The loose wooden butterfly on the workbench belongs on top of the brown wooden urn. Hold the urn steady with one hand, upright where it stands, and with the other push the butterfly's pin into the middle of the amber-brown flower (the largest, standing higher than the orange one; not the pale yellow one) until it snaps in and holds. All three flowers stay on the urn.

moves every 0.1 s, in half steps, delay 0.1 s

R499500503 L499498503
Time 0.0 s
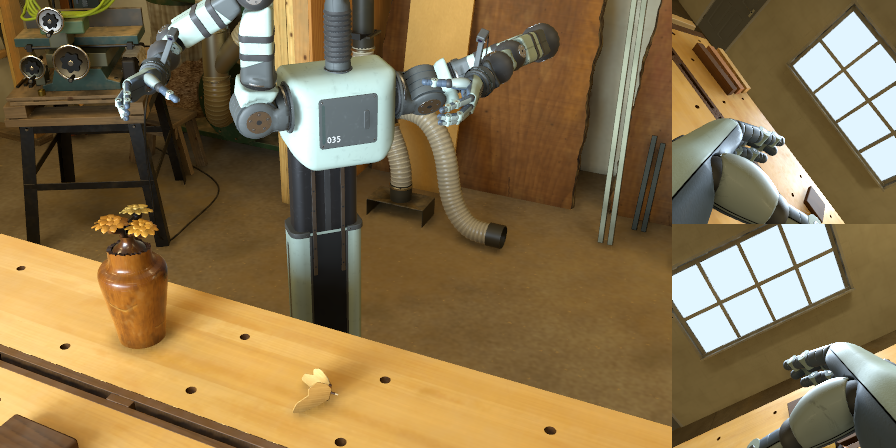C528 R407642638550526418415496447081t513490603i518589604m503590605r489590602e455604701 L545641638404496472474471592080t513510603i518411604m503411605r489410602e617646737

hold
Ri501500500r500491501
Rm501500500r500464495
Ri502500500m502500500r502446473
Rr502456456
Rr502479460
hold
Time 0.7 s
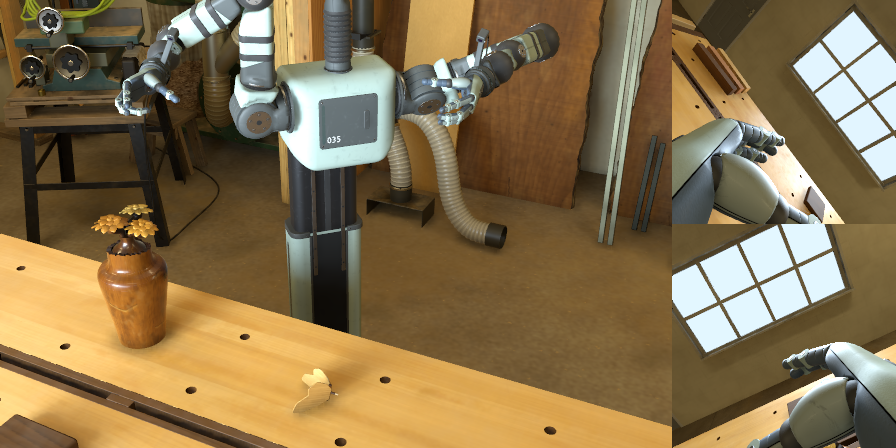C528 R407642638550526418415496447081t513490603i520589604m505590605r491534570e455604701 L545641638404496472474472592080t513510603i518411604m503411605r489410602e617646737

hold
Rr500500497
Lt506497501i500497499m500499500
Lt531478501i501492497m500492499r500497499
Lt549452489i503479488m500481496r499489496
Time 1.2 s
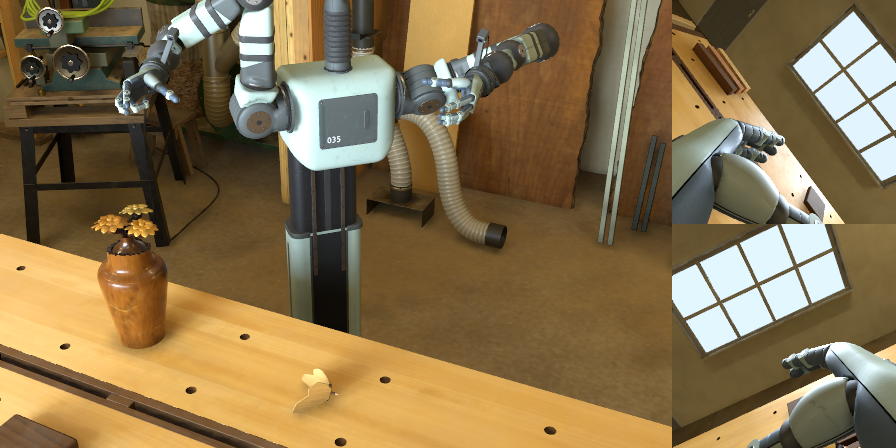C528 R407642638550526418415496447081t513489603i520589604m505590605r491534556e455604701 L545641638404496472474472592080t522506605i518408603m503409605r489409602e617646737

Lt543430472i504473481m500470487r497477487
Lt511424460i504477481m500471483r496474483
Lt490445468i502486486m500484489
Lt483469481i501495494m500492493
Lt487487492m500495495r499496495
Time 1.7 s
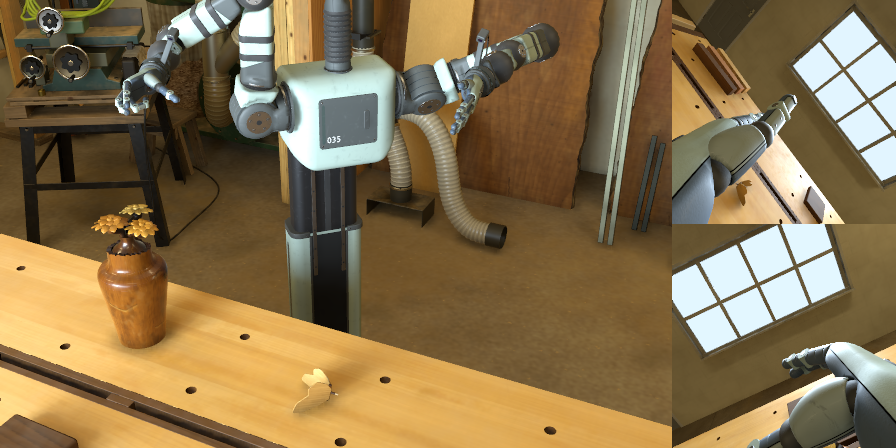C528 R407642638550526418415496447081t513489603i520589604m505590605r491534556e455604701 L545641638404496472474472592026t554418565i522382584m503375590r485381585e617646737

Lt492495498i500498497
R499504503 L499504503r500498498
R499516503e499518498 L499518503e499518498
R499532503e500536500 L499534503e499534498
R499546503e497542499 L499544503e499544498
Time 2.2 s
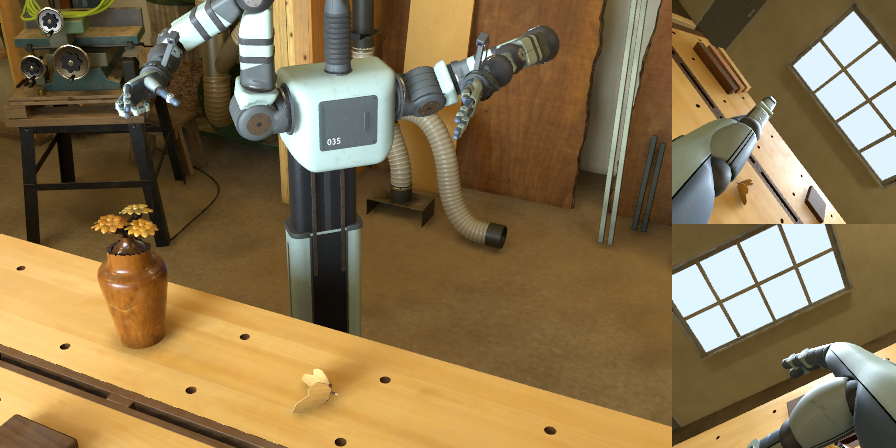C528 R407646638550526418415496447081t513489603i520589604m505590605r491534556e454607701 L545646638404496472474471592023t546413563i522382585m503371586r485378582e618650737

R499550503e493540498 L499546503e501544497
R497546503e496540499 L499544503e501542497
R497538503e502540499 L497540503e499538498
R499536503e502540499 L497538503e499538498
R499536503e504540499 L499536503e499538498
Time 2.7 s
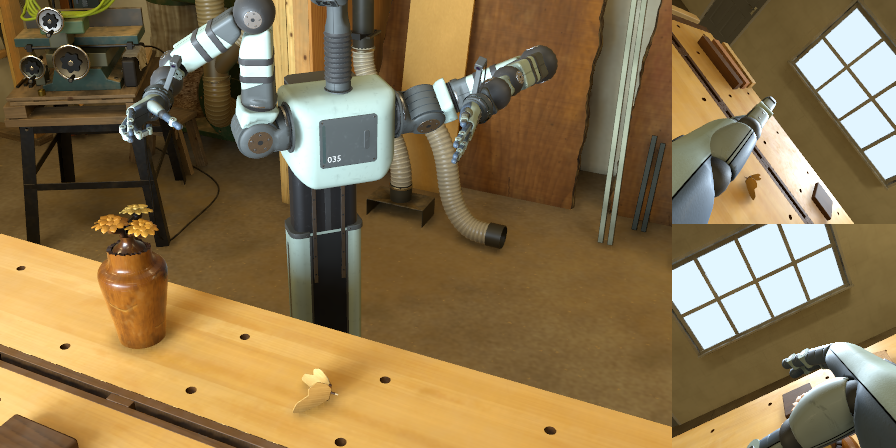C528 R407659638550526418415496447081t513489603i520589604m505590605r491534556e453619701 L545658638404496472474472592023t546413563i522382585m503371586r485378582e618662737

R499526503e510540499 L500524500e497534499
Re508524499 L498508501
hold
hold
hold
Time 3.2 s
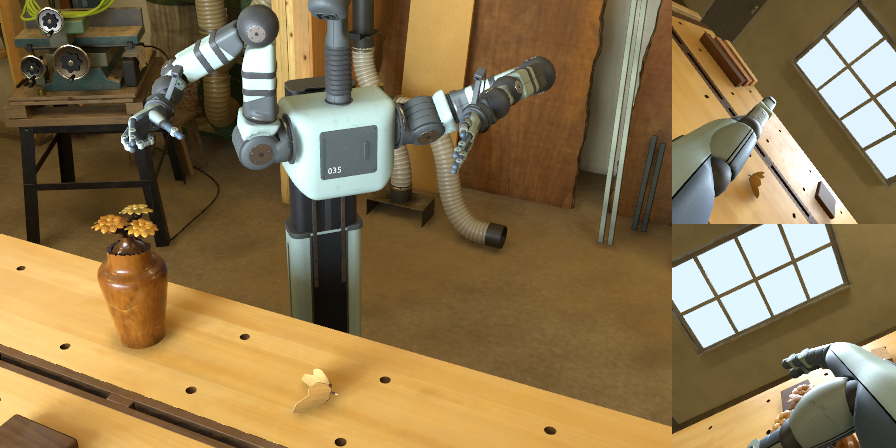C528 R407662638550526418415496447081t513489603i520589604m505590605r491534556e455624702 L545661638404496472474472592023t546413563i522382585m503371586r485378582e617666737

hold
R491508499503502503500t500502501i500495501m500498500
R482516498509504508500t500505501i500492501m500494500
R470526500515506512500t500508501i500489501m500491500e496502489
R460536499520508514500t500510501i500490500m500490500e492502482
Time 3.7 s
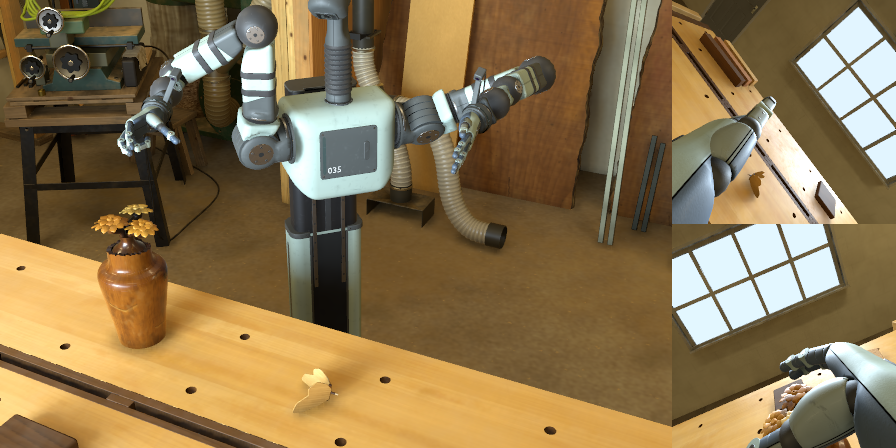C528 R404666637546534418414495449076t513494604i520581606m505584605r491534556e454624700 L545661638404496472474471592023t546413563i522382585m503371586r485378582e617666737

R449544498523508518500t500511500i500490500m500489500
R441554499526508521500t500511500i500489500m500489500
R436566498526504521500t500511500i500489500m500489500
R434572499525498519500t500511500i500489500m500489500
R438578498521490518500t500511500i500489500m500489500
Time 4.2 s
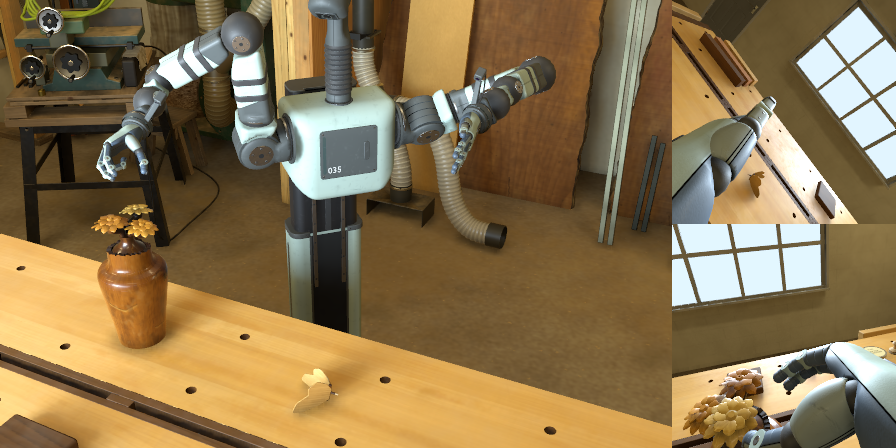C528 R387682636534560427413491451043t513510605i520564606m505568605r491534556e443626690 L545661638404496472474471592023t546413563i522382585m503371586r485378582e617666737

R444584496516486516500t500510500i500495500m500488500e408526466
R451588493513482513500t500510500i500494500m500495500e407534468
R460592488510480511500t500503500m500495500e407542475
R468594486508478512500t500504500m500497500
R473594484506478513500t500503499i500497499m500497499
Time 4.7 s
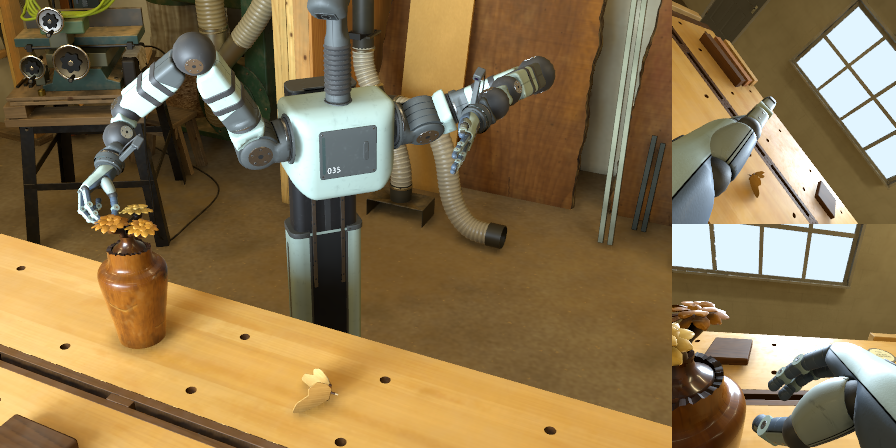C528 R374708633538572442425487435023t513521605i520556606m505557605r491534556e417636683 L545661638404496472474472592023t546413563i522382585m503371586r485378582e617666737

R480596484506478513500t500508498i500496499m500495499r500500498
R485596482504476511500t500501500i500500499m500499500r501500500
R492590482504478511500i500502500
R495580485501482510500r500500501
R500558487501486508500i500501501m500501500
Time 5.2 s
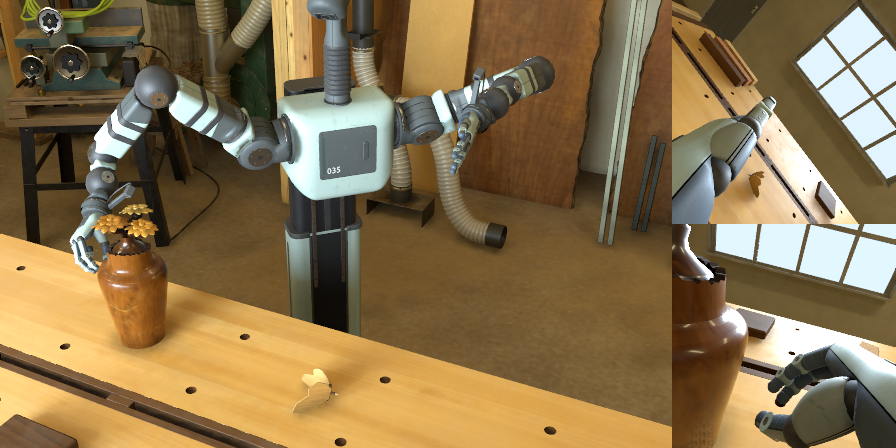C528 R370734628541579453442482420018t513524604i520555605m505554605r492534555e399653679 L545661638404496472474472592023t546413563i522382585m503371586r485378582e617666737

R502536493502490506500
R502516499
R501504502
hold
hold
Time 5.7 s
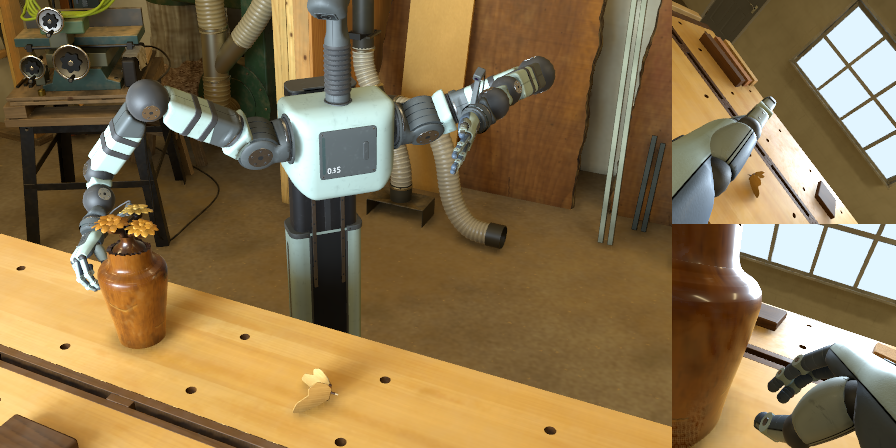C528 R370739626541580456446482418019t513523605i520555606m505555605r492534556e396657678 L545661638404496472474472592023t546413563i522382585m503371586r485378582e617667737

hold
hold
R503496503
R504496505
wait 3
R501504496497494499500
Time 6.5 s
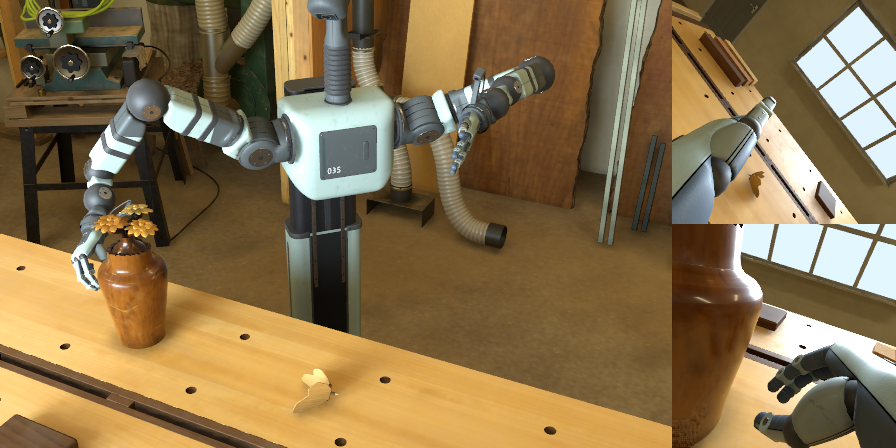C528 R371739627541580456446482418019t513523605i520555606m505555605r492534556e396656678 L545661638404496472474472592023t546413563i522382585m503371586r485378582e617666737

R500510487497488497500
R499518477497480497500
R498524469496476495500
R499528465496474493500
R498530463494472494500
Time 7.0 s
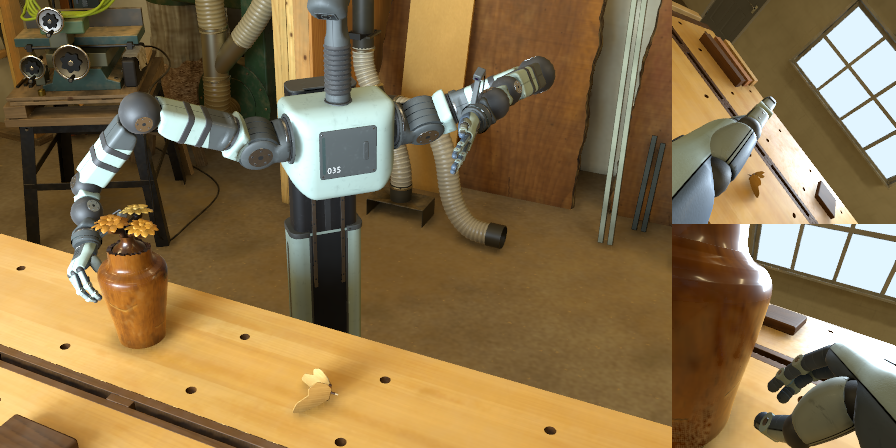C528 R370745620552577462462481409019t513523605i520555606m505555605r492534556e389668679 L545661638404496472474472592023t546413563i522382585m503371586r485378582e617666737

R498528463494472494500
R501526466496474495500
R512522475497480497500
R526516483497488499500e498530488
R530508490
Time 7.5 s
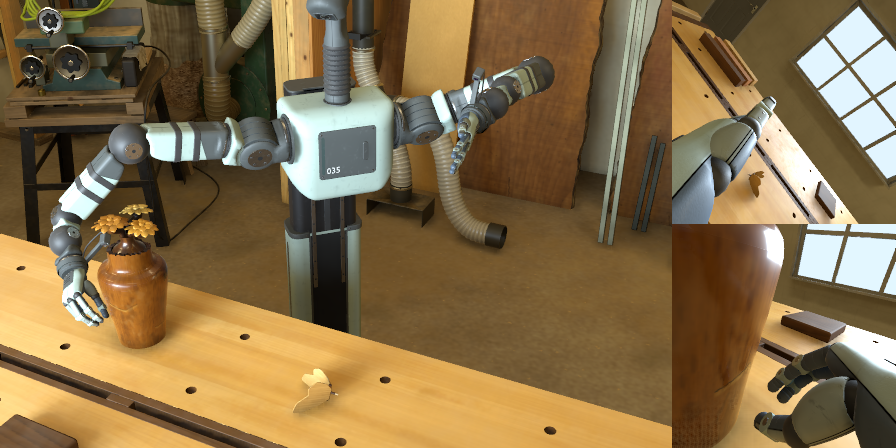C528 R373752611562573472481479404019t513523605i520555606m505555605r492534556e383684680 L544661638404496472474472592023t546413563i522382585m503371586r485378582e617667737

R528504497
R524498502
R517498507
R515498507
R517498507
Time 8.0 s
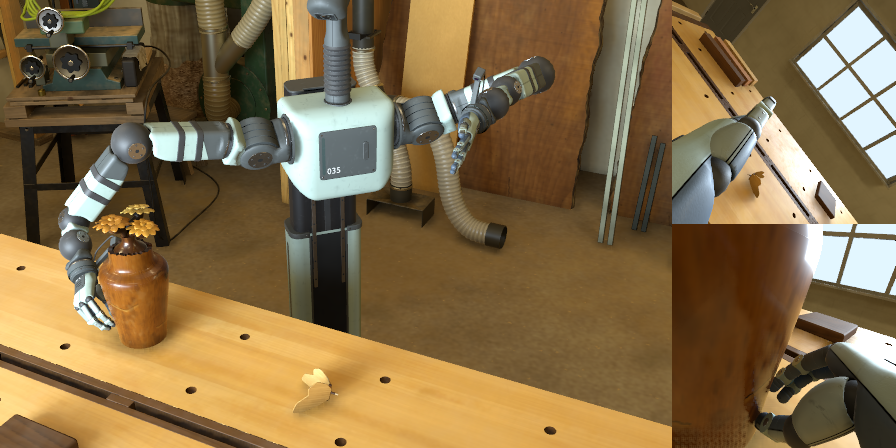C528 R378753611562573472481479404019t512524604i520556606m505555605r492534556e385681678 L544661638404496472474472592023t546413563i522382585m503371586r485378582e617667737

R519498506
R519496506
R515496506i501498499
hold
Rt501500500
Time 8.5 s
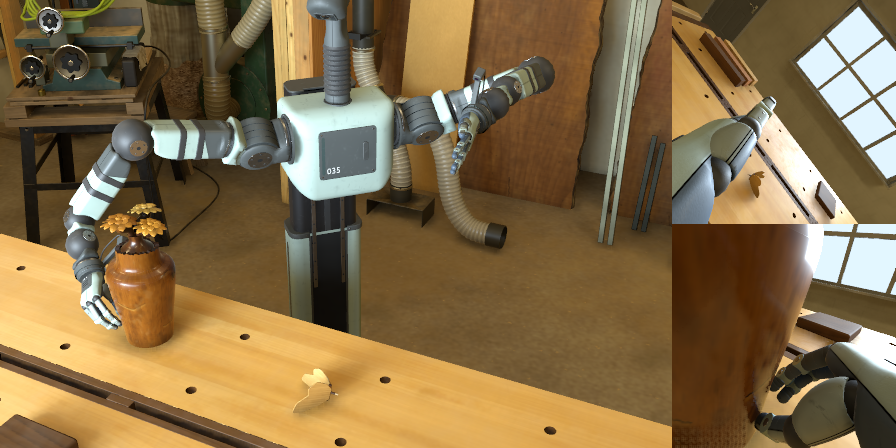C528 R381753611562573472481479404019t512523605i520556605m505555605r492534556e386679677 L545661638404496472474471592023t546413563i522382585m503371586r485378582e617667738

hold
hold
hold
R485494507 L499506503496502495500
R470490512500502500500 L498512501492502490500
R469482527501512504500i499501500 L496520499489502485500
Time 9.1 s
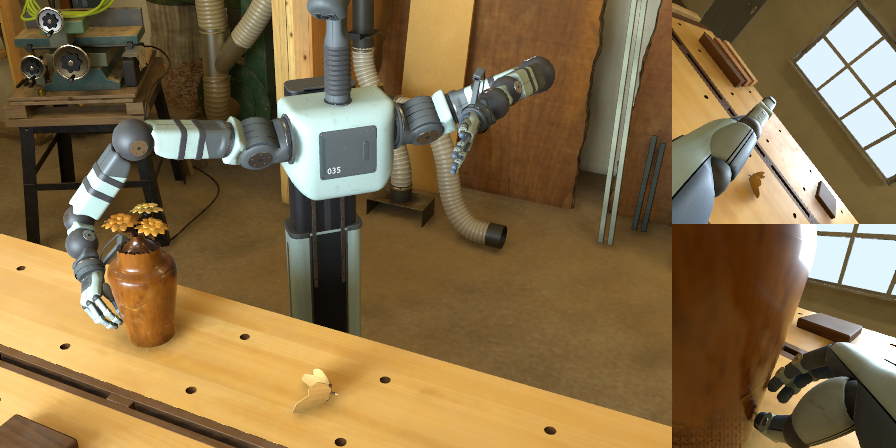C528 R379752612562573472481479404019t513523605i521555605m505555605r492534556e385680678 L545662638404498473474474593023t546413563i522382585m503371586r485378582e617667737

R476474542504522507500 L493526498485504480500
R489468554508528510500 L493532498483506476500
R501468565511530509500 L492536496480506473500
R523472579520524502500 L490536497478506472500
R546480586527516493500e543430502 L489536498480506471500
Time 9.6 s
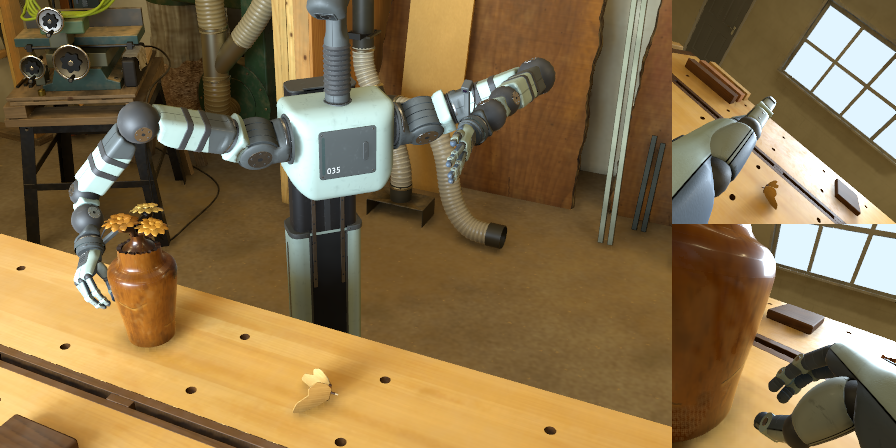C528 R375745626550579465461485409019t513523605i520556605m505555605r492534556e394663674 L542671636404515476475495597023t546413563i522382585m503371586r485378582e617667734

R567484579529508486500e542438505 L486536496480506471500
R584488567528502482500 L487536498480506471500
R596492546525498481500 L489538498480506473500
R604494526523496480500 L490536495480508473500
R606496508521496480500 L488536496480508471500
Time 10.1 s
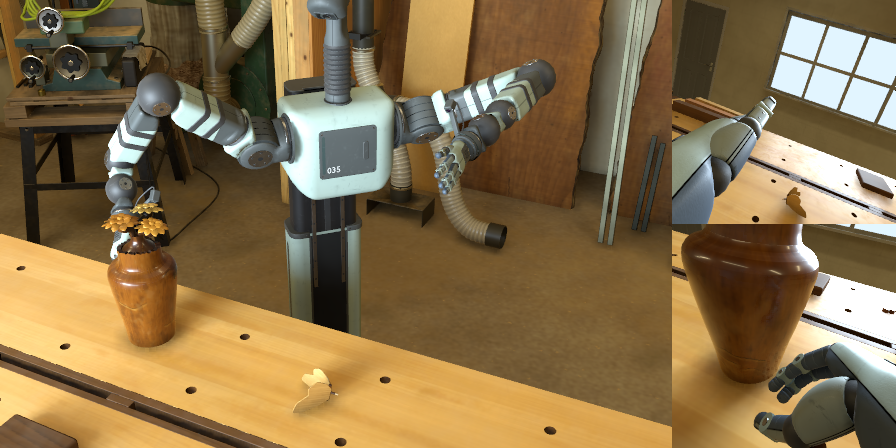C528 R396742643559579482456513411019t513523605i520556605m505555605r492534556e408649671 L538682635410536477483520597023t546413563i522382585m503371586r485378582e616666729

R605496492518494483500 L488536496480506471500
R602496476514494487500 L487536498480506471500
R598496465511496490500 L487536498480506471500
R591496452508496493500 L487536498480506473500
R588496441505496496500e586498468 L487536498480506473500
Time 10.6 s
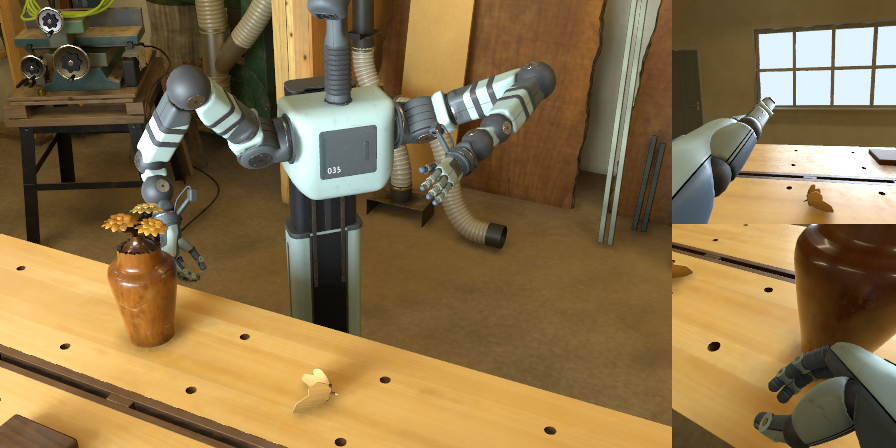C528 R425742637569572495462531413019t513523605i520556605m505555605r492534556e427644663 L535693633421555473498541591023t546413563i522382585m503371586r485378582e614666723

R581498432500500500500e589502470 L486538496480506471500
R575498428496506501500e592504477 L486538496478506472500
R569498424494510502500 L487536498480506471500
R565498419491512505500 L485536499480506471500
R561498418489512506500 L485536499480506473500
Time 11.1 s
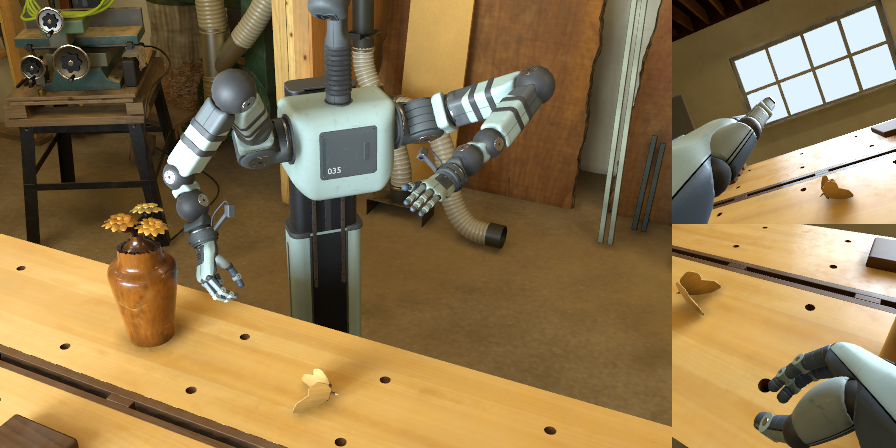C528 R447742617569572492459530414019t513523605i520556605m505555605r492534556e453646658 L532704631436569465516556581023t546413563i522382585m503371586r485378582e612666717

R561498418487514506500 L485538499480506473500
R560500416485516507500 L485538499480508471500
R558500417485518507500e589528508 L487536498480506471500
R561502418484518508500e563518512 L487536498480506473500
R562502420481518506500e537512509 L487530498483506476500
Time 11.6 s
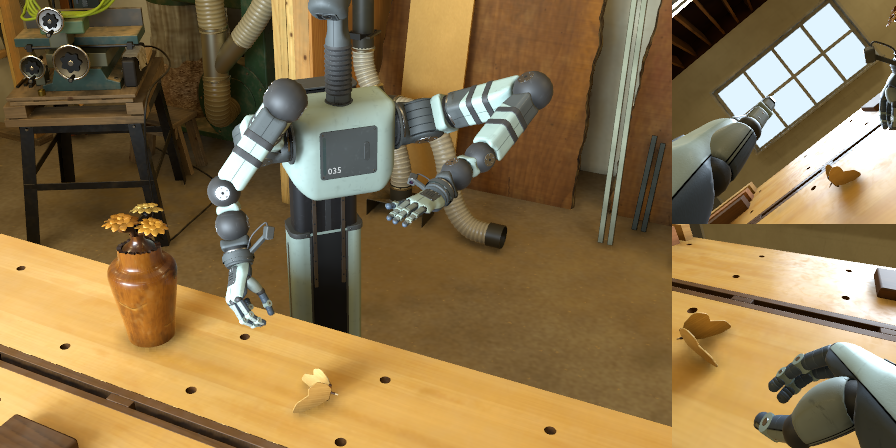C528 R464742592561575474446516418019t513523605i520556605m505555605r492534556e476651659 L529715629453576455537563568023t546413563i522382585m503371586r485378582e609667709

R556500424480518505500e519512500 L489522499488504483500
R551500432483518506500e508516491 L490514501492502488500
R538500449487516505500e499516485 L494508502
R522498465489512504500e495514485
R509498484
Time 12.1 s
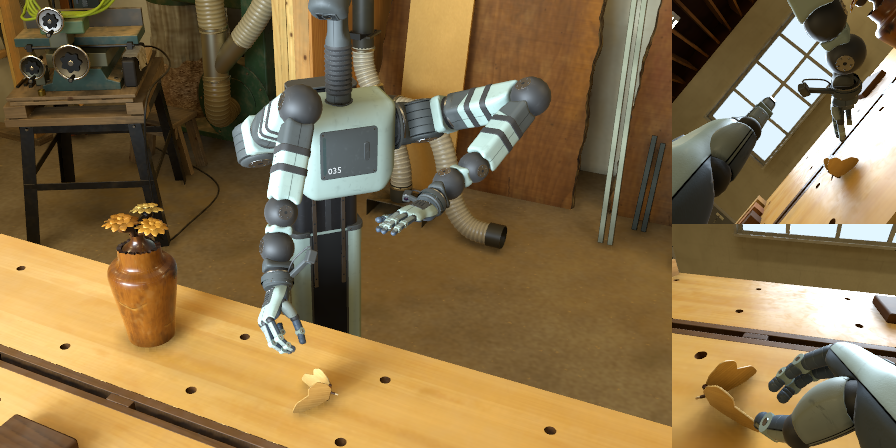C528 R479742574553571454433501425019t513523605i520556605m505555605r492534556e478654658 L527721629461577449547564561023t546413563i522382585m503371586r485378582e608668706

hold
hold
hold
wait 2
R496500501
R494500500 L497496503
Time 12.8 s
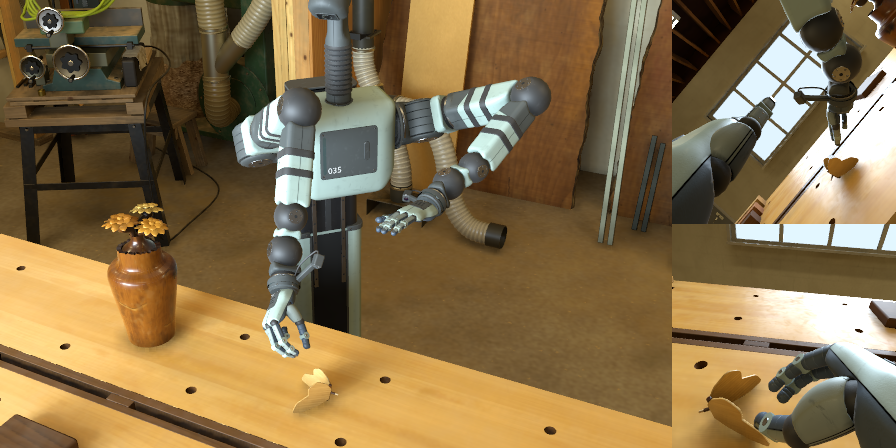C528 R479742572552571452432500426019t513523605i520556605m505555605r492534556e478655658 L527720629461577449546564561023t546413563i522382585m503371586r485378582e608668706

hold
hold
hold
hold
R509508495
R517518488500502500500
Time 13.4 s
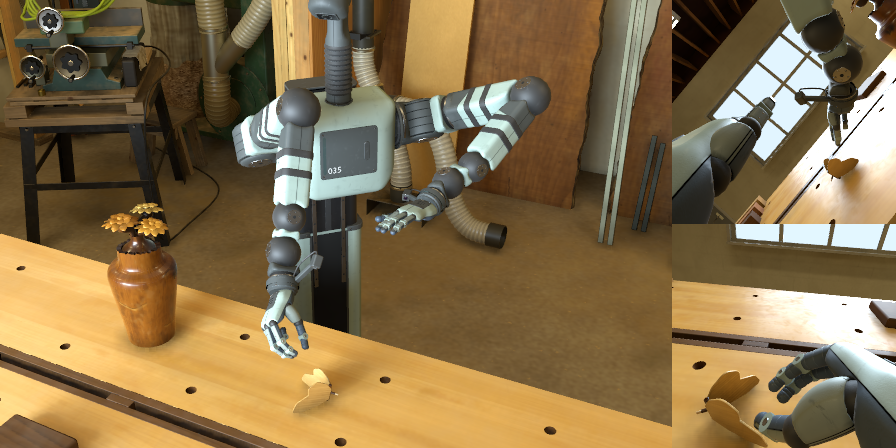C528 R479743572552571452432500426019t513523605i520556605m505555605r492534556e478656657 L527720629461577449546564561023t546413563i522382585m503371586r485378582e608668706

R525528481
R528534478500502500500
R528536476
R525532479
R518526485
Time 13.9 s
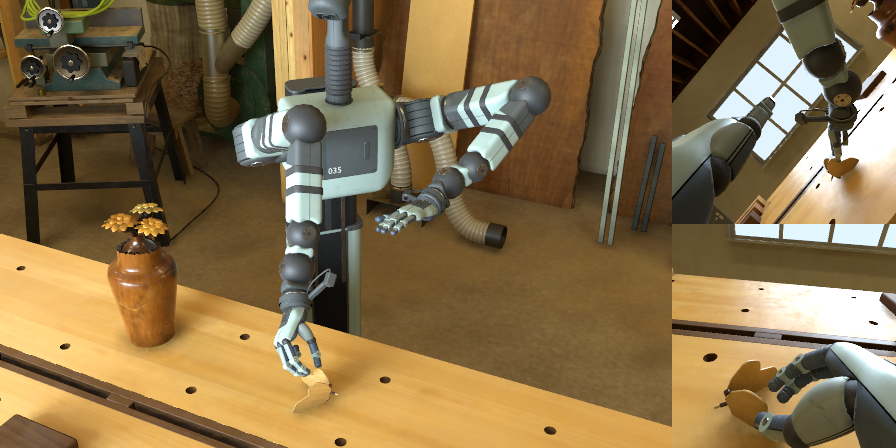C528 R487751565551571452431500427019t513523605i520556605m505555605r492534556e481666652 L527720629461577449546564562023t546413563i522382585m503371586r485378582e608668706

R511516490
R504508494
hold
hold
Rt500502500m500499500
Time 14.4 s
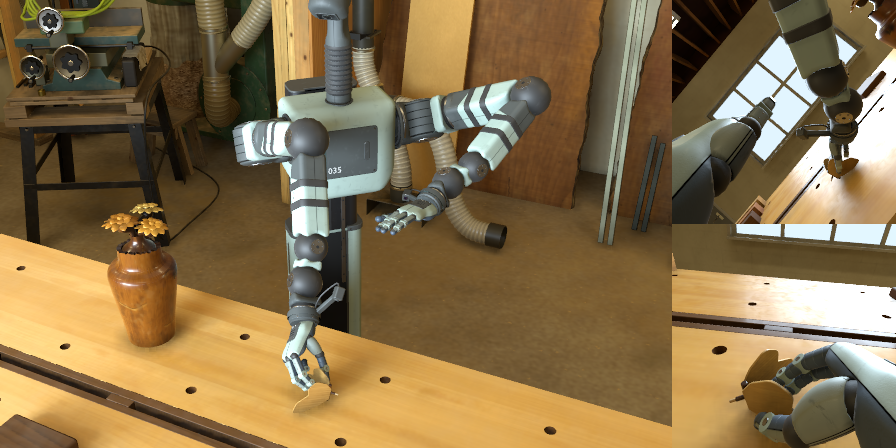C528 R489755563551571452431500427019t513524605i520556605m505555605r492534556e481669651 L527720629461577449546564561023t546413563i522382585m503371586r485378582e608668706

Rt500505500i500497500m500495500
hold
Rt500505500i500497500m500495500
Rt500505500i500497500m500495500
Ri500497500m500495500
Rt500505500i500496500m500495500
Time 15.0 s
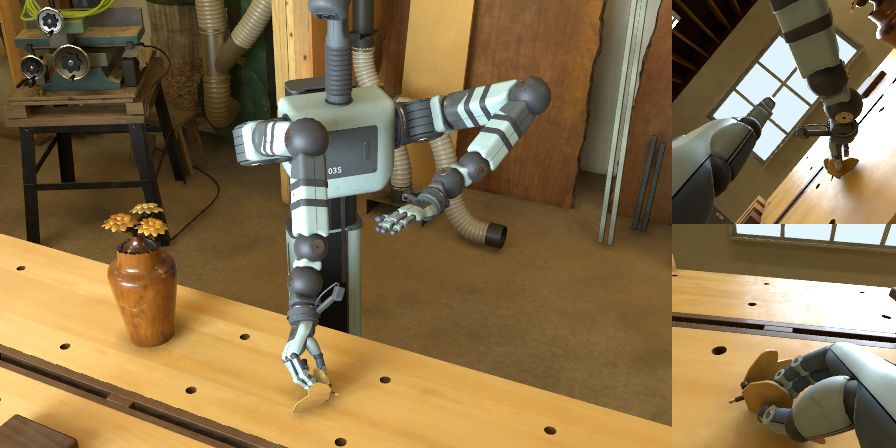C528 R489755563551571452431500427006t513531605i520551605m505547605r492534556e481669651 L527720629461577449546564561023t546413563i522382585m503371586r485378582e608668706

Rt500505500i500496500m500495500
R499498503t500505500i500496500m500496500
Rt500500499i500496500m500500499
Ri500496500m500500499
Ri500496500
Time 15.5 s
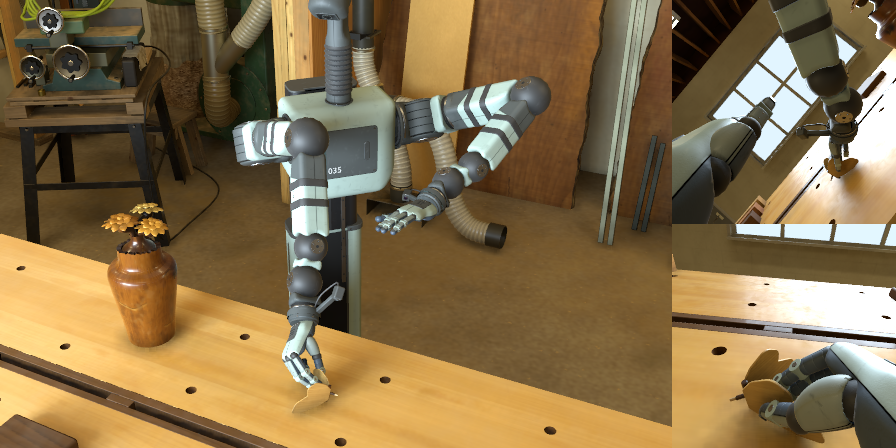C528 R489755563551571451431500427001t513532605i520546605m505546605r492534556e481669651 L527720629461577449546564561023t546413563i522382585m503371586r485378582e608668706

Rt500503499i500499500m500498499
Rt500508498i500500499m500497499r500500499
Rt501513497i499498499m500495498r500500497
Rt501513496i499496498m499494497
R499496503t501511496
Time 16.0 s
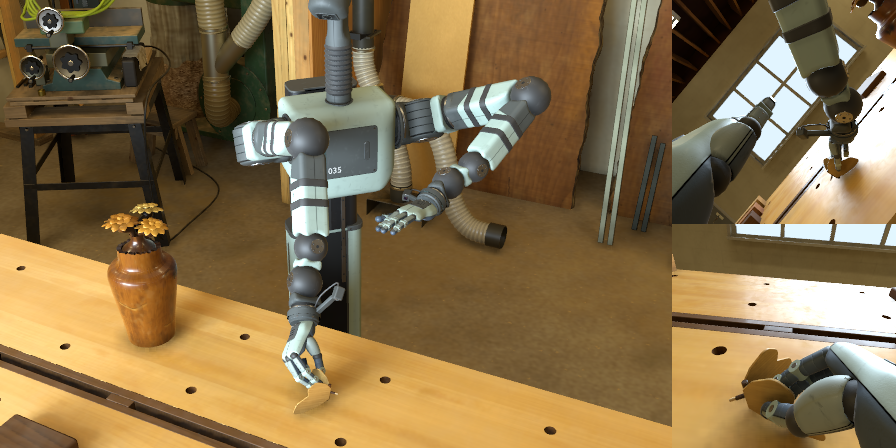C528 R489755563551571451431500427000t513535604i520545605m506545606r492534553e481669651 L527720629461577449546564561023t546413563i522382585m503371586r485378582e608668706

R498484505i499495498m499493497r500500498e492490501
R496468508r500500498e482476502
R496452512r500500498e483462512
R496440514
R498446513r500500498
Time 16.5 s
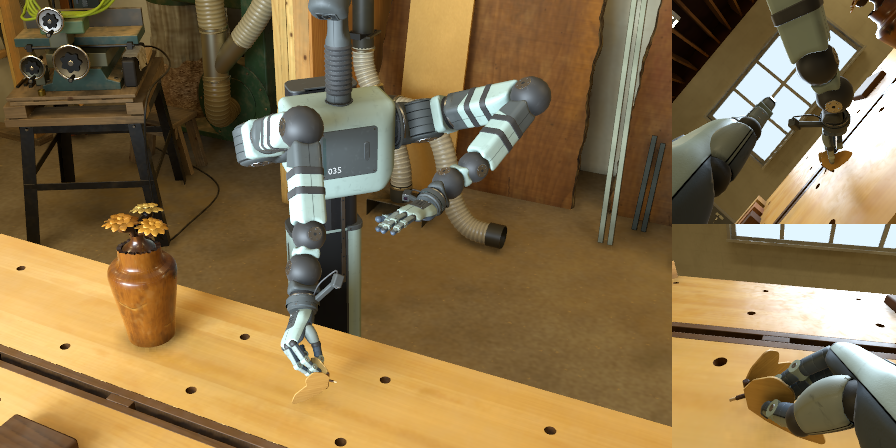C528 R488745565551571451431500428000t513534604i520545605m505545605r492534551e478660654 L527720629461577449547564561023t546413563i522382585m503371586r485378582e608668706

R497460510
R498480505 L500500500
R498494501r500501498
hold
hold
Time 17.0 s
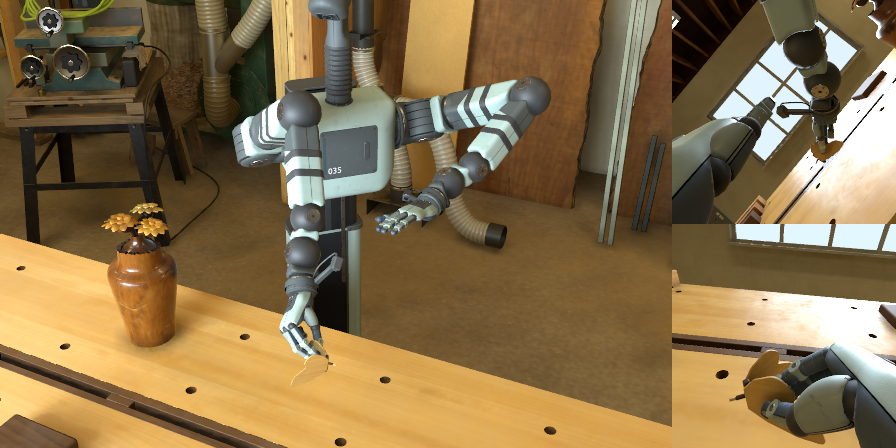C528 R488740566551571451431500427000t513534604i520545605m505544605r492535548e478656657 L527720628461577449546564562023t546413563i522382585m503371586r485378582e608668706

R487488505499498503500
R472474510499494509500r500501499
R453458512497490516500
R439446514497488522500
R430438517498486524500
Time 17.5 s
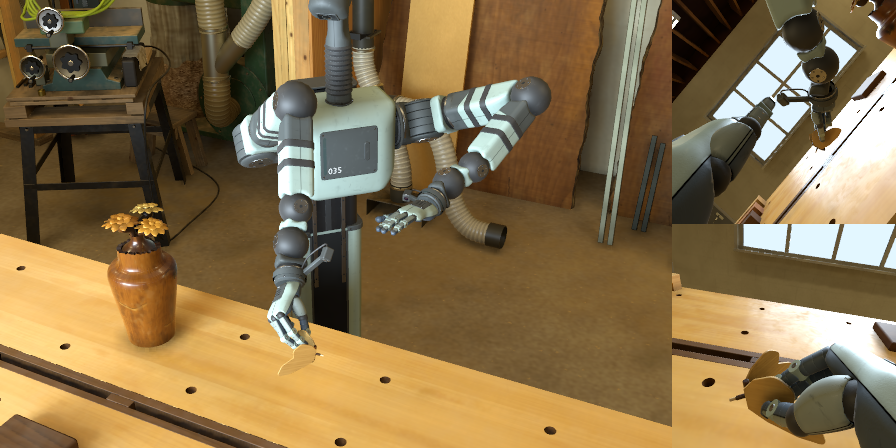C528 R479732568545576453437491423000t513534604i520545605m505544605r492536547e474649660 L527720629461577449546564561023t546413563i522382585m503371586r485378582e608668706

R424432519496484527500 L496498501
R421430523495484529500 L484500501498504501500
R422430524495486529500 L465502501498506501500
R422430526494486527500e476466536 L441502499499510498500
R423432528494486527500e476468534 L423502497499514498500
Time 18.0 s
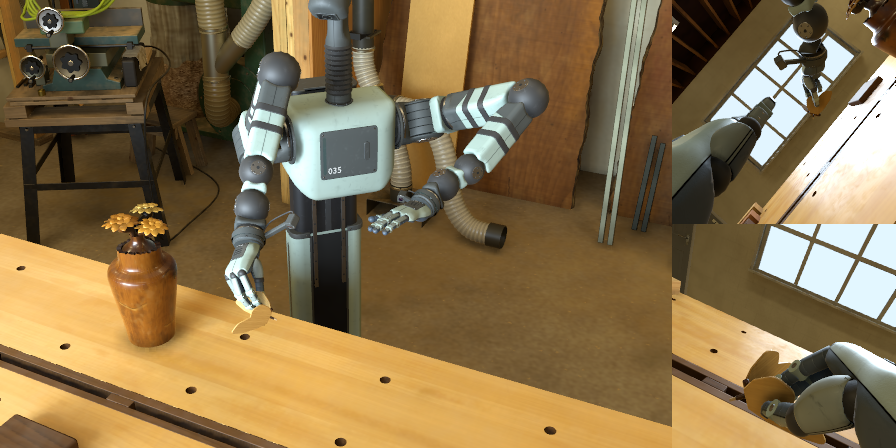C528 R457713574530584455453472416000t513534604i520545605m505544605r492536547e466638670 L520721629459577451549564559023t546413563i522382585m503371586r485378582e604668701

R424432530493486530500e470468536 L406504496500516500500
R424434532493486528500e466472537 L399504496500518500500
R425434534493486528500 L398504497500518500500
R426434538493486530500e480480534 L396504499500518500500
R427434540491486530500e501490523 L397504501500518500500
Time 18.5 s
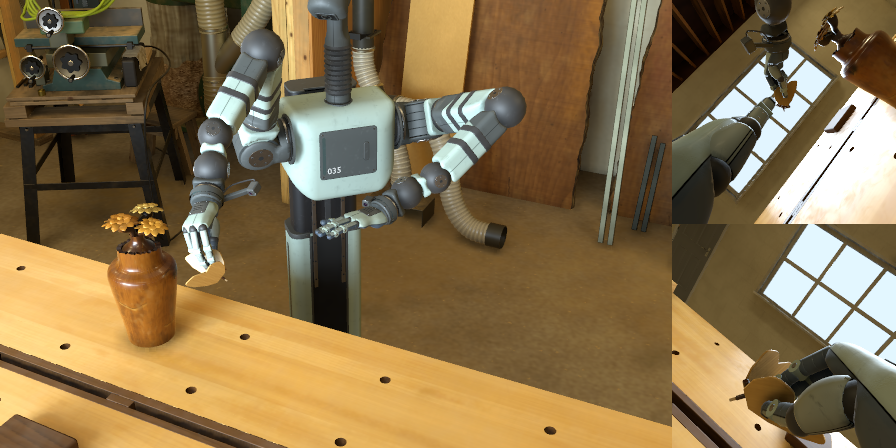C528 R435695582512587452474456414000t513534604i520545605m505544605r492536547e458630682 L492722627452577459559564550023t546413563i522382585m503371586r485378582e586667685

R428434542491486530500e512498511 L399506501500516500500
R427438546491488530500e510500503 L399508501498516501500
R428440548489488531500e502502495 L399508503498514501500
R426444550488488532500e492504490 L398508505500514500500
R425452553490488533500e482504483 L399510507500514500500
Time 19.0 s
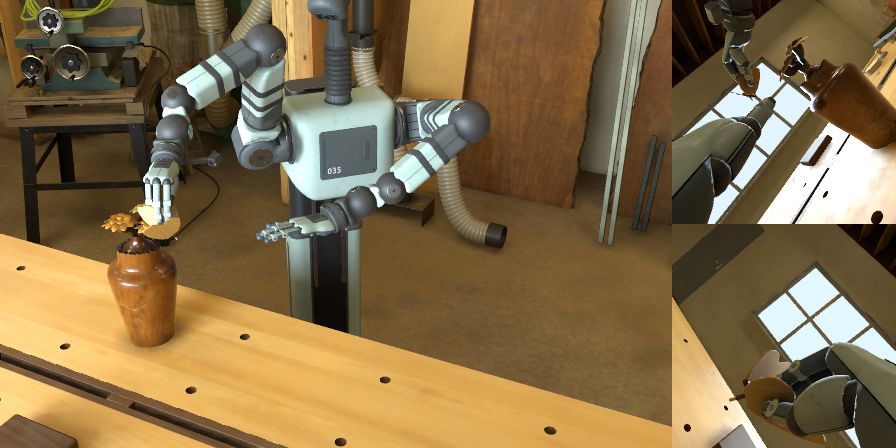C528 R414678594493583444500444417000t513534604i520545605m505544605r492536547e459629683 L463725627446577466566563541023t546413563i522382585m503371586r485378582e564672675

R426462557490488533500e465500489 L397510508498512501500
R429472558490488533500i499494498e445492506 L399512507498510501500
R433488557492488532500e436492516 L408510508498510501500
R441502552495490529500 L418508509501510502500
R458506538497494522500 L441506505501508502500
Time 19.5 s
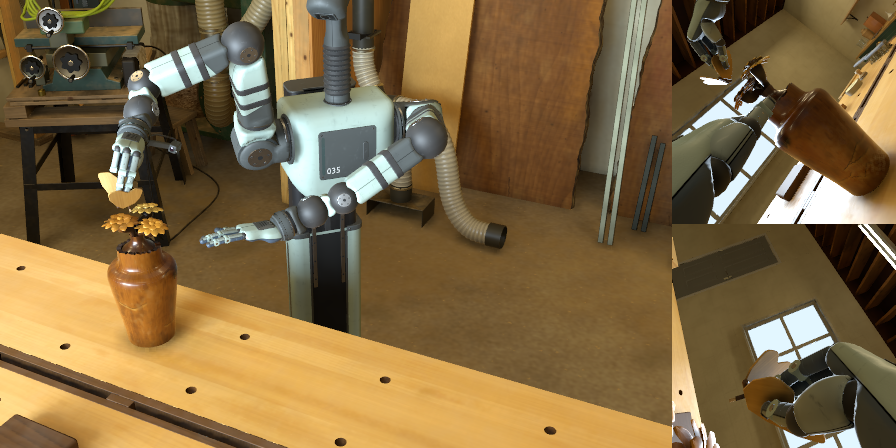C528 R394673609476573437526442423000t513534604i520545605m505544605r492536547e446628685 L436728629443577472569564534023t546413563i522382585m503371586r485378582e542680672

R475504525499496515500 L463504504e470528498
R490502514 L484502503e489522498
hold
hold
hold
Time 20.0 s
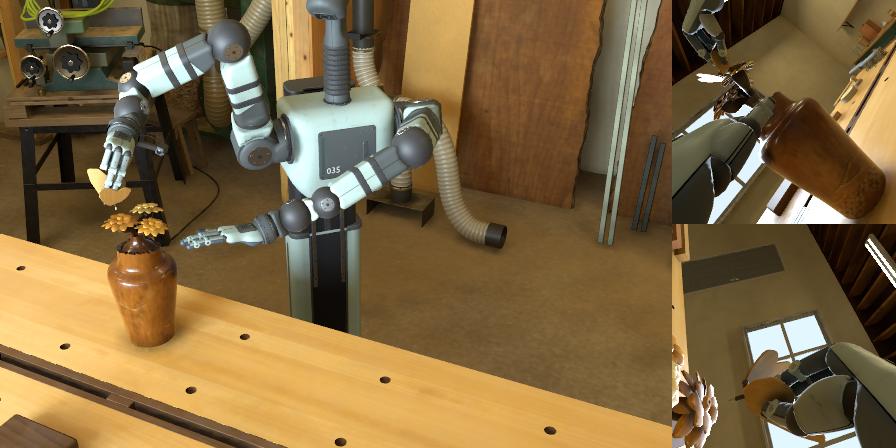C528 R390674612472571436531444424000t513534604i520545605m505544605r492536547e442627687 L430729629442577473570564532023t546413563i522382585m503371586r485378582e539683671

hold
hold
R504496505 L503498503
hold
hold
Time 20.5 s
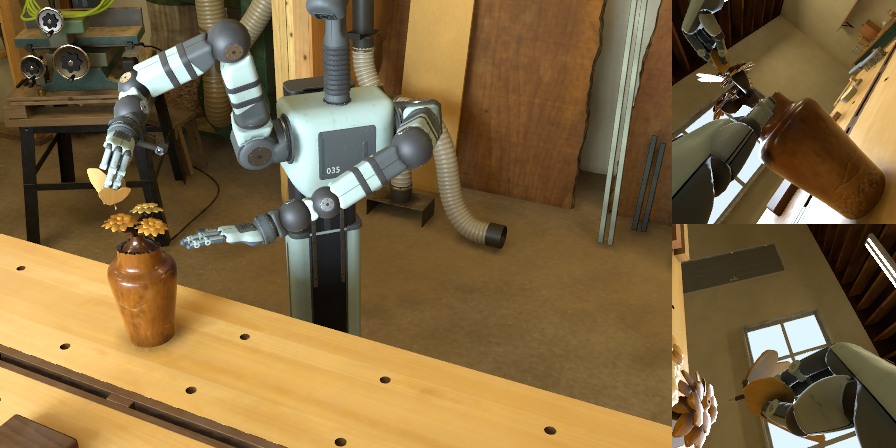C528 R390674612472571436531443424000t513534604i520545605m505544605r492536547e442627687 L430729629442577473570564532023t546413563i522382585m503371586r485378582e539683671

hold
L501498504
hold
R501500504 L494500500
R503502503 L477502495500502500500e480530498
R503504503 L468506494e482558496
R503506503 L468510494e492592494
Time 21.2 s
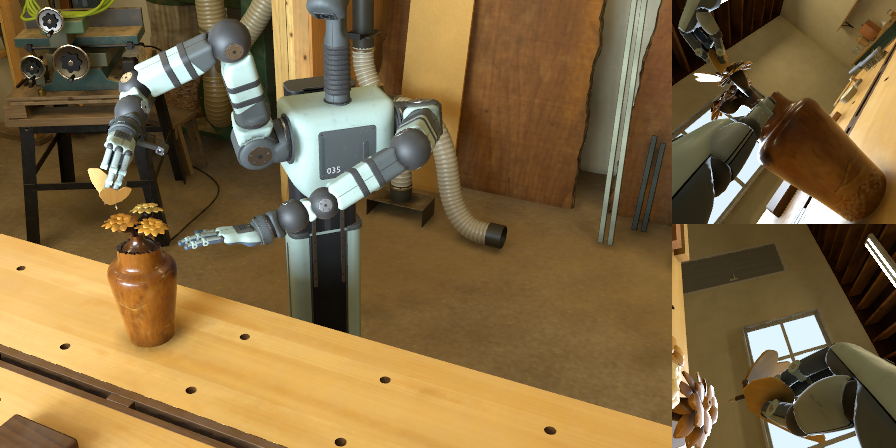C528 R390674612472571436531443424000t513534604i520545605m505544605r492536547e442627687 L427729628442577474570564532023t546413563i522382585m503371586r485378582e536689671

R505508502 L480514496e496598499
R507508502 L496514499e499564503
R506506504 L503512501e494532502
R504504505 L501512504e497518503
R501504504t501510497i498494497 L499508504e497514503
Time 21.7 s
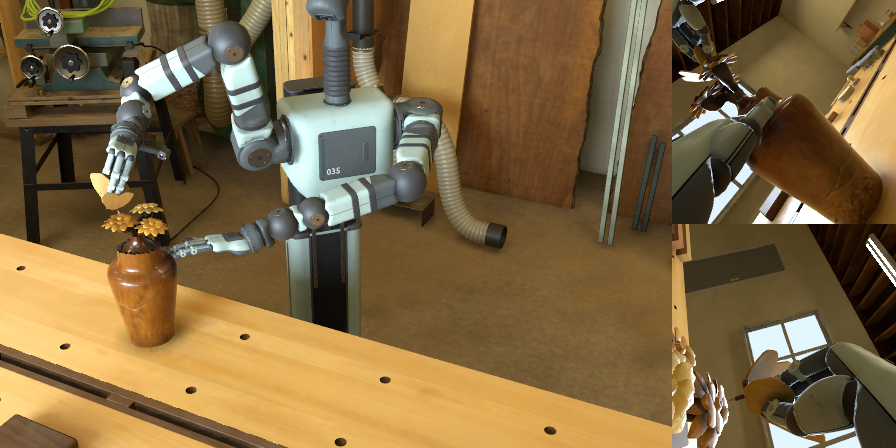C528 R391676612472571436531443424000t513534604i520545605m505544605r492536547e442628686 L424733627442577474570564532023t546413563i522382585m503371586r485378582e536705671

hold
hold
L503500503
hold
hold
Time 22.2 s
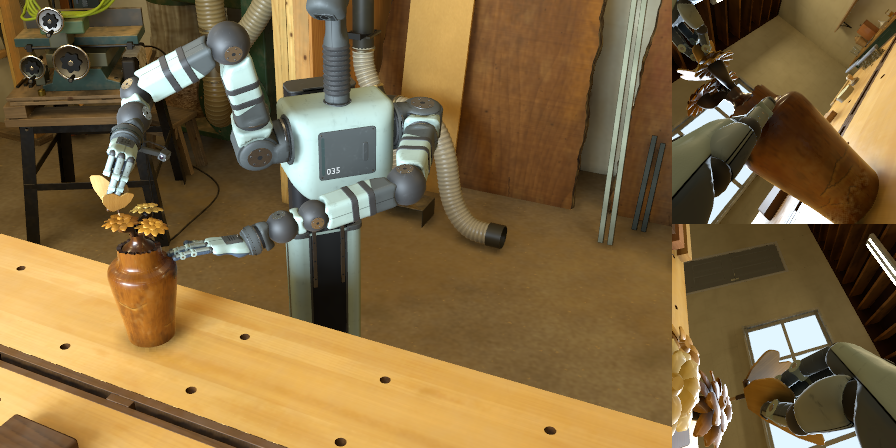C528 R391677612472571436531443424000t513534605i519545605m505544605r492536547e441628686 L423735627442577474570564532023t546413563i522382585m503371585r485378582e536706671

L501500504
L501504502
L501506502
L501506504e497512503
L501504504m501501502e497512503
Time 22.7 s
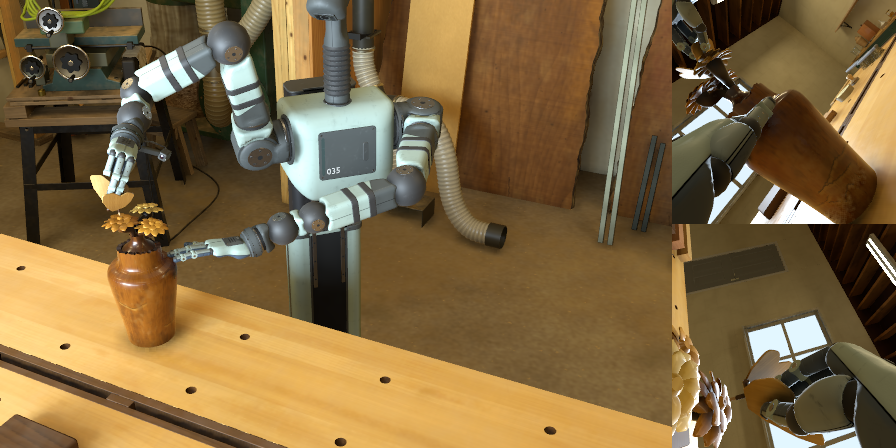C528 R391677612472571436531443424000t513534605i519545605m505544605r492536547e441628686 L423736627441577474570564532024t546413563i522382585m503370584r485378582e536707671

L501502502499500498500
hold
Lm501502502
L501500504m500503503
R501502504
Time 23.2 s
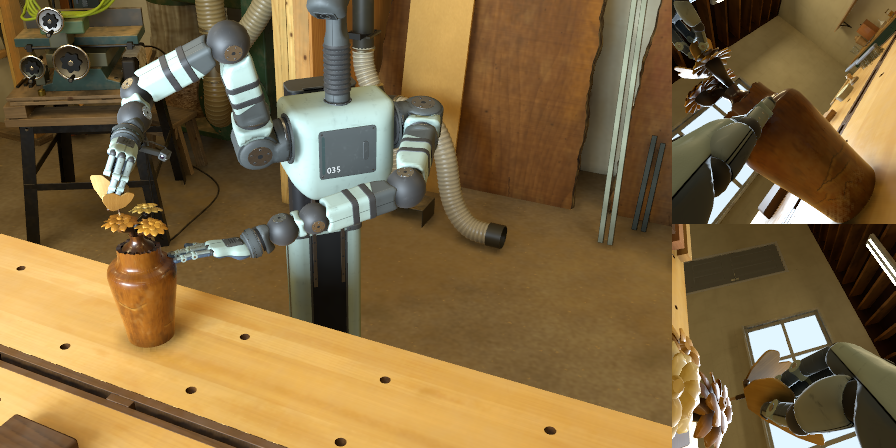C528 R391677612472571436531443424000t513534605i519545605m505544605r492536547e441628686 L423736627442577473570564532024t546413563i522382585m504370584r485378582e536708671

R502504506 Lm500503504
Lm501502502
R499500504 Lm501503503
Lm501502501
R501500502 Lm501503502
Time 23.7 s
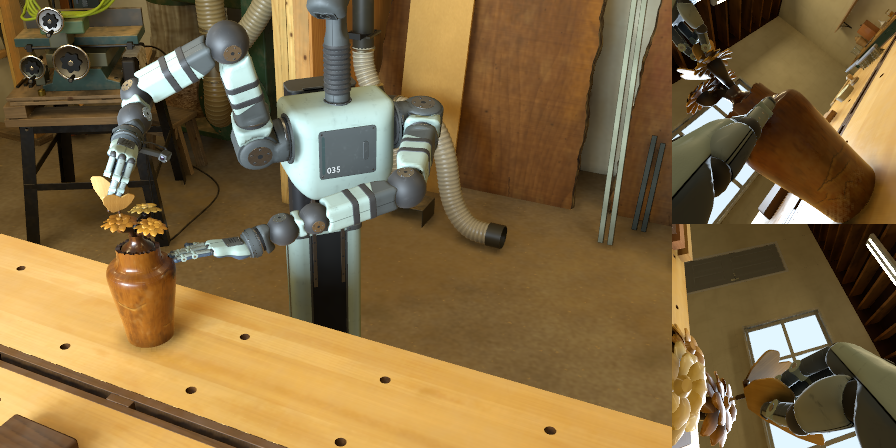C528 R391678612472571436531443424000t513534605i519545605m505544605r492536547e441628686 L424736627441577473570564532023t546413563i522382585m504371586r485378582e536708671

Lm500503501
R501502504 Lm500502500
Lm500502500
Lm500503501
R503500501 Lm500503501
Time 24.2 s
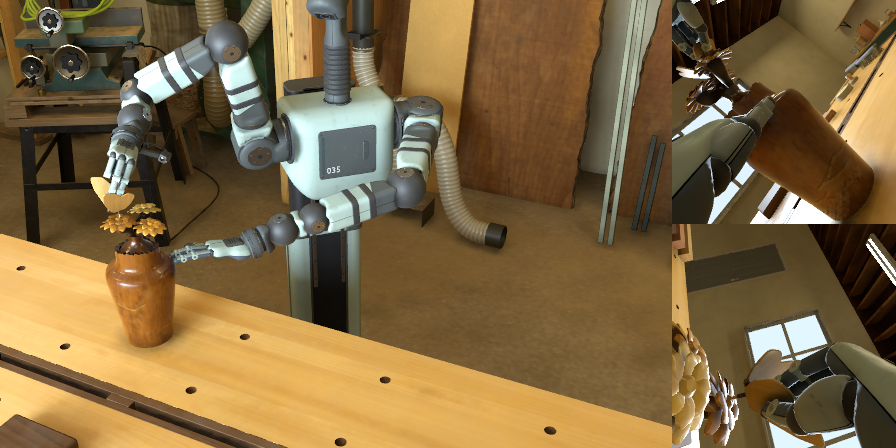C528 R391678612472571436531443424000t513534605i519545605m505544605r492536547e440628686 L423736627442577474570564532023t546413563i522382584m504372584r485378582e536708671

R503502501 Lm500502501
Lm500502502
L501498502
Lm500501503
Lm500501502
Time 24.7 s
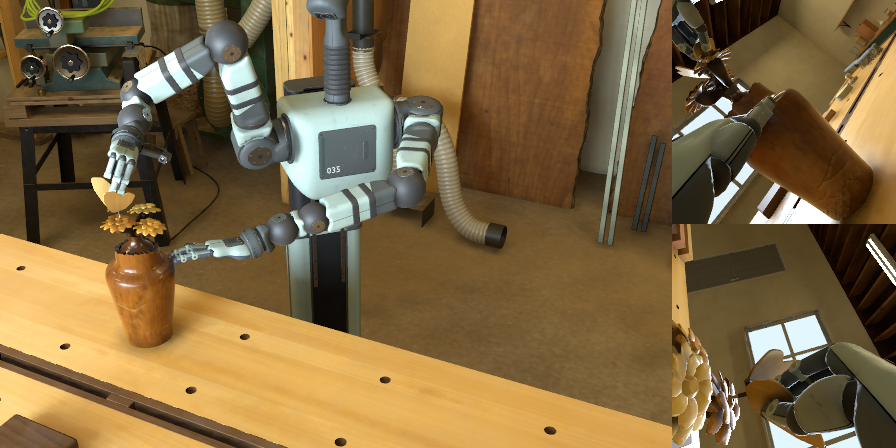C528 R391679612472571436531443424000t513534605i519545605m505544605r492536547e440628685 L423736627442577474570564532023t546413563i522382584m504373585r485378582e536708671

R501498502 Lm500502503
R501494502 Lm500502503
R501492502 Lm500502503
R498492501 Lm500502504
R494494502 Lm500502503
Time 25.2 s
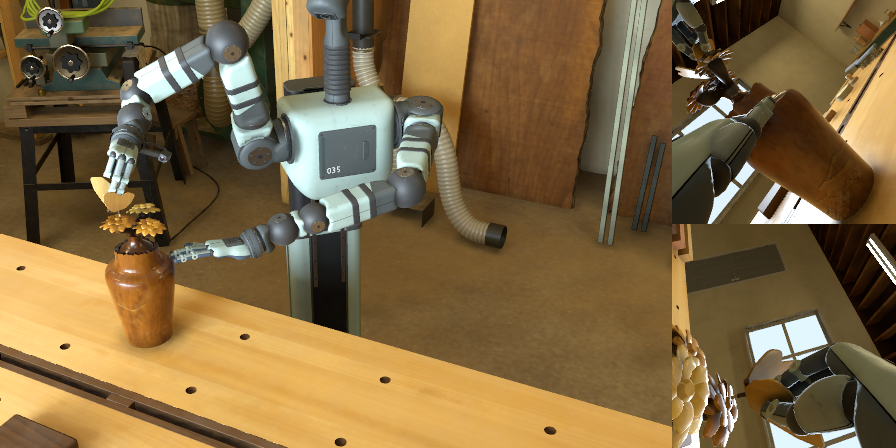C528 R390678612472571436531444424000t513534605i519545605m505544605r492536547e440628686 L424736627442577474570564532023t546413563i522381584m504372586r485378582e536708671

R496498501
Lm499501501
Lm499500501
Ri499495498m500495497
Lm499501501
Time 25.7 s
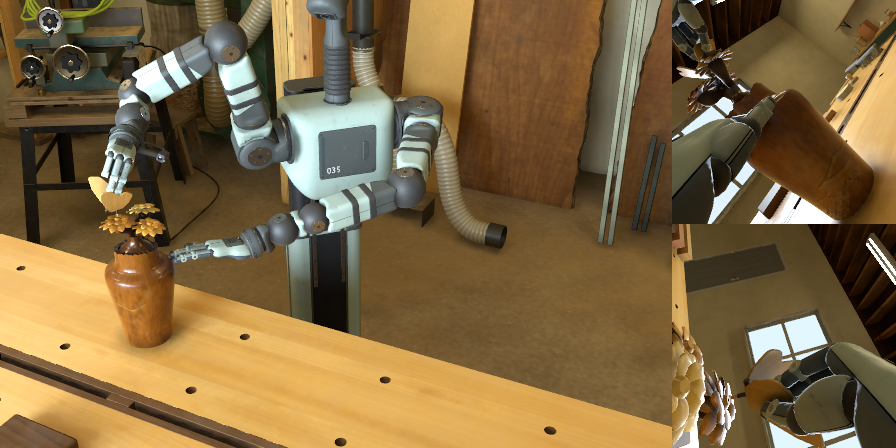C528 R390678612472571436531443424000t513534605i519545605m505544605r492536547e440628685 L424736627442577474570564532024t546413563i522381584m504371586r485378582e536708671

hold
R501496504501500502500t500511496 Lm500501500
R501496502506500504500
R500496500510500503500
R499498498510498503500
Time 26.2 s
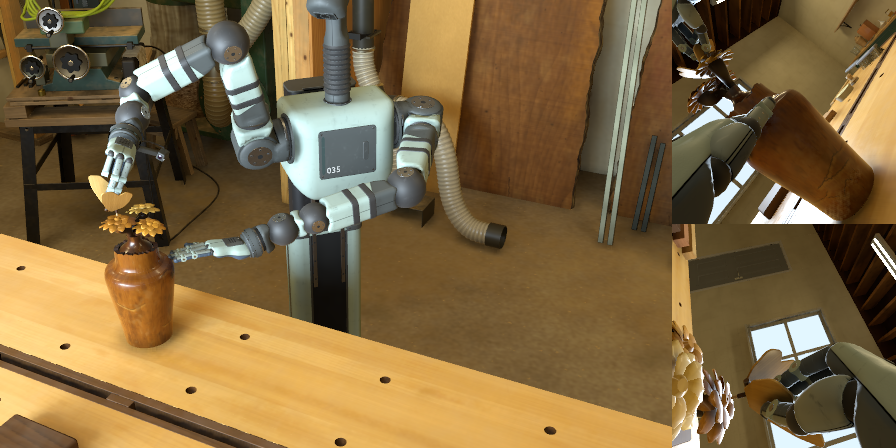C528 R390677611471573439532447421000t513534605i519545605m506544605r492536547e442628685 L424736627442577473570564532023t546413563i522381584m503372587r485378582e536708671

R500498500506500504500
R501498502503500501500 Lm500499498
Lm500499498
Lm500499498
Lm500499497
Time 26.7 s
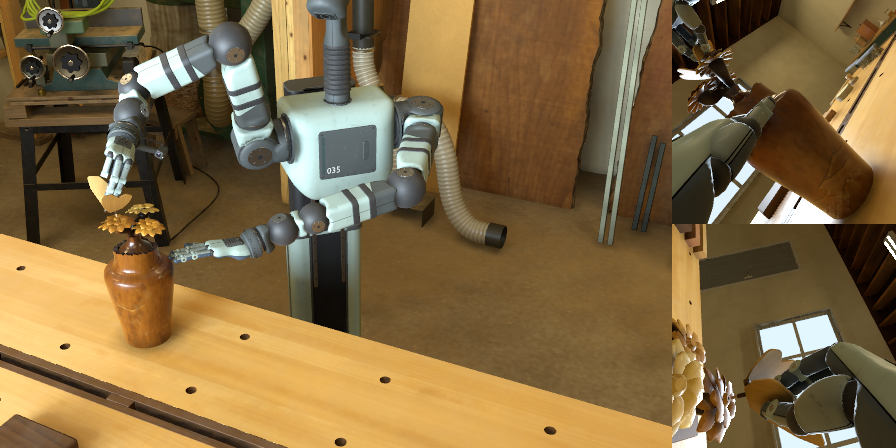C528 R389677611470575441533450420000t513534605i519545605m506544605r492536547e442628684 L423736627442577474570564532023t546413563i522381584m503372587r485378582e536708671

Lm500499497
R501500504 L504498505i500500499m500499497
Lm500499496
R503500503 L503498503m500498495
R503500503 Li500499499m500497495
Li500499499m501500500
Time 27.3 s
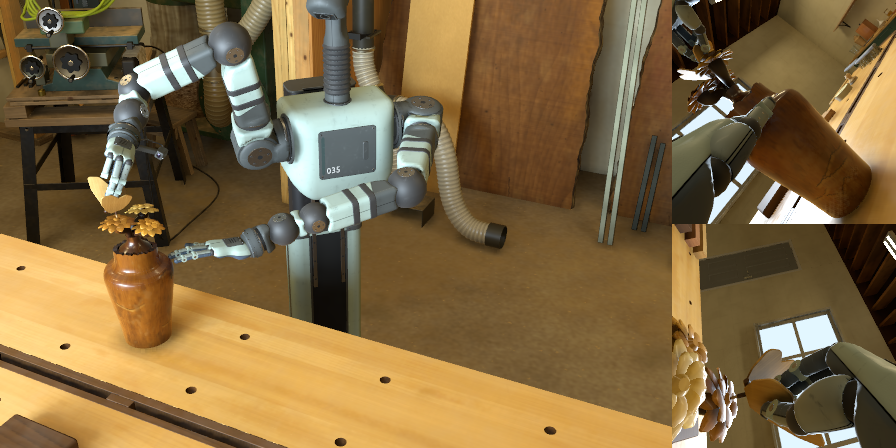C528 R390678611470575441533450420000t513534605i519545605m506544605r492536547e442628684 L424736627442577474570564532023t546413563i522383586m503370583r485378582e536708671

R501500504 Li501497496m500502504
Lm500502503
R501500502
hold
R503502503
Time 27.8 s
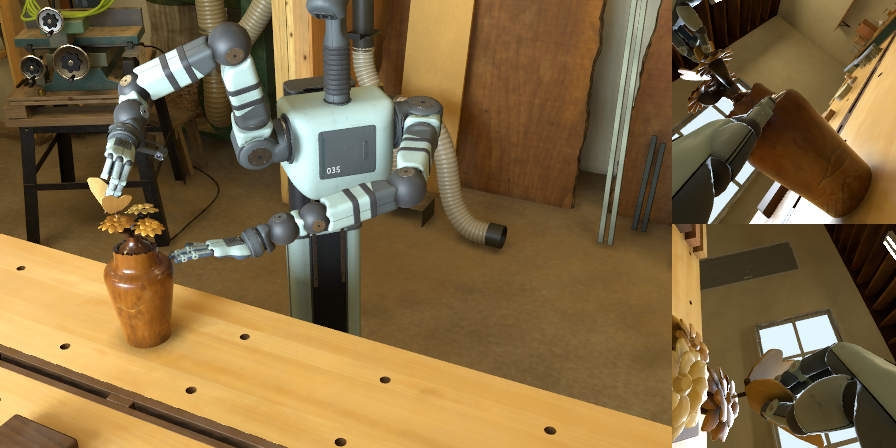C528 R389678611470575440533450420000t513534605i519545605m506544605r492536547e442628684 L424736627442577474570564532023t546413563i522382585m504371585r485378582e536707671

hold
hold
hold
R501496502
R501492502
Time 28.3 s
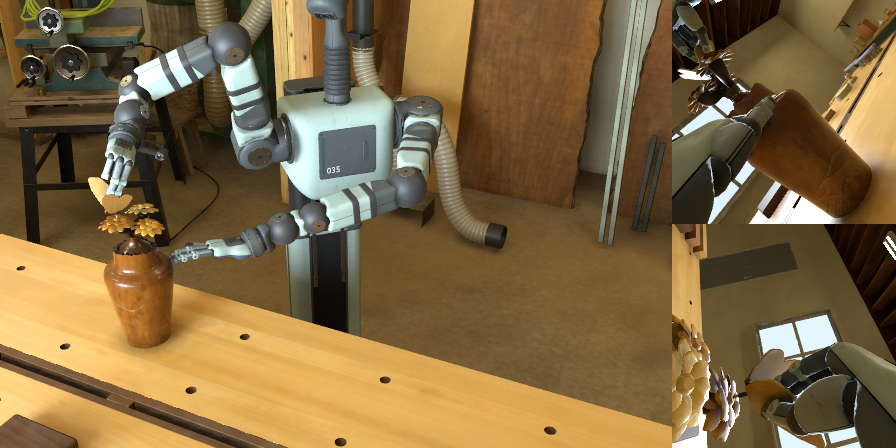C528 R390678611470575441533450420000t513534605i519545605m506544605r492536547e442628684 L424736627442577474570564532023t546413563i522382585m504371585r485378582e536708671

hold
hold
hold
Rt501512496i500496499
hold
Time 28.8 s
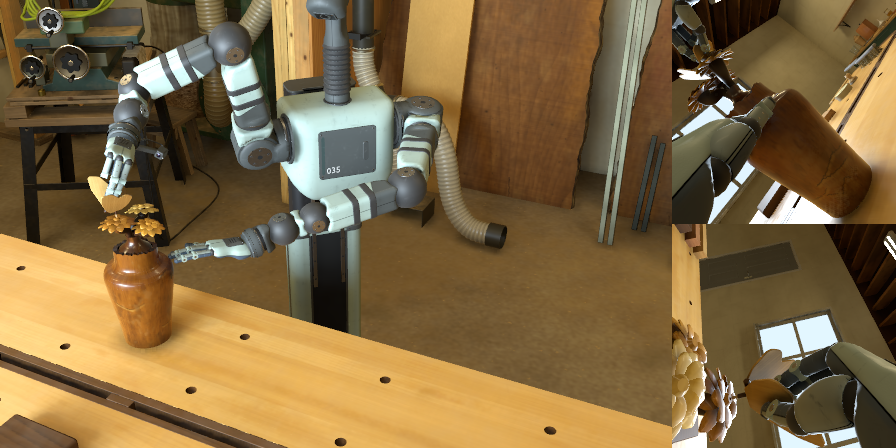C528 R390678611470575441533450420000t513534605i519545605m506544605r492536547e442628684 L424736627442577474570564532023t546413563i522382585m504371585r485378582e536708671

R501498502
hold
hold
R501500504
hold
R501500504
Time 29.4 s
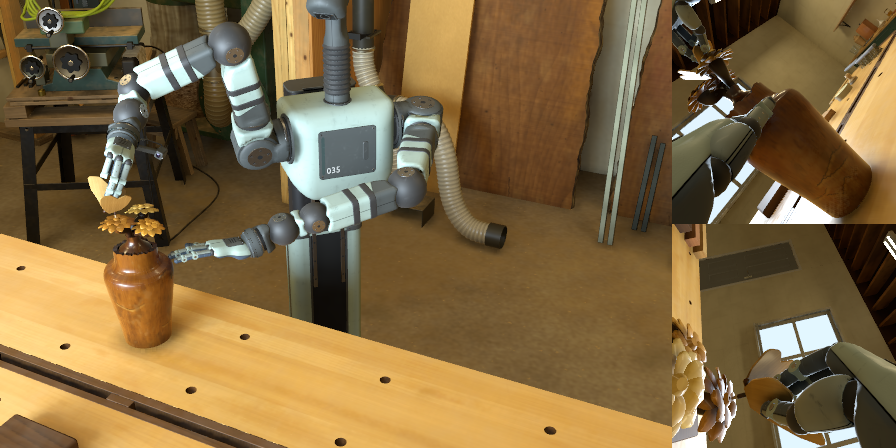C528 R389678611470575441533450420000t513534605i520545605m506544605r492536547e442628684 L424736627442577474570564532023t546413563i522382585m504371585r485378582e536707671

hold
hold
R501500504
Rt501511496i498494498
hold
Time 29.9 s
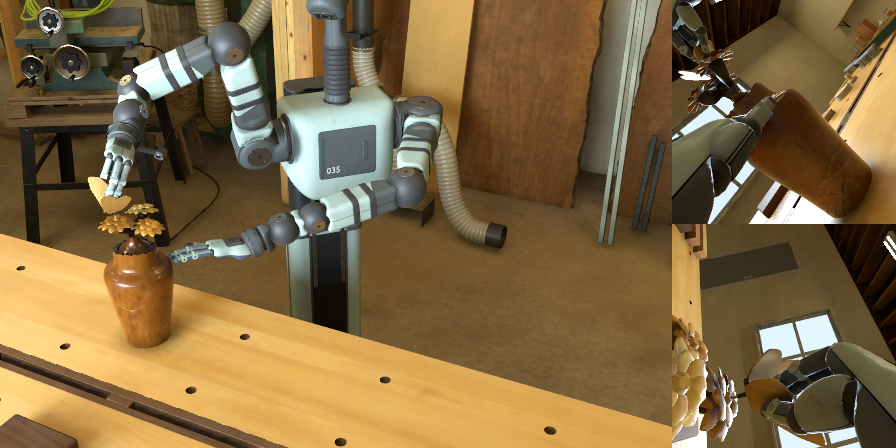C528 R389678611470575441533450420000t513534605i520545605m506544605r492536547e442628684 L424736627442577474570564532023t546413563i522382585m504371585r485378582e536707671

R503502501
hold
hold
hold
R501494502
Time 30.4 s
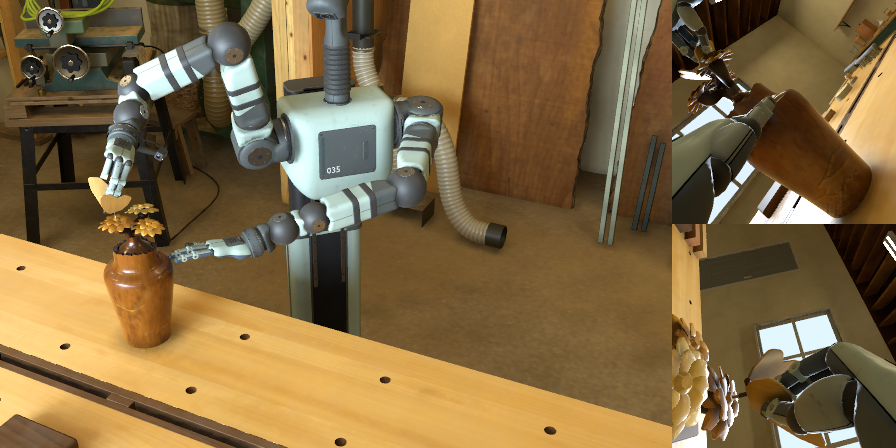C528 R389678611470574440533450420000t513534605i519545605m506544605r492536547e442628684 L424736627442577474570564532023t546413563i522382585m504371585r485378582e536708671

R503490503
hold
hold
hold
R501498504
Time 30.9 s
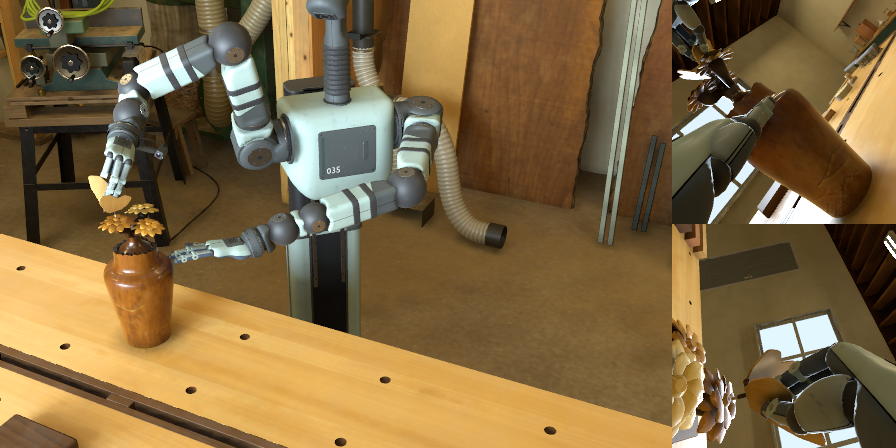C528 R390677611470575441533450420000t513534605i519545605m506544605r492536547e442628684 L424736627442577474570564532023t546413563i522382585m504371585r485378582e536708671

R501500504
hold
hold
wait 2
Ri499494497m499495498
hold
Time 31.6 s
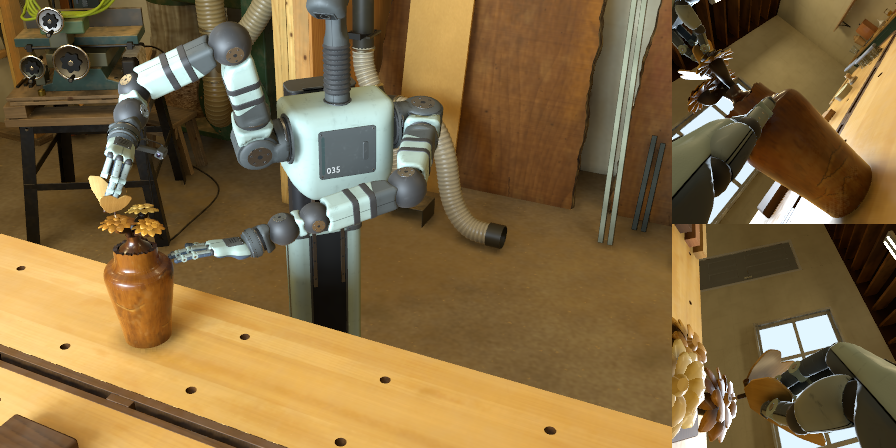C528 R390678611470575441533450420000t513534605i519545605m506544605r492536547e442628684 L424736627442577474570564532023t546413563i522382585m504371585r485378582e536707671

R503498503
hold
hold
hold
R501498502
R500500500
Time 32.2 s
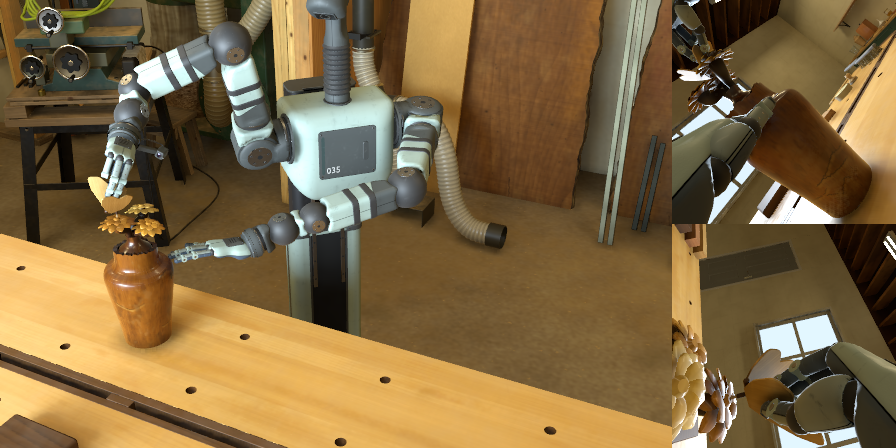C528 R390678611470575441533450420000t513534605i520545605m505545605r492536547e442628684 L424736627442577474570564532023t546413563i522382585m504371585r485378582e536707671

hold
hold
hold
hold
R501498504
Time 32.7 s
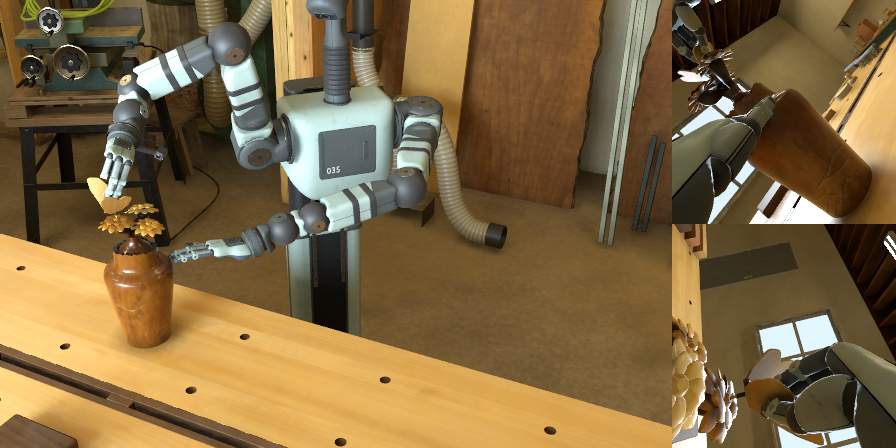C528 R389678611470575441533450420000t513534605i520545605m505545605r492536547e442628684 L424736627442577474570564532023t546413563i522382585m504371585r485378582e536707671

hold
hold
hold
R501500504
hold
hold
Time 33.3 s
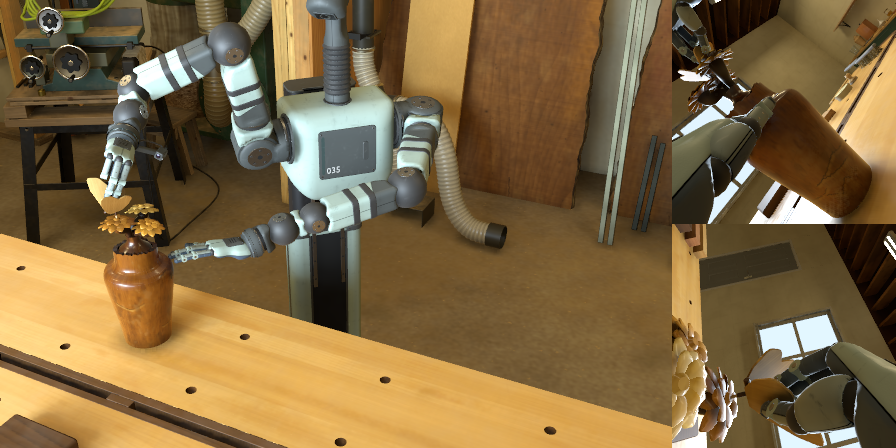C528 R389678611470575441533450420000t513534605i520545605m505545605r492536547e442628684 L424736627442577474570564532023t546413563i522382585m504371585r485378582e536707671

hold
R501500502
hold
R503500503
hold
hold
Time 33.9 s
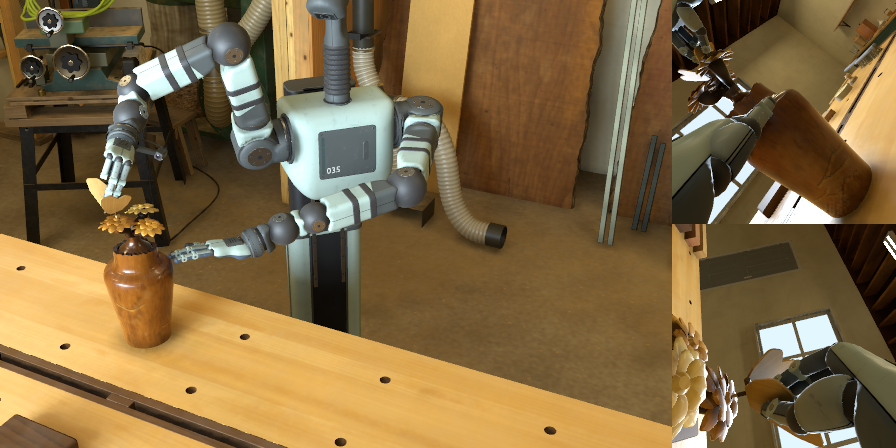C528 R389678611470575440533450420000t513534605i520545605m505545605r492536547e442628684 L424736627442577474570564532023t546413563i522382585m504371585r485378582e536708671

R501500502
R499498503
hold
hold
R501496504
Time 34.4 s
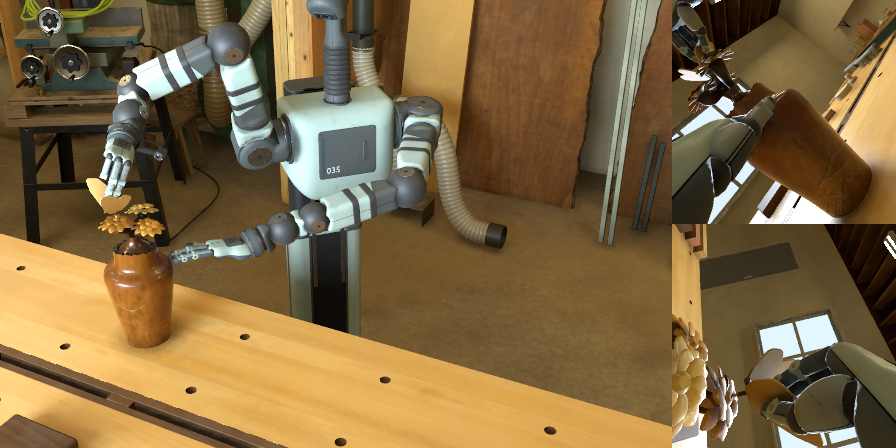C528 R389678611470575441533450420000t513534605i520545605m505545605r492536547e442628684 L424736627442577474570564532023t546413563i522382585m504371585r485378582e536708671

hold
hold
hold
R503498503
hold
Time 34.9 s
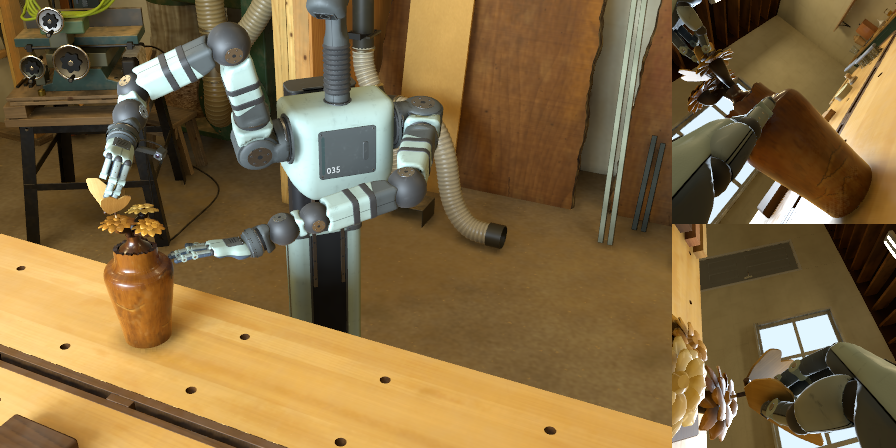C528 R389678611470575441533450420000t513534605i520545605m505545606r492536547e442628684 L424736627442577474570564532023t546413563i522382585m504371585r485378582e536707671

R503500503 L503498503
hold
R503500503
hold
hold
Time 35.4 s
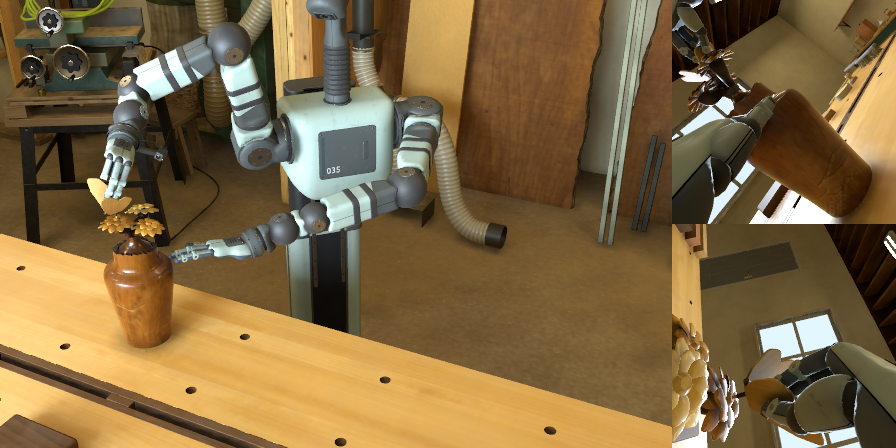C528 R389678611470575441533450420000t513534605i520545605m505545606r492536547e442628684 L424736627442577474570564532023t546413563i522382585m504371585r485378582e536707671

R501498504
hold
L499502503
R501500504 L498504501
R501502504 L499506503
L501506504m500501501
R503502501 L501504504m500501502e497516503
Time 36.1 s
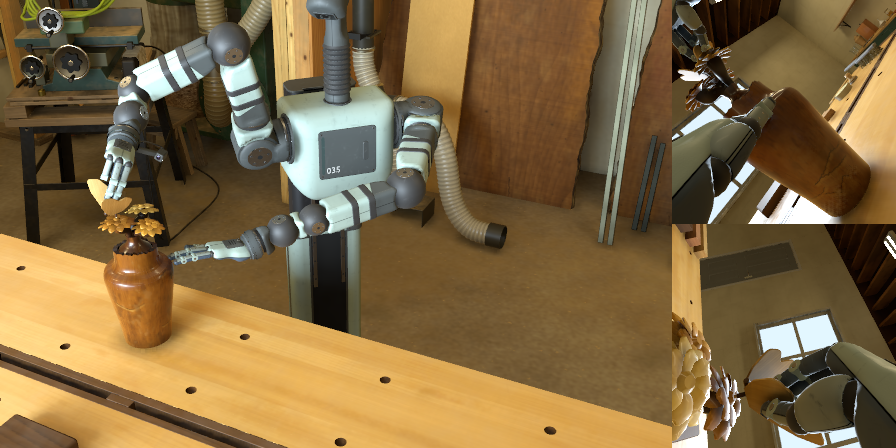C528 R389679611470575441533450420000t513534605i520545605m505545606r492536547e442628684 L424737627442577474570564532024t546413563i522382585m503370584r485378582e536708671

R503504501 L501504502m500501502e497512503
R501504504503500501500 L501504502
R501504502i499495498 Lm500503503
R503502501 Lm500504505
Lm500505505
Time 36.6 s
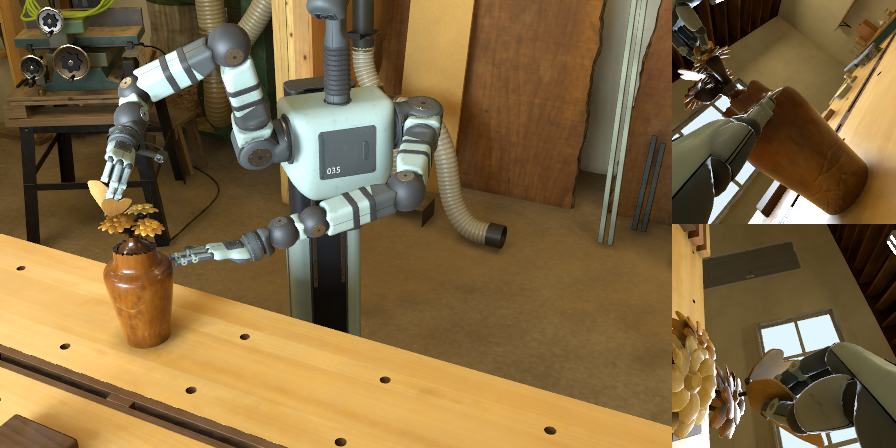C528 R389680611469575441534451420000t513534605i520545605m505545605r492536547e442629683 L424738627442577473570564532025t546413563i522382585m503369583r485378582e536710672

Lm500505506
hold
L501502502
R501498502 Lm501506507
R501496504497500499500
hold
Lm500507507
hold
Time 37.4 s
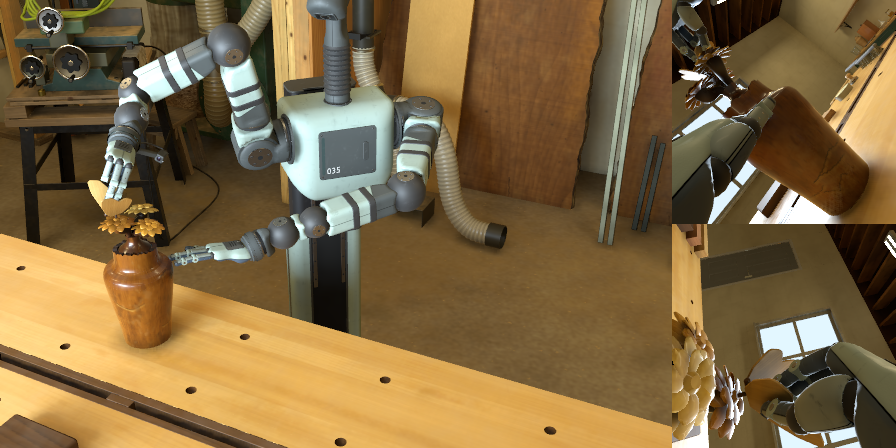C528 R389680611470575441533450420000t513534605i520545605m505545605r492536547e442629684 L424738627441576473569565532024t546413563i522382585m504370584r485378582e536710672

Lm500507508
Rt501508497i499496499m500496498 Lm500507508
Rt500503499i500499499m500499499
Rt500499500i500501500m500501500
hold
Ri500501500m500501500 Lm500508508
Rt500499500i500501500m500501500
Rt500497500i500503500m500503500
Rt500492499i500507500m500507500r500499502
Rt500491500i500510501m500510500r500499504
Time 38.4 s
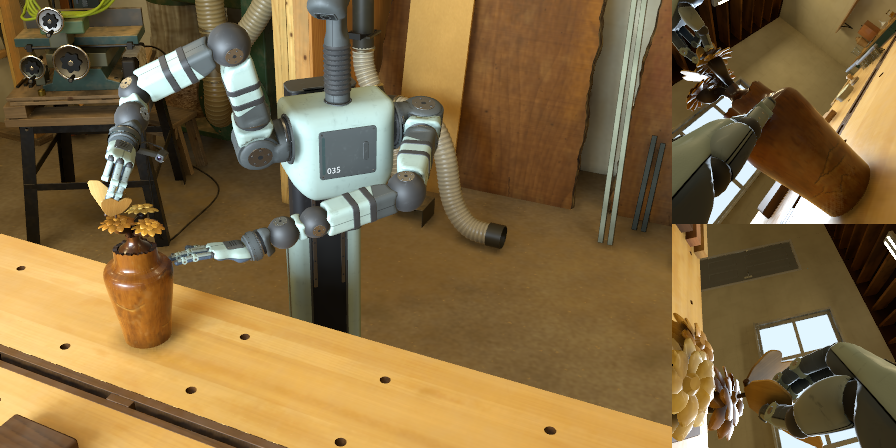C528 R390679611470574440533450420007t513530605i520549605m506549606r492536547e442629684 L424738627441576473569565531023t546413563i522382585m504371585r485378582e536710672

Rr500499504
Rt500496500i500504500m500504500r500499505 Lm500508508
Rr500499505
Ri500499500
hold
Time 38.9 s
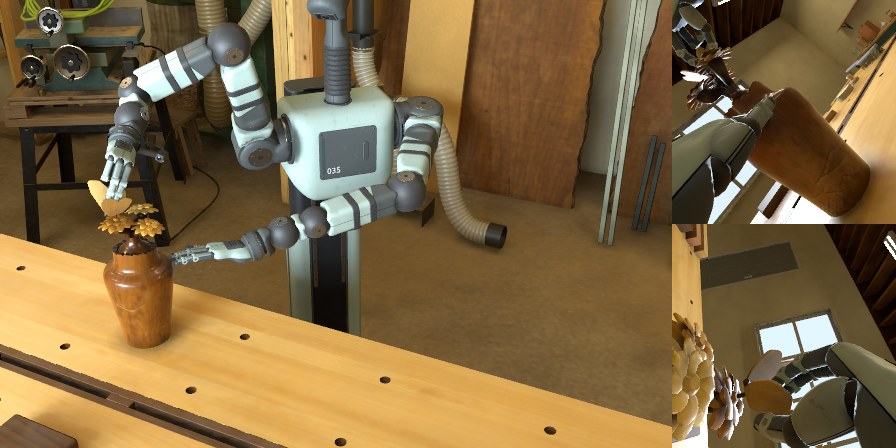C528 R389679611470575440533450420021t513523605i520557605m506556606r492534554e442629684 L424737627441576473569565531023t546413563i522382585m504371585r485378582e536710672

R501496504r500500501 L501502502
R506488511 L506492504
R511476520 L515484507
R517462530 L536482517
R520454542 L556482527m500499500e561496492
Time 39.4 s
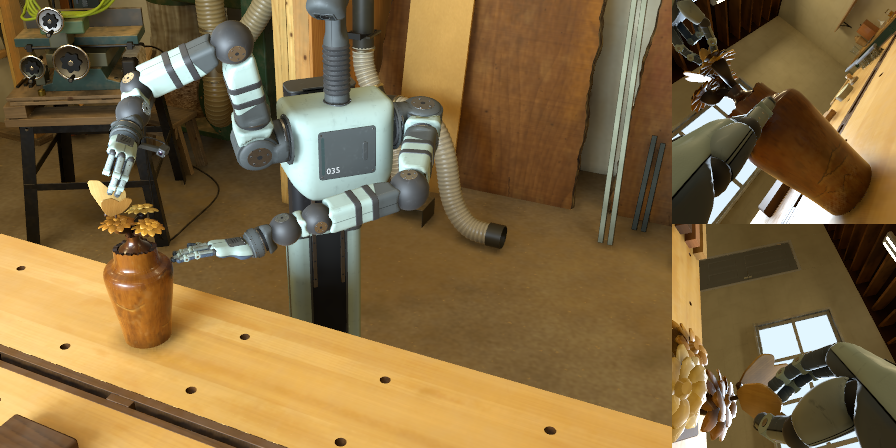C528 R391675614470575441533450420021t513523605i520556606m506556606r492534555e445627688 L427735629442577474570564532020t546413563i522382585m504378593r485378582e541708671

R529452554 L573484534m500494494e576502495
R534454562 L581488538m500494493
R535462564e539492540 L575490536m500496496
R530472564e536494536 L565492531m500498497
R524482551e529498528 L548496522
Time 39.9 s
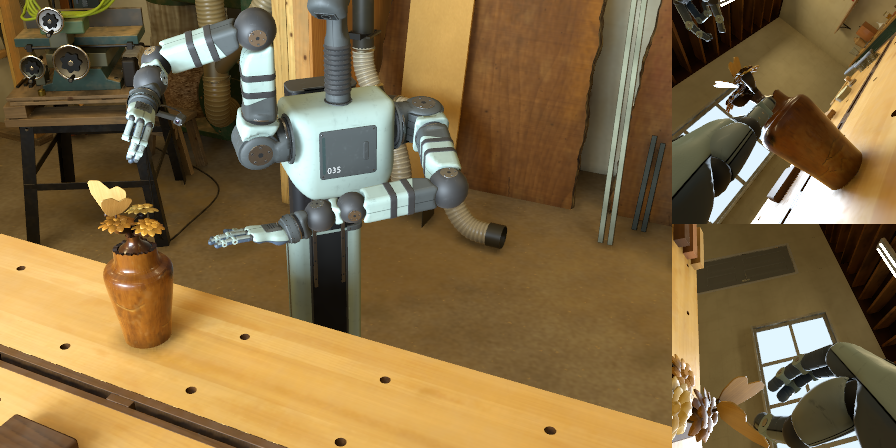C528 R399664630469574441533450420021t513523605i520556606m506556606r492534555e456624700 L447732637442577473570564532024t546413563i522382584m504371586r485378582e562708671

R516488535e520502514 L530496515i500498497
R508494516e510502503 L515498507m500501500
R504498507e502500499 Lm500501500
R501498504e499500498 Lm500501500
L501498504m500496495
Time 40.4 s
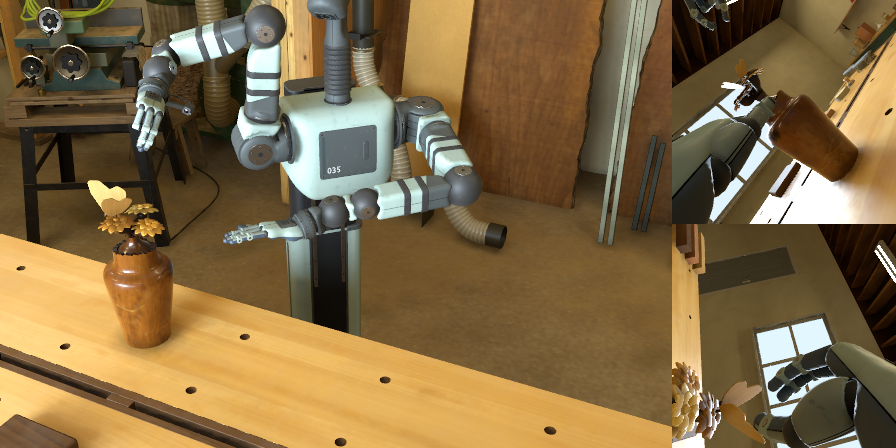C528 R401663635470575441533450420021t513523605i520556606m506556606r492534555e459624702 L451732639442577473570564532021t546413563i522382585m504376592r485378582e567707672

hold
hold
hold
hold
hold
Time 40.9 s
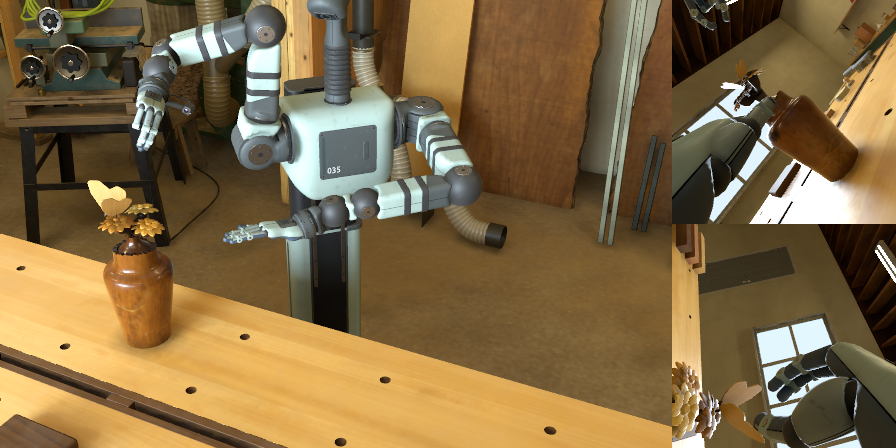C528 R401663635470575441533450420021t513523605i520556606m506556606r492534555e459624702 L451732639442577473570564532022t546413563i522382585m504374589r485378582e567707672

hold
hold
hold
hold
hold
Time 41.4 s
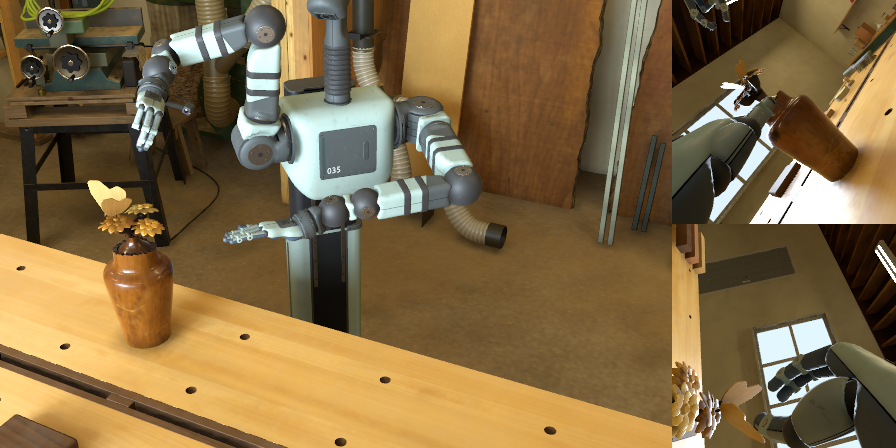C528 R401663635470575441533450420021t513523605i520556606m506556606r492534555e459624702 L451732639442577473570564532022t546413563i522382585m504374589r485378582e567707672

done
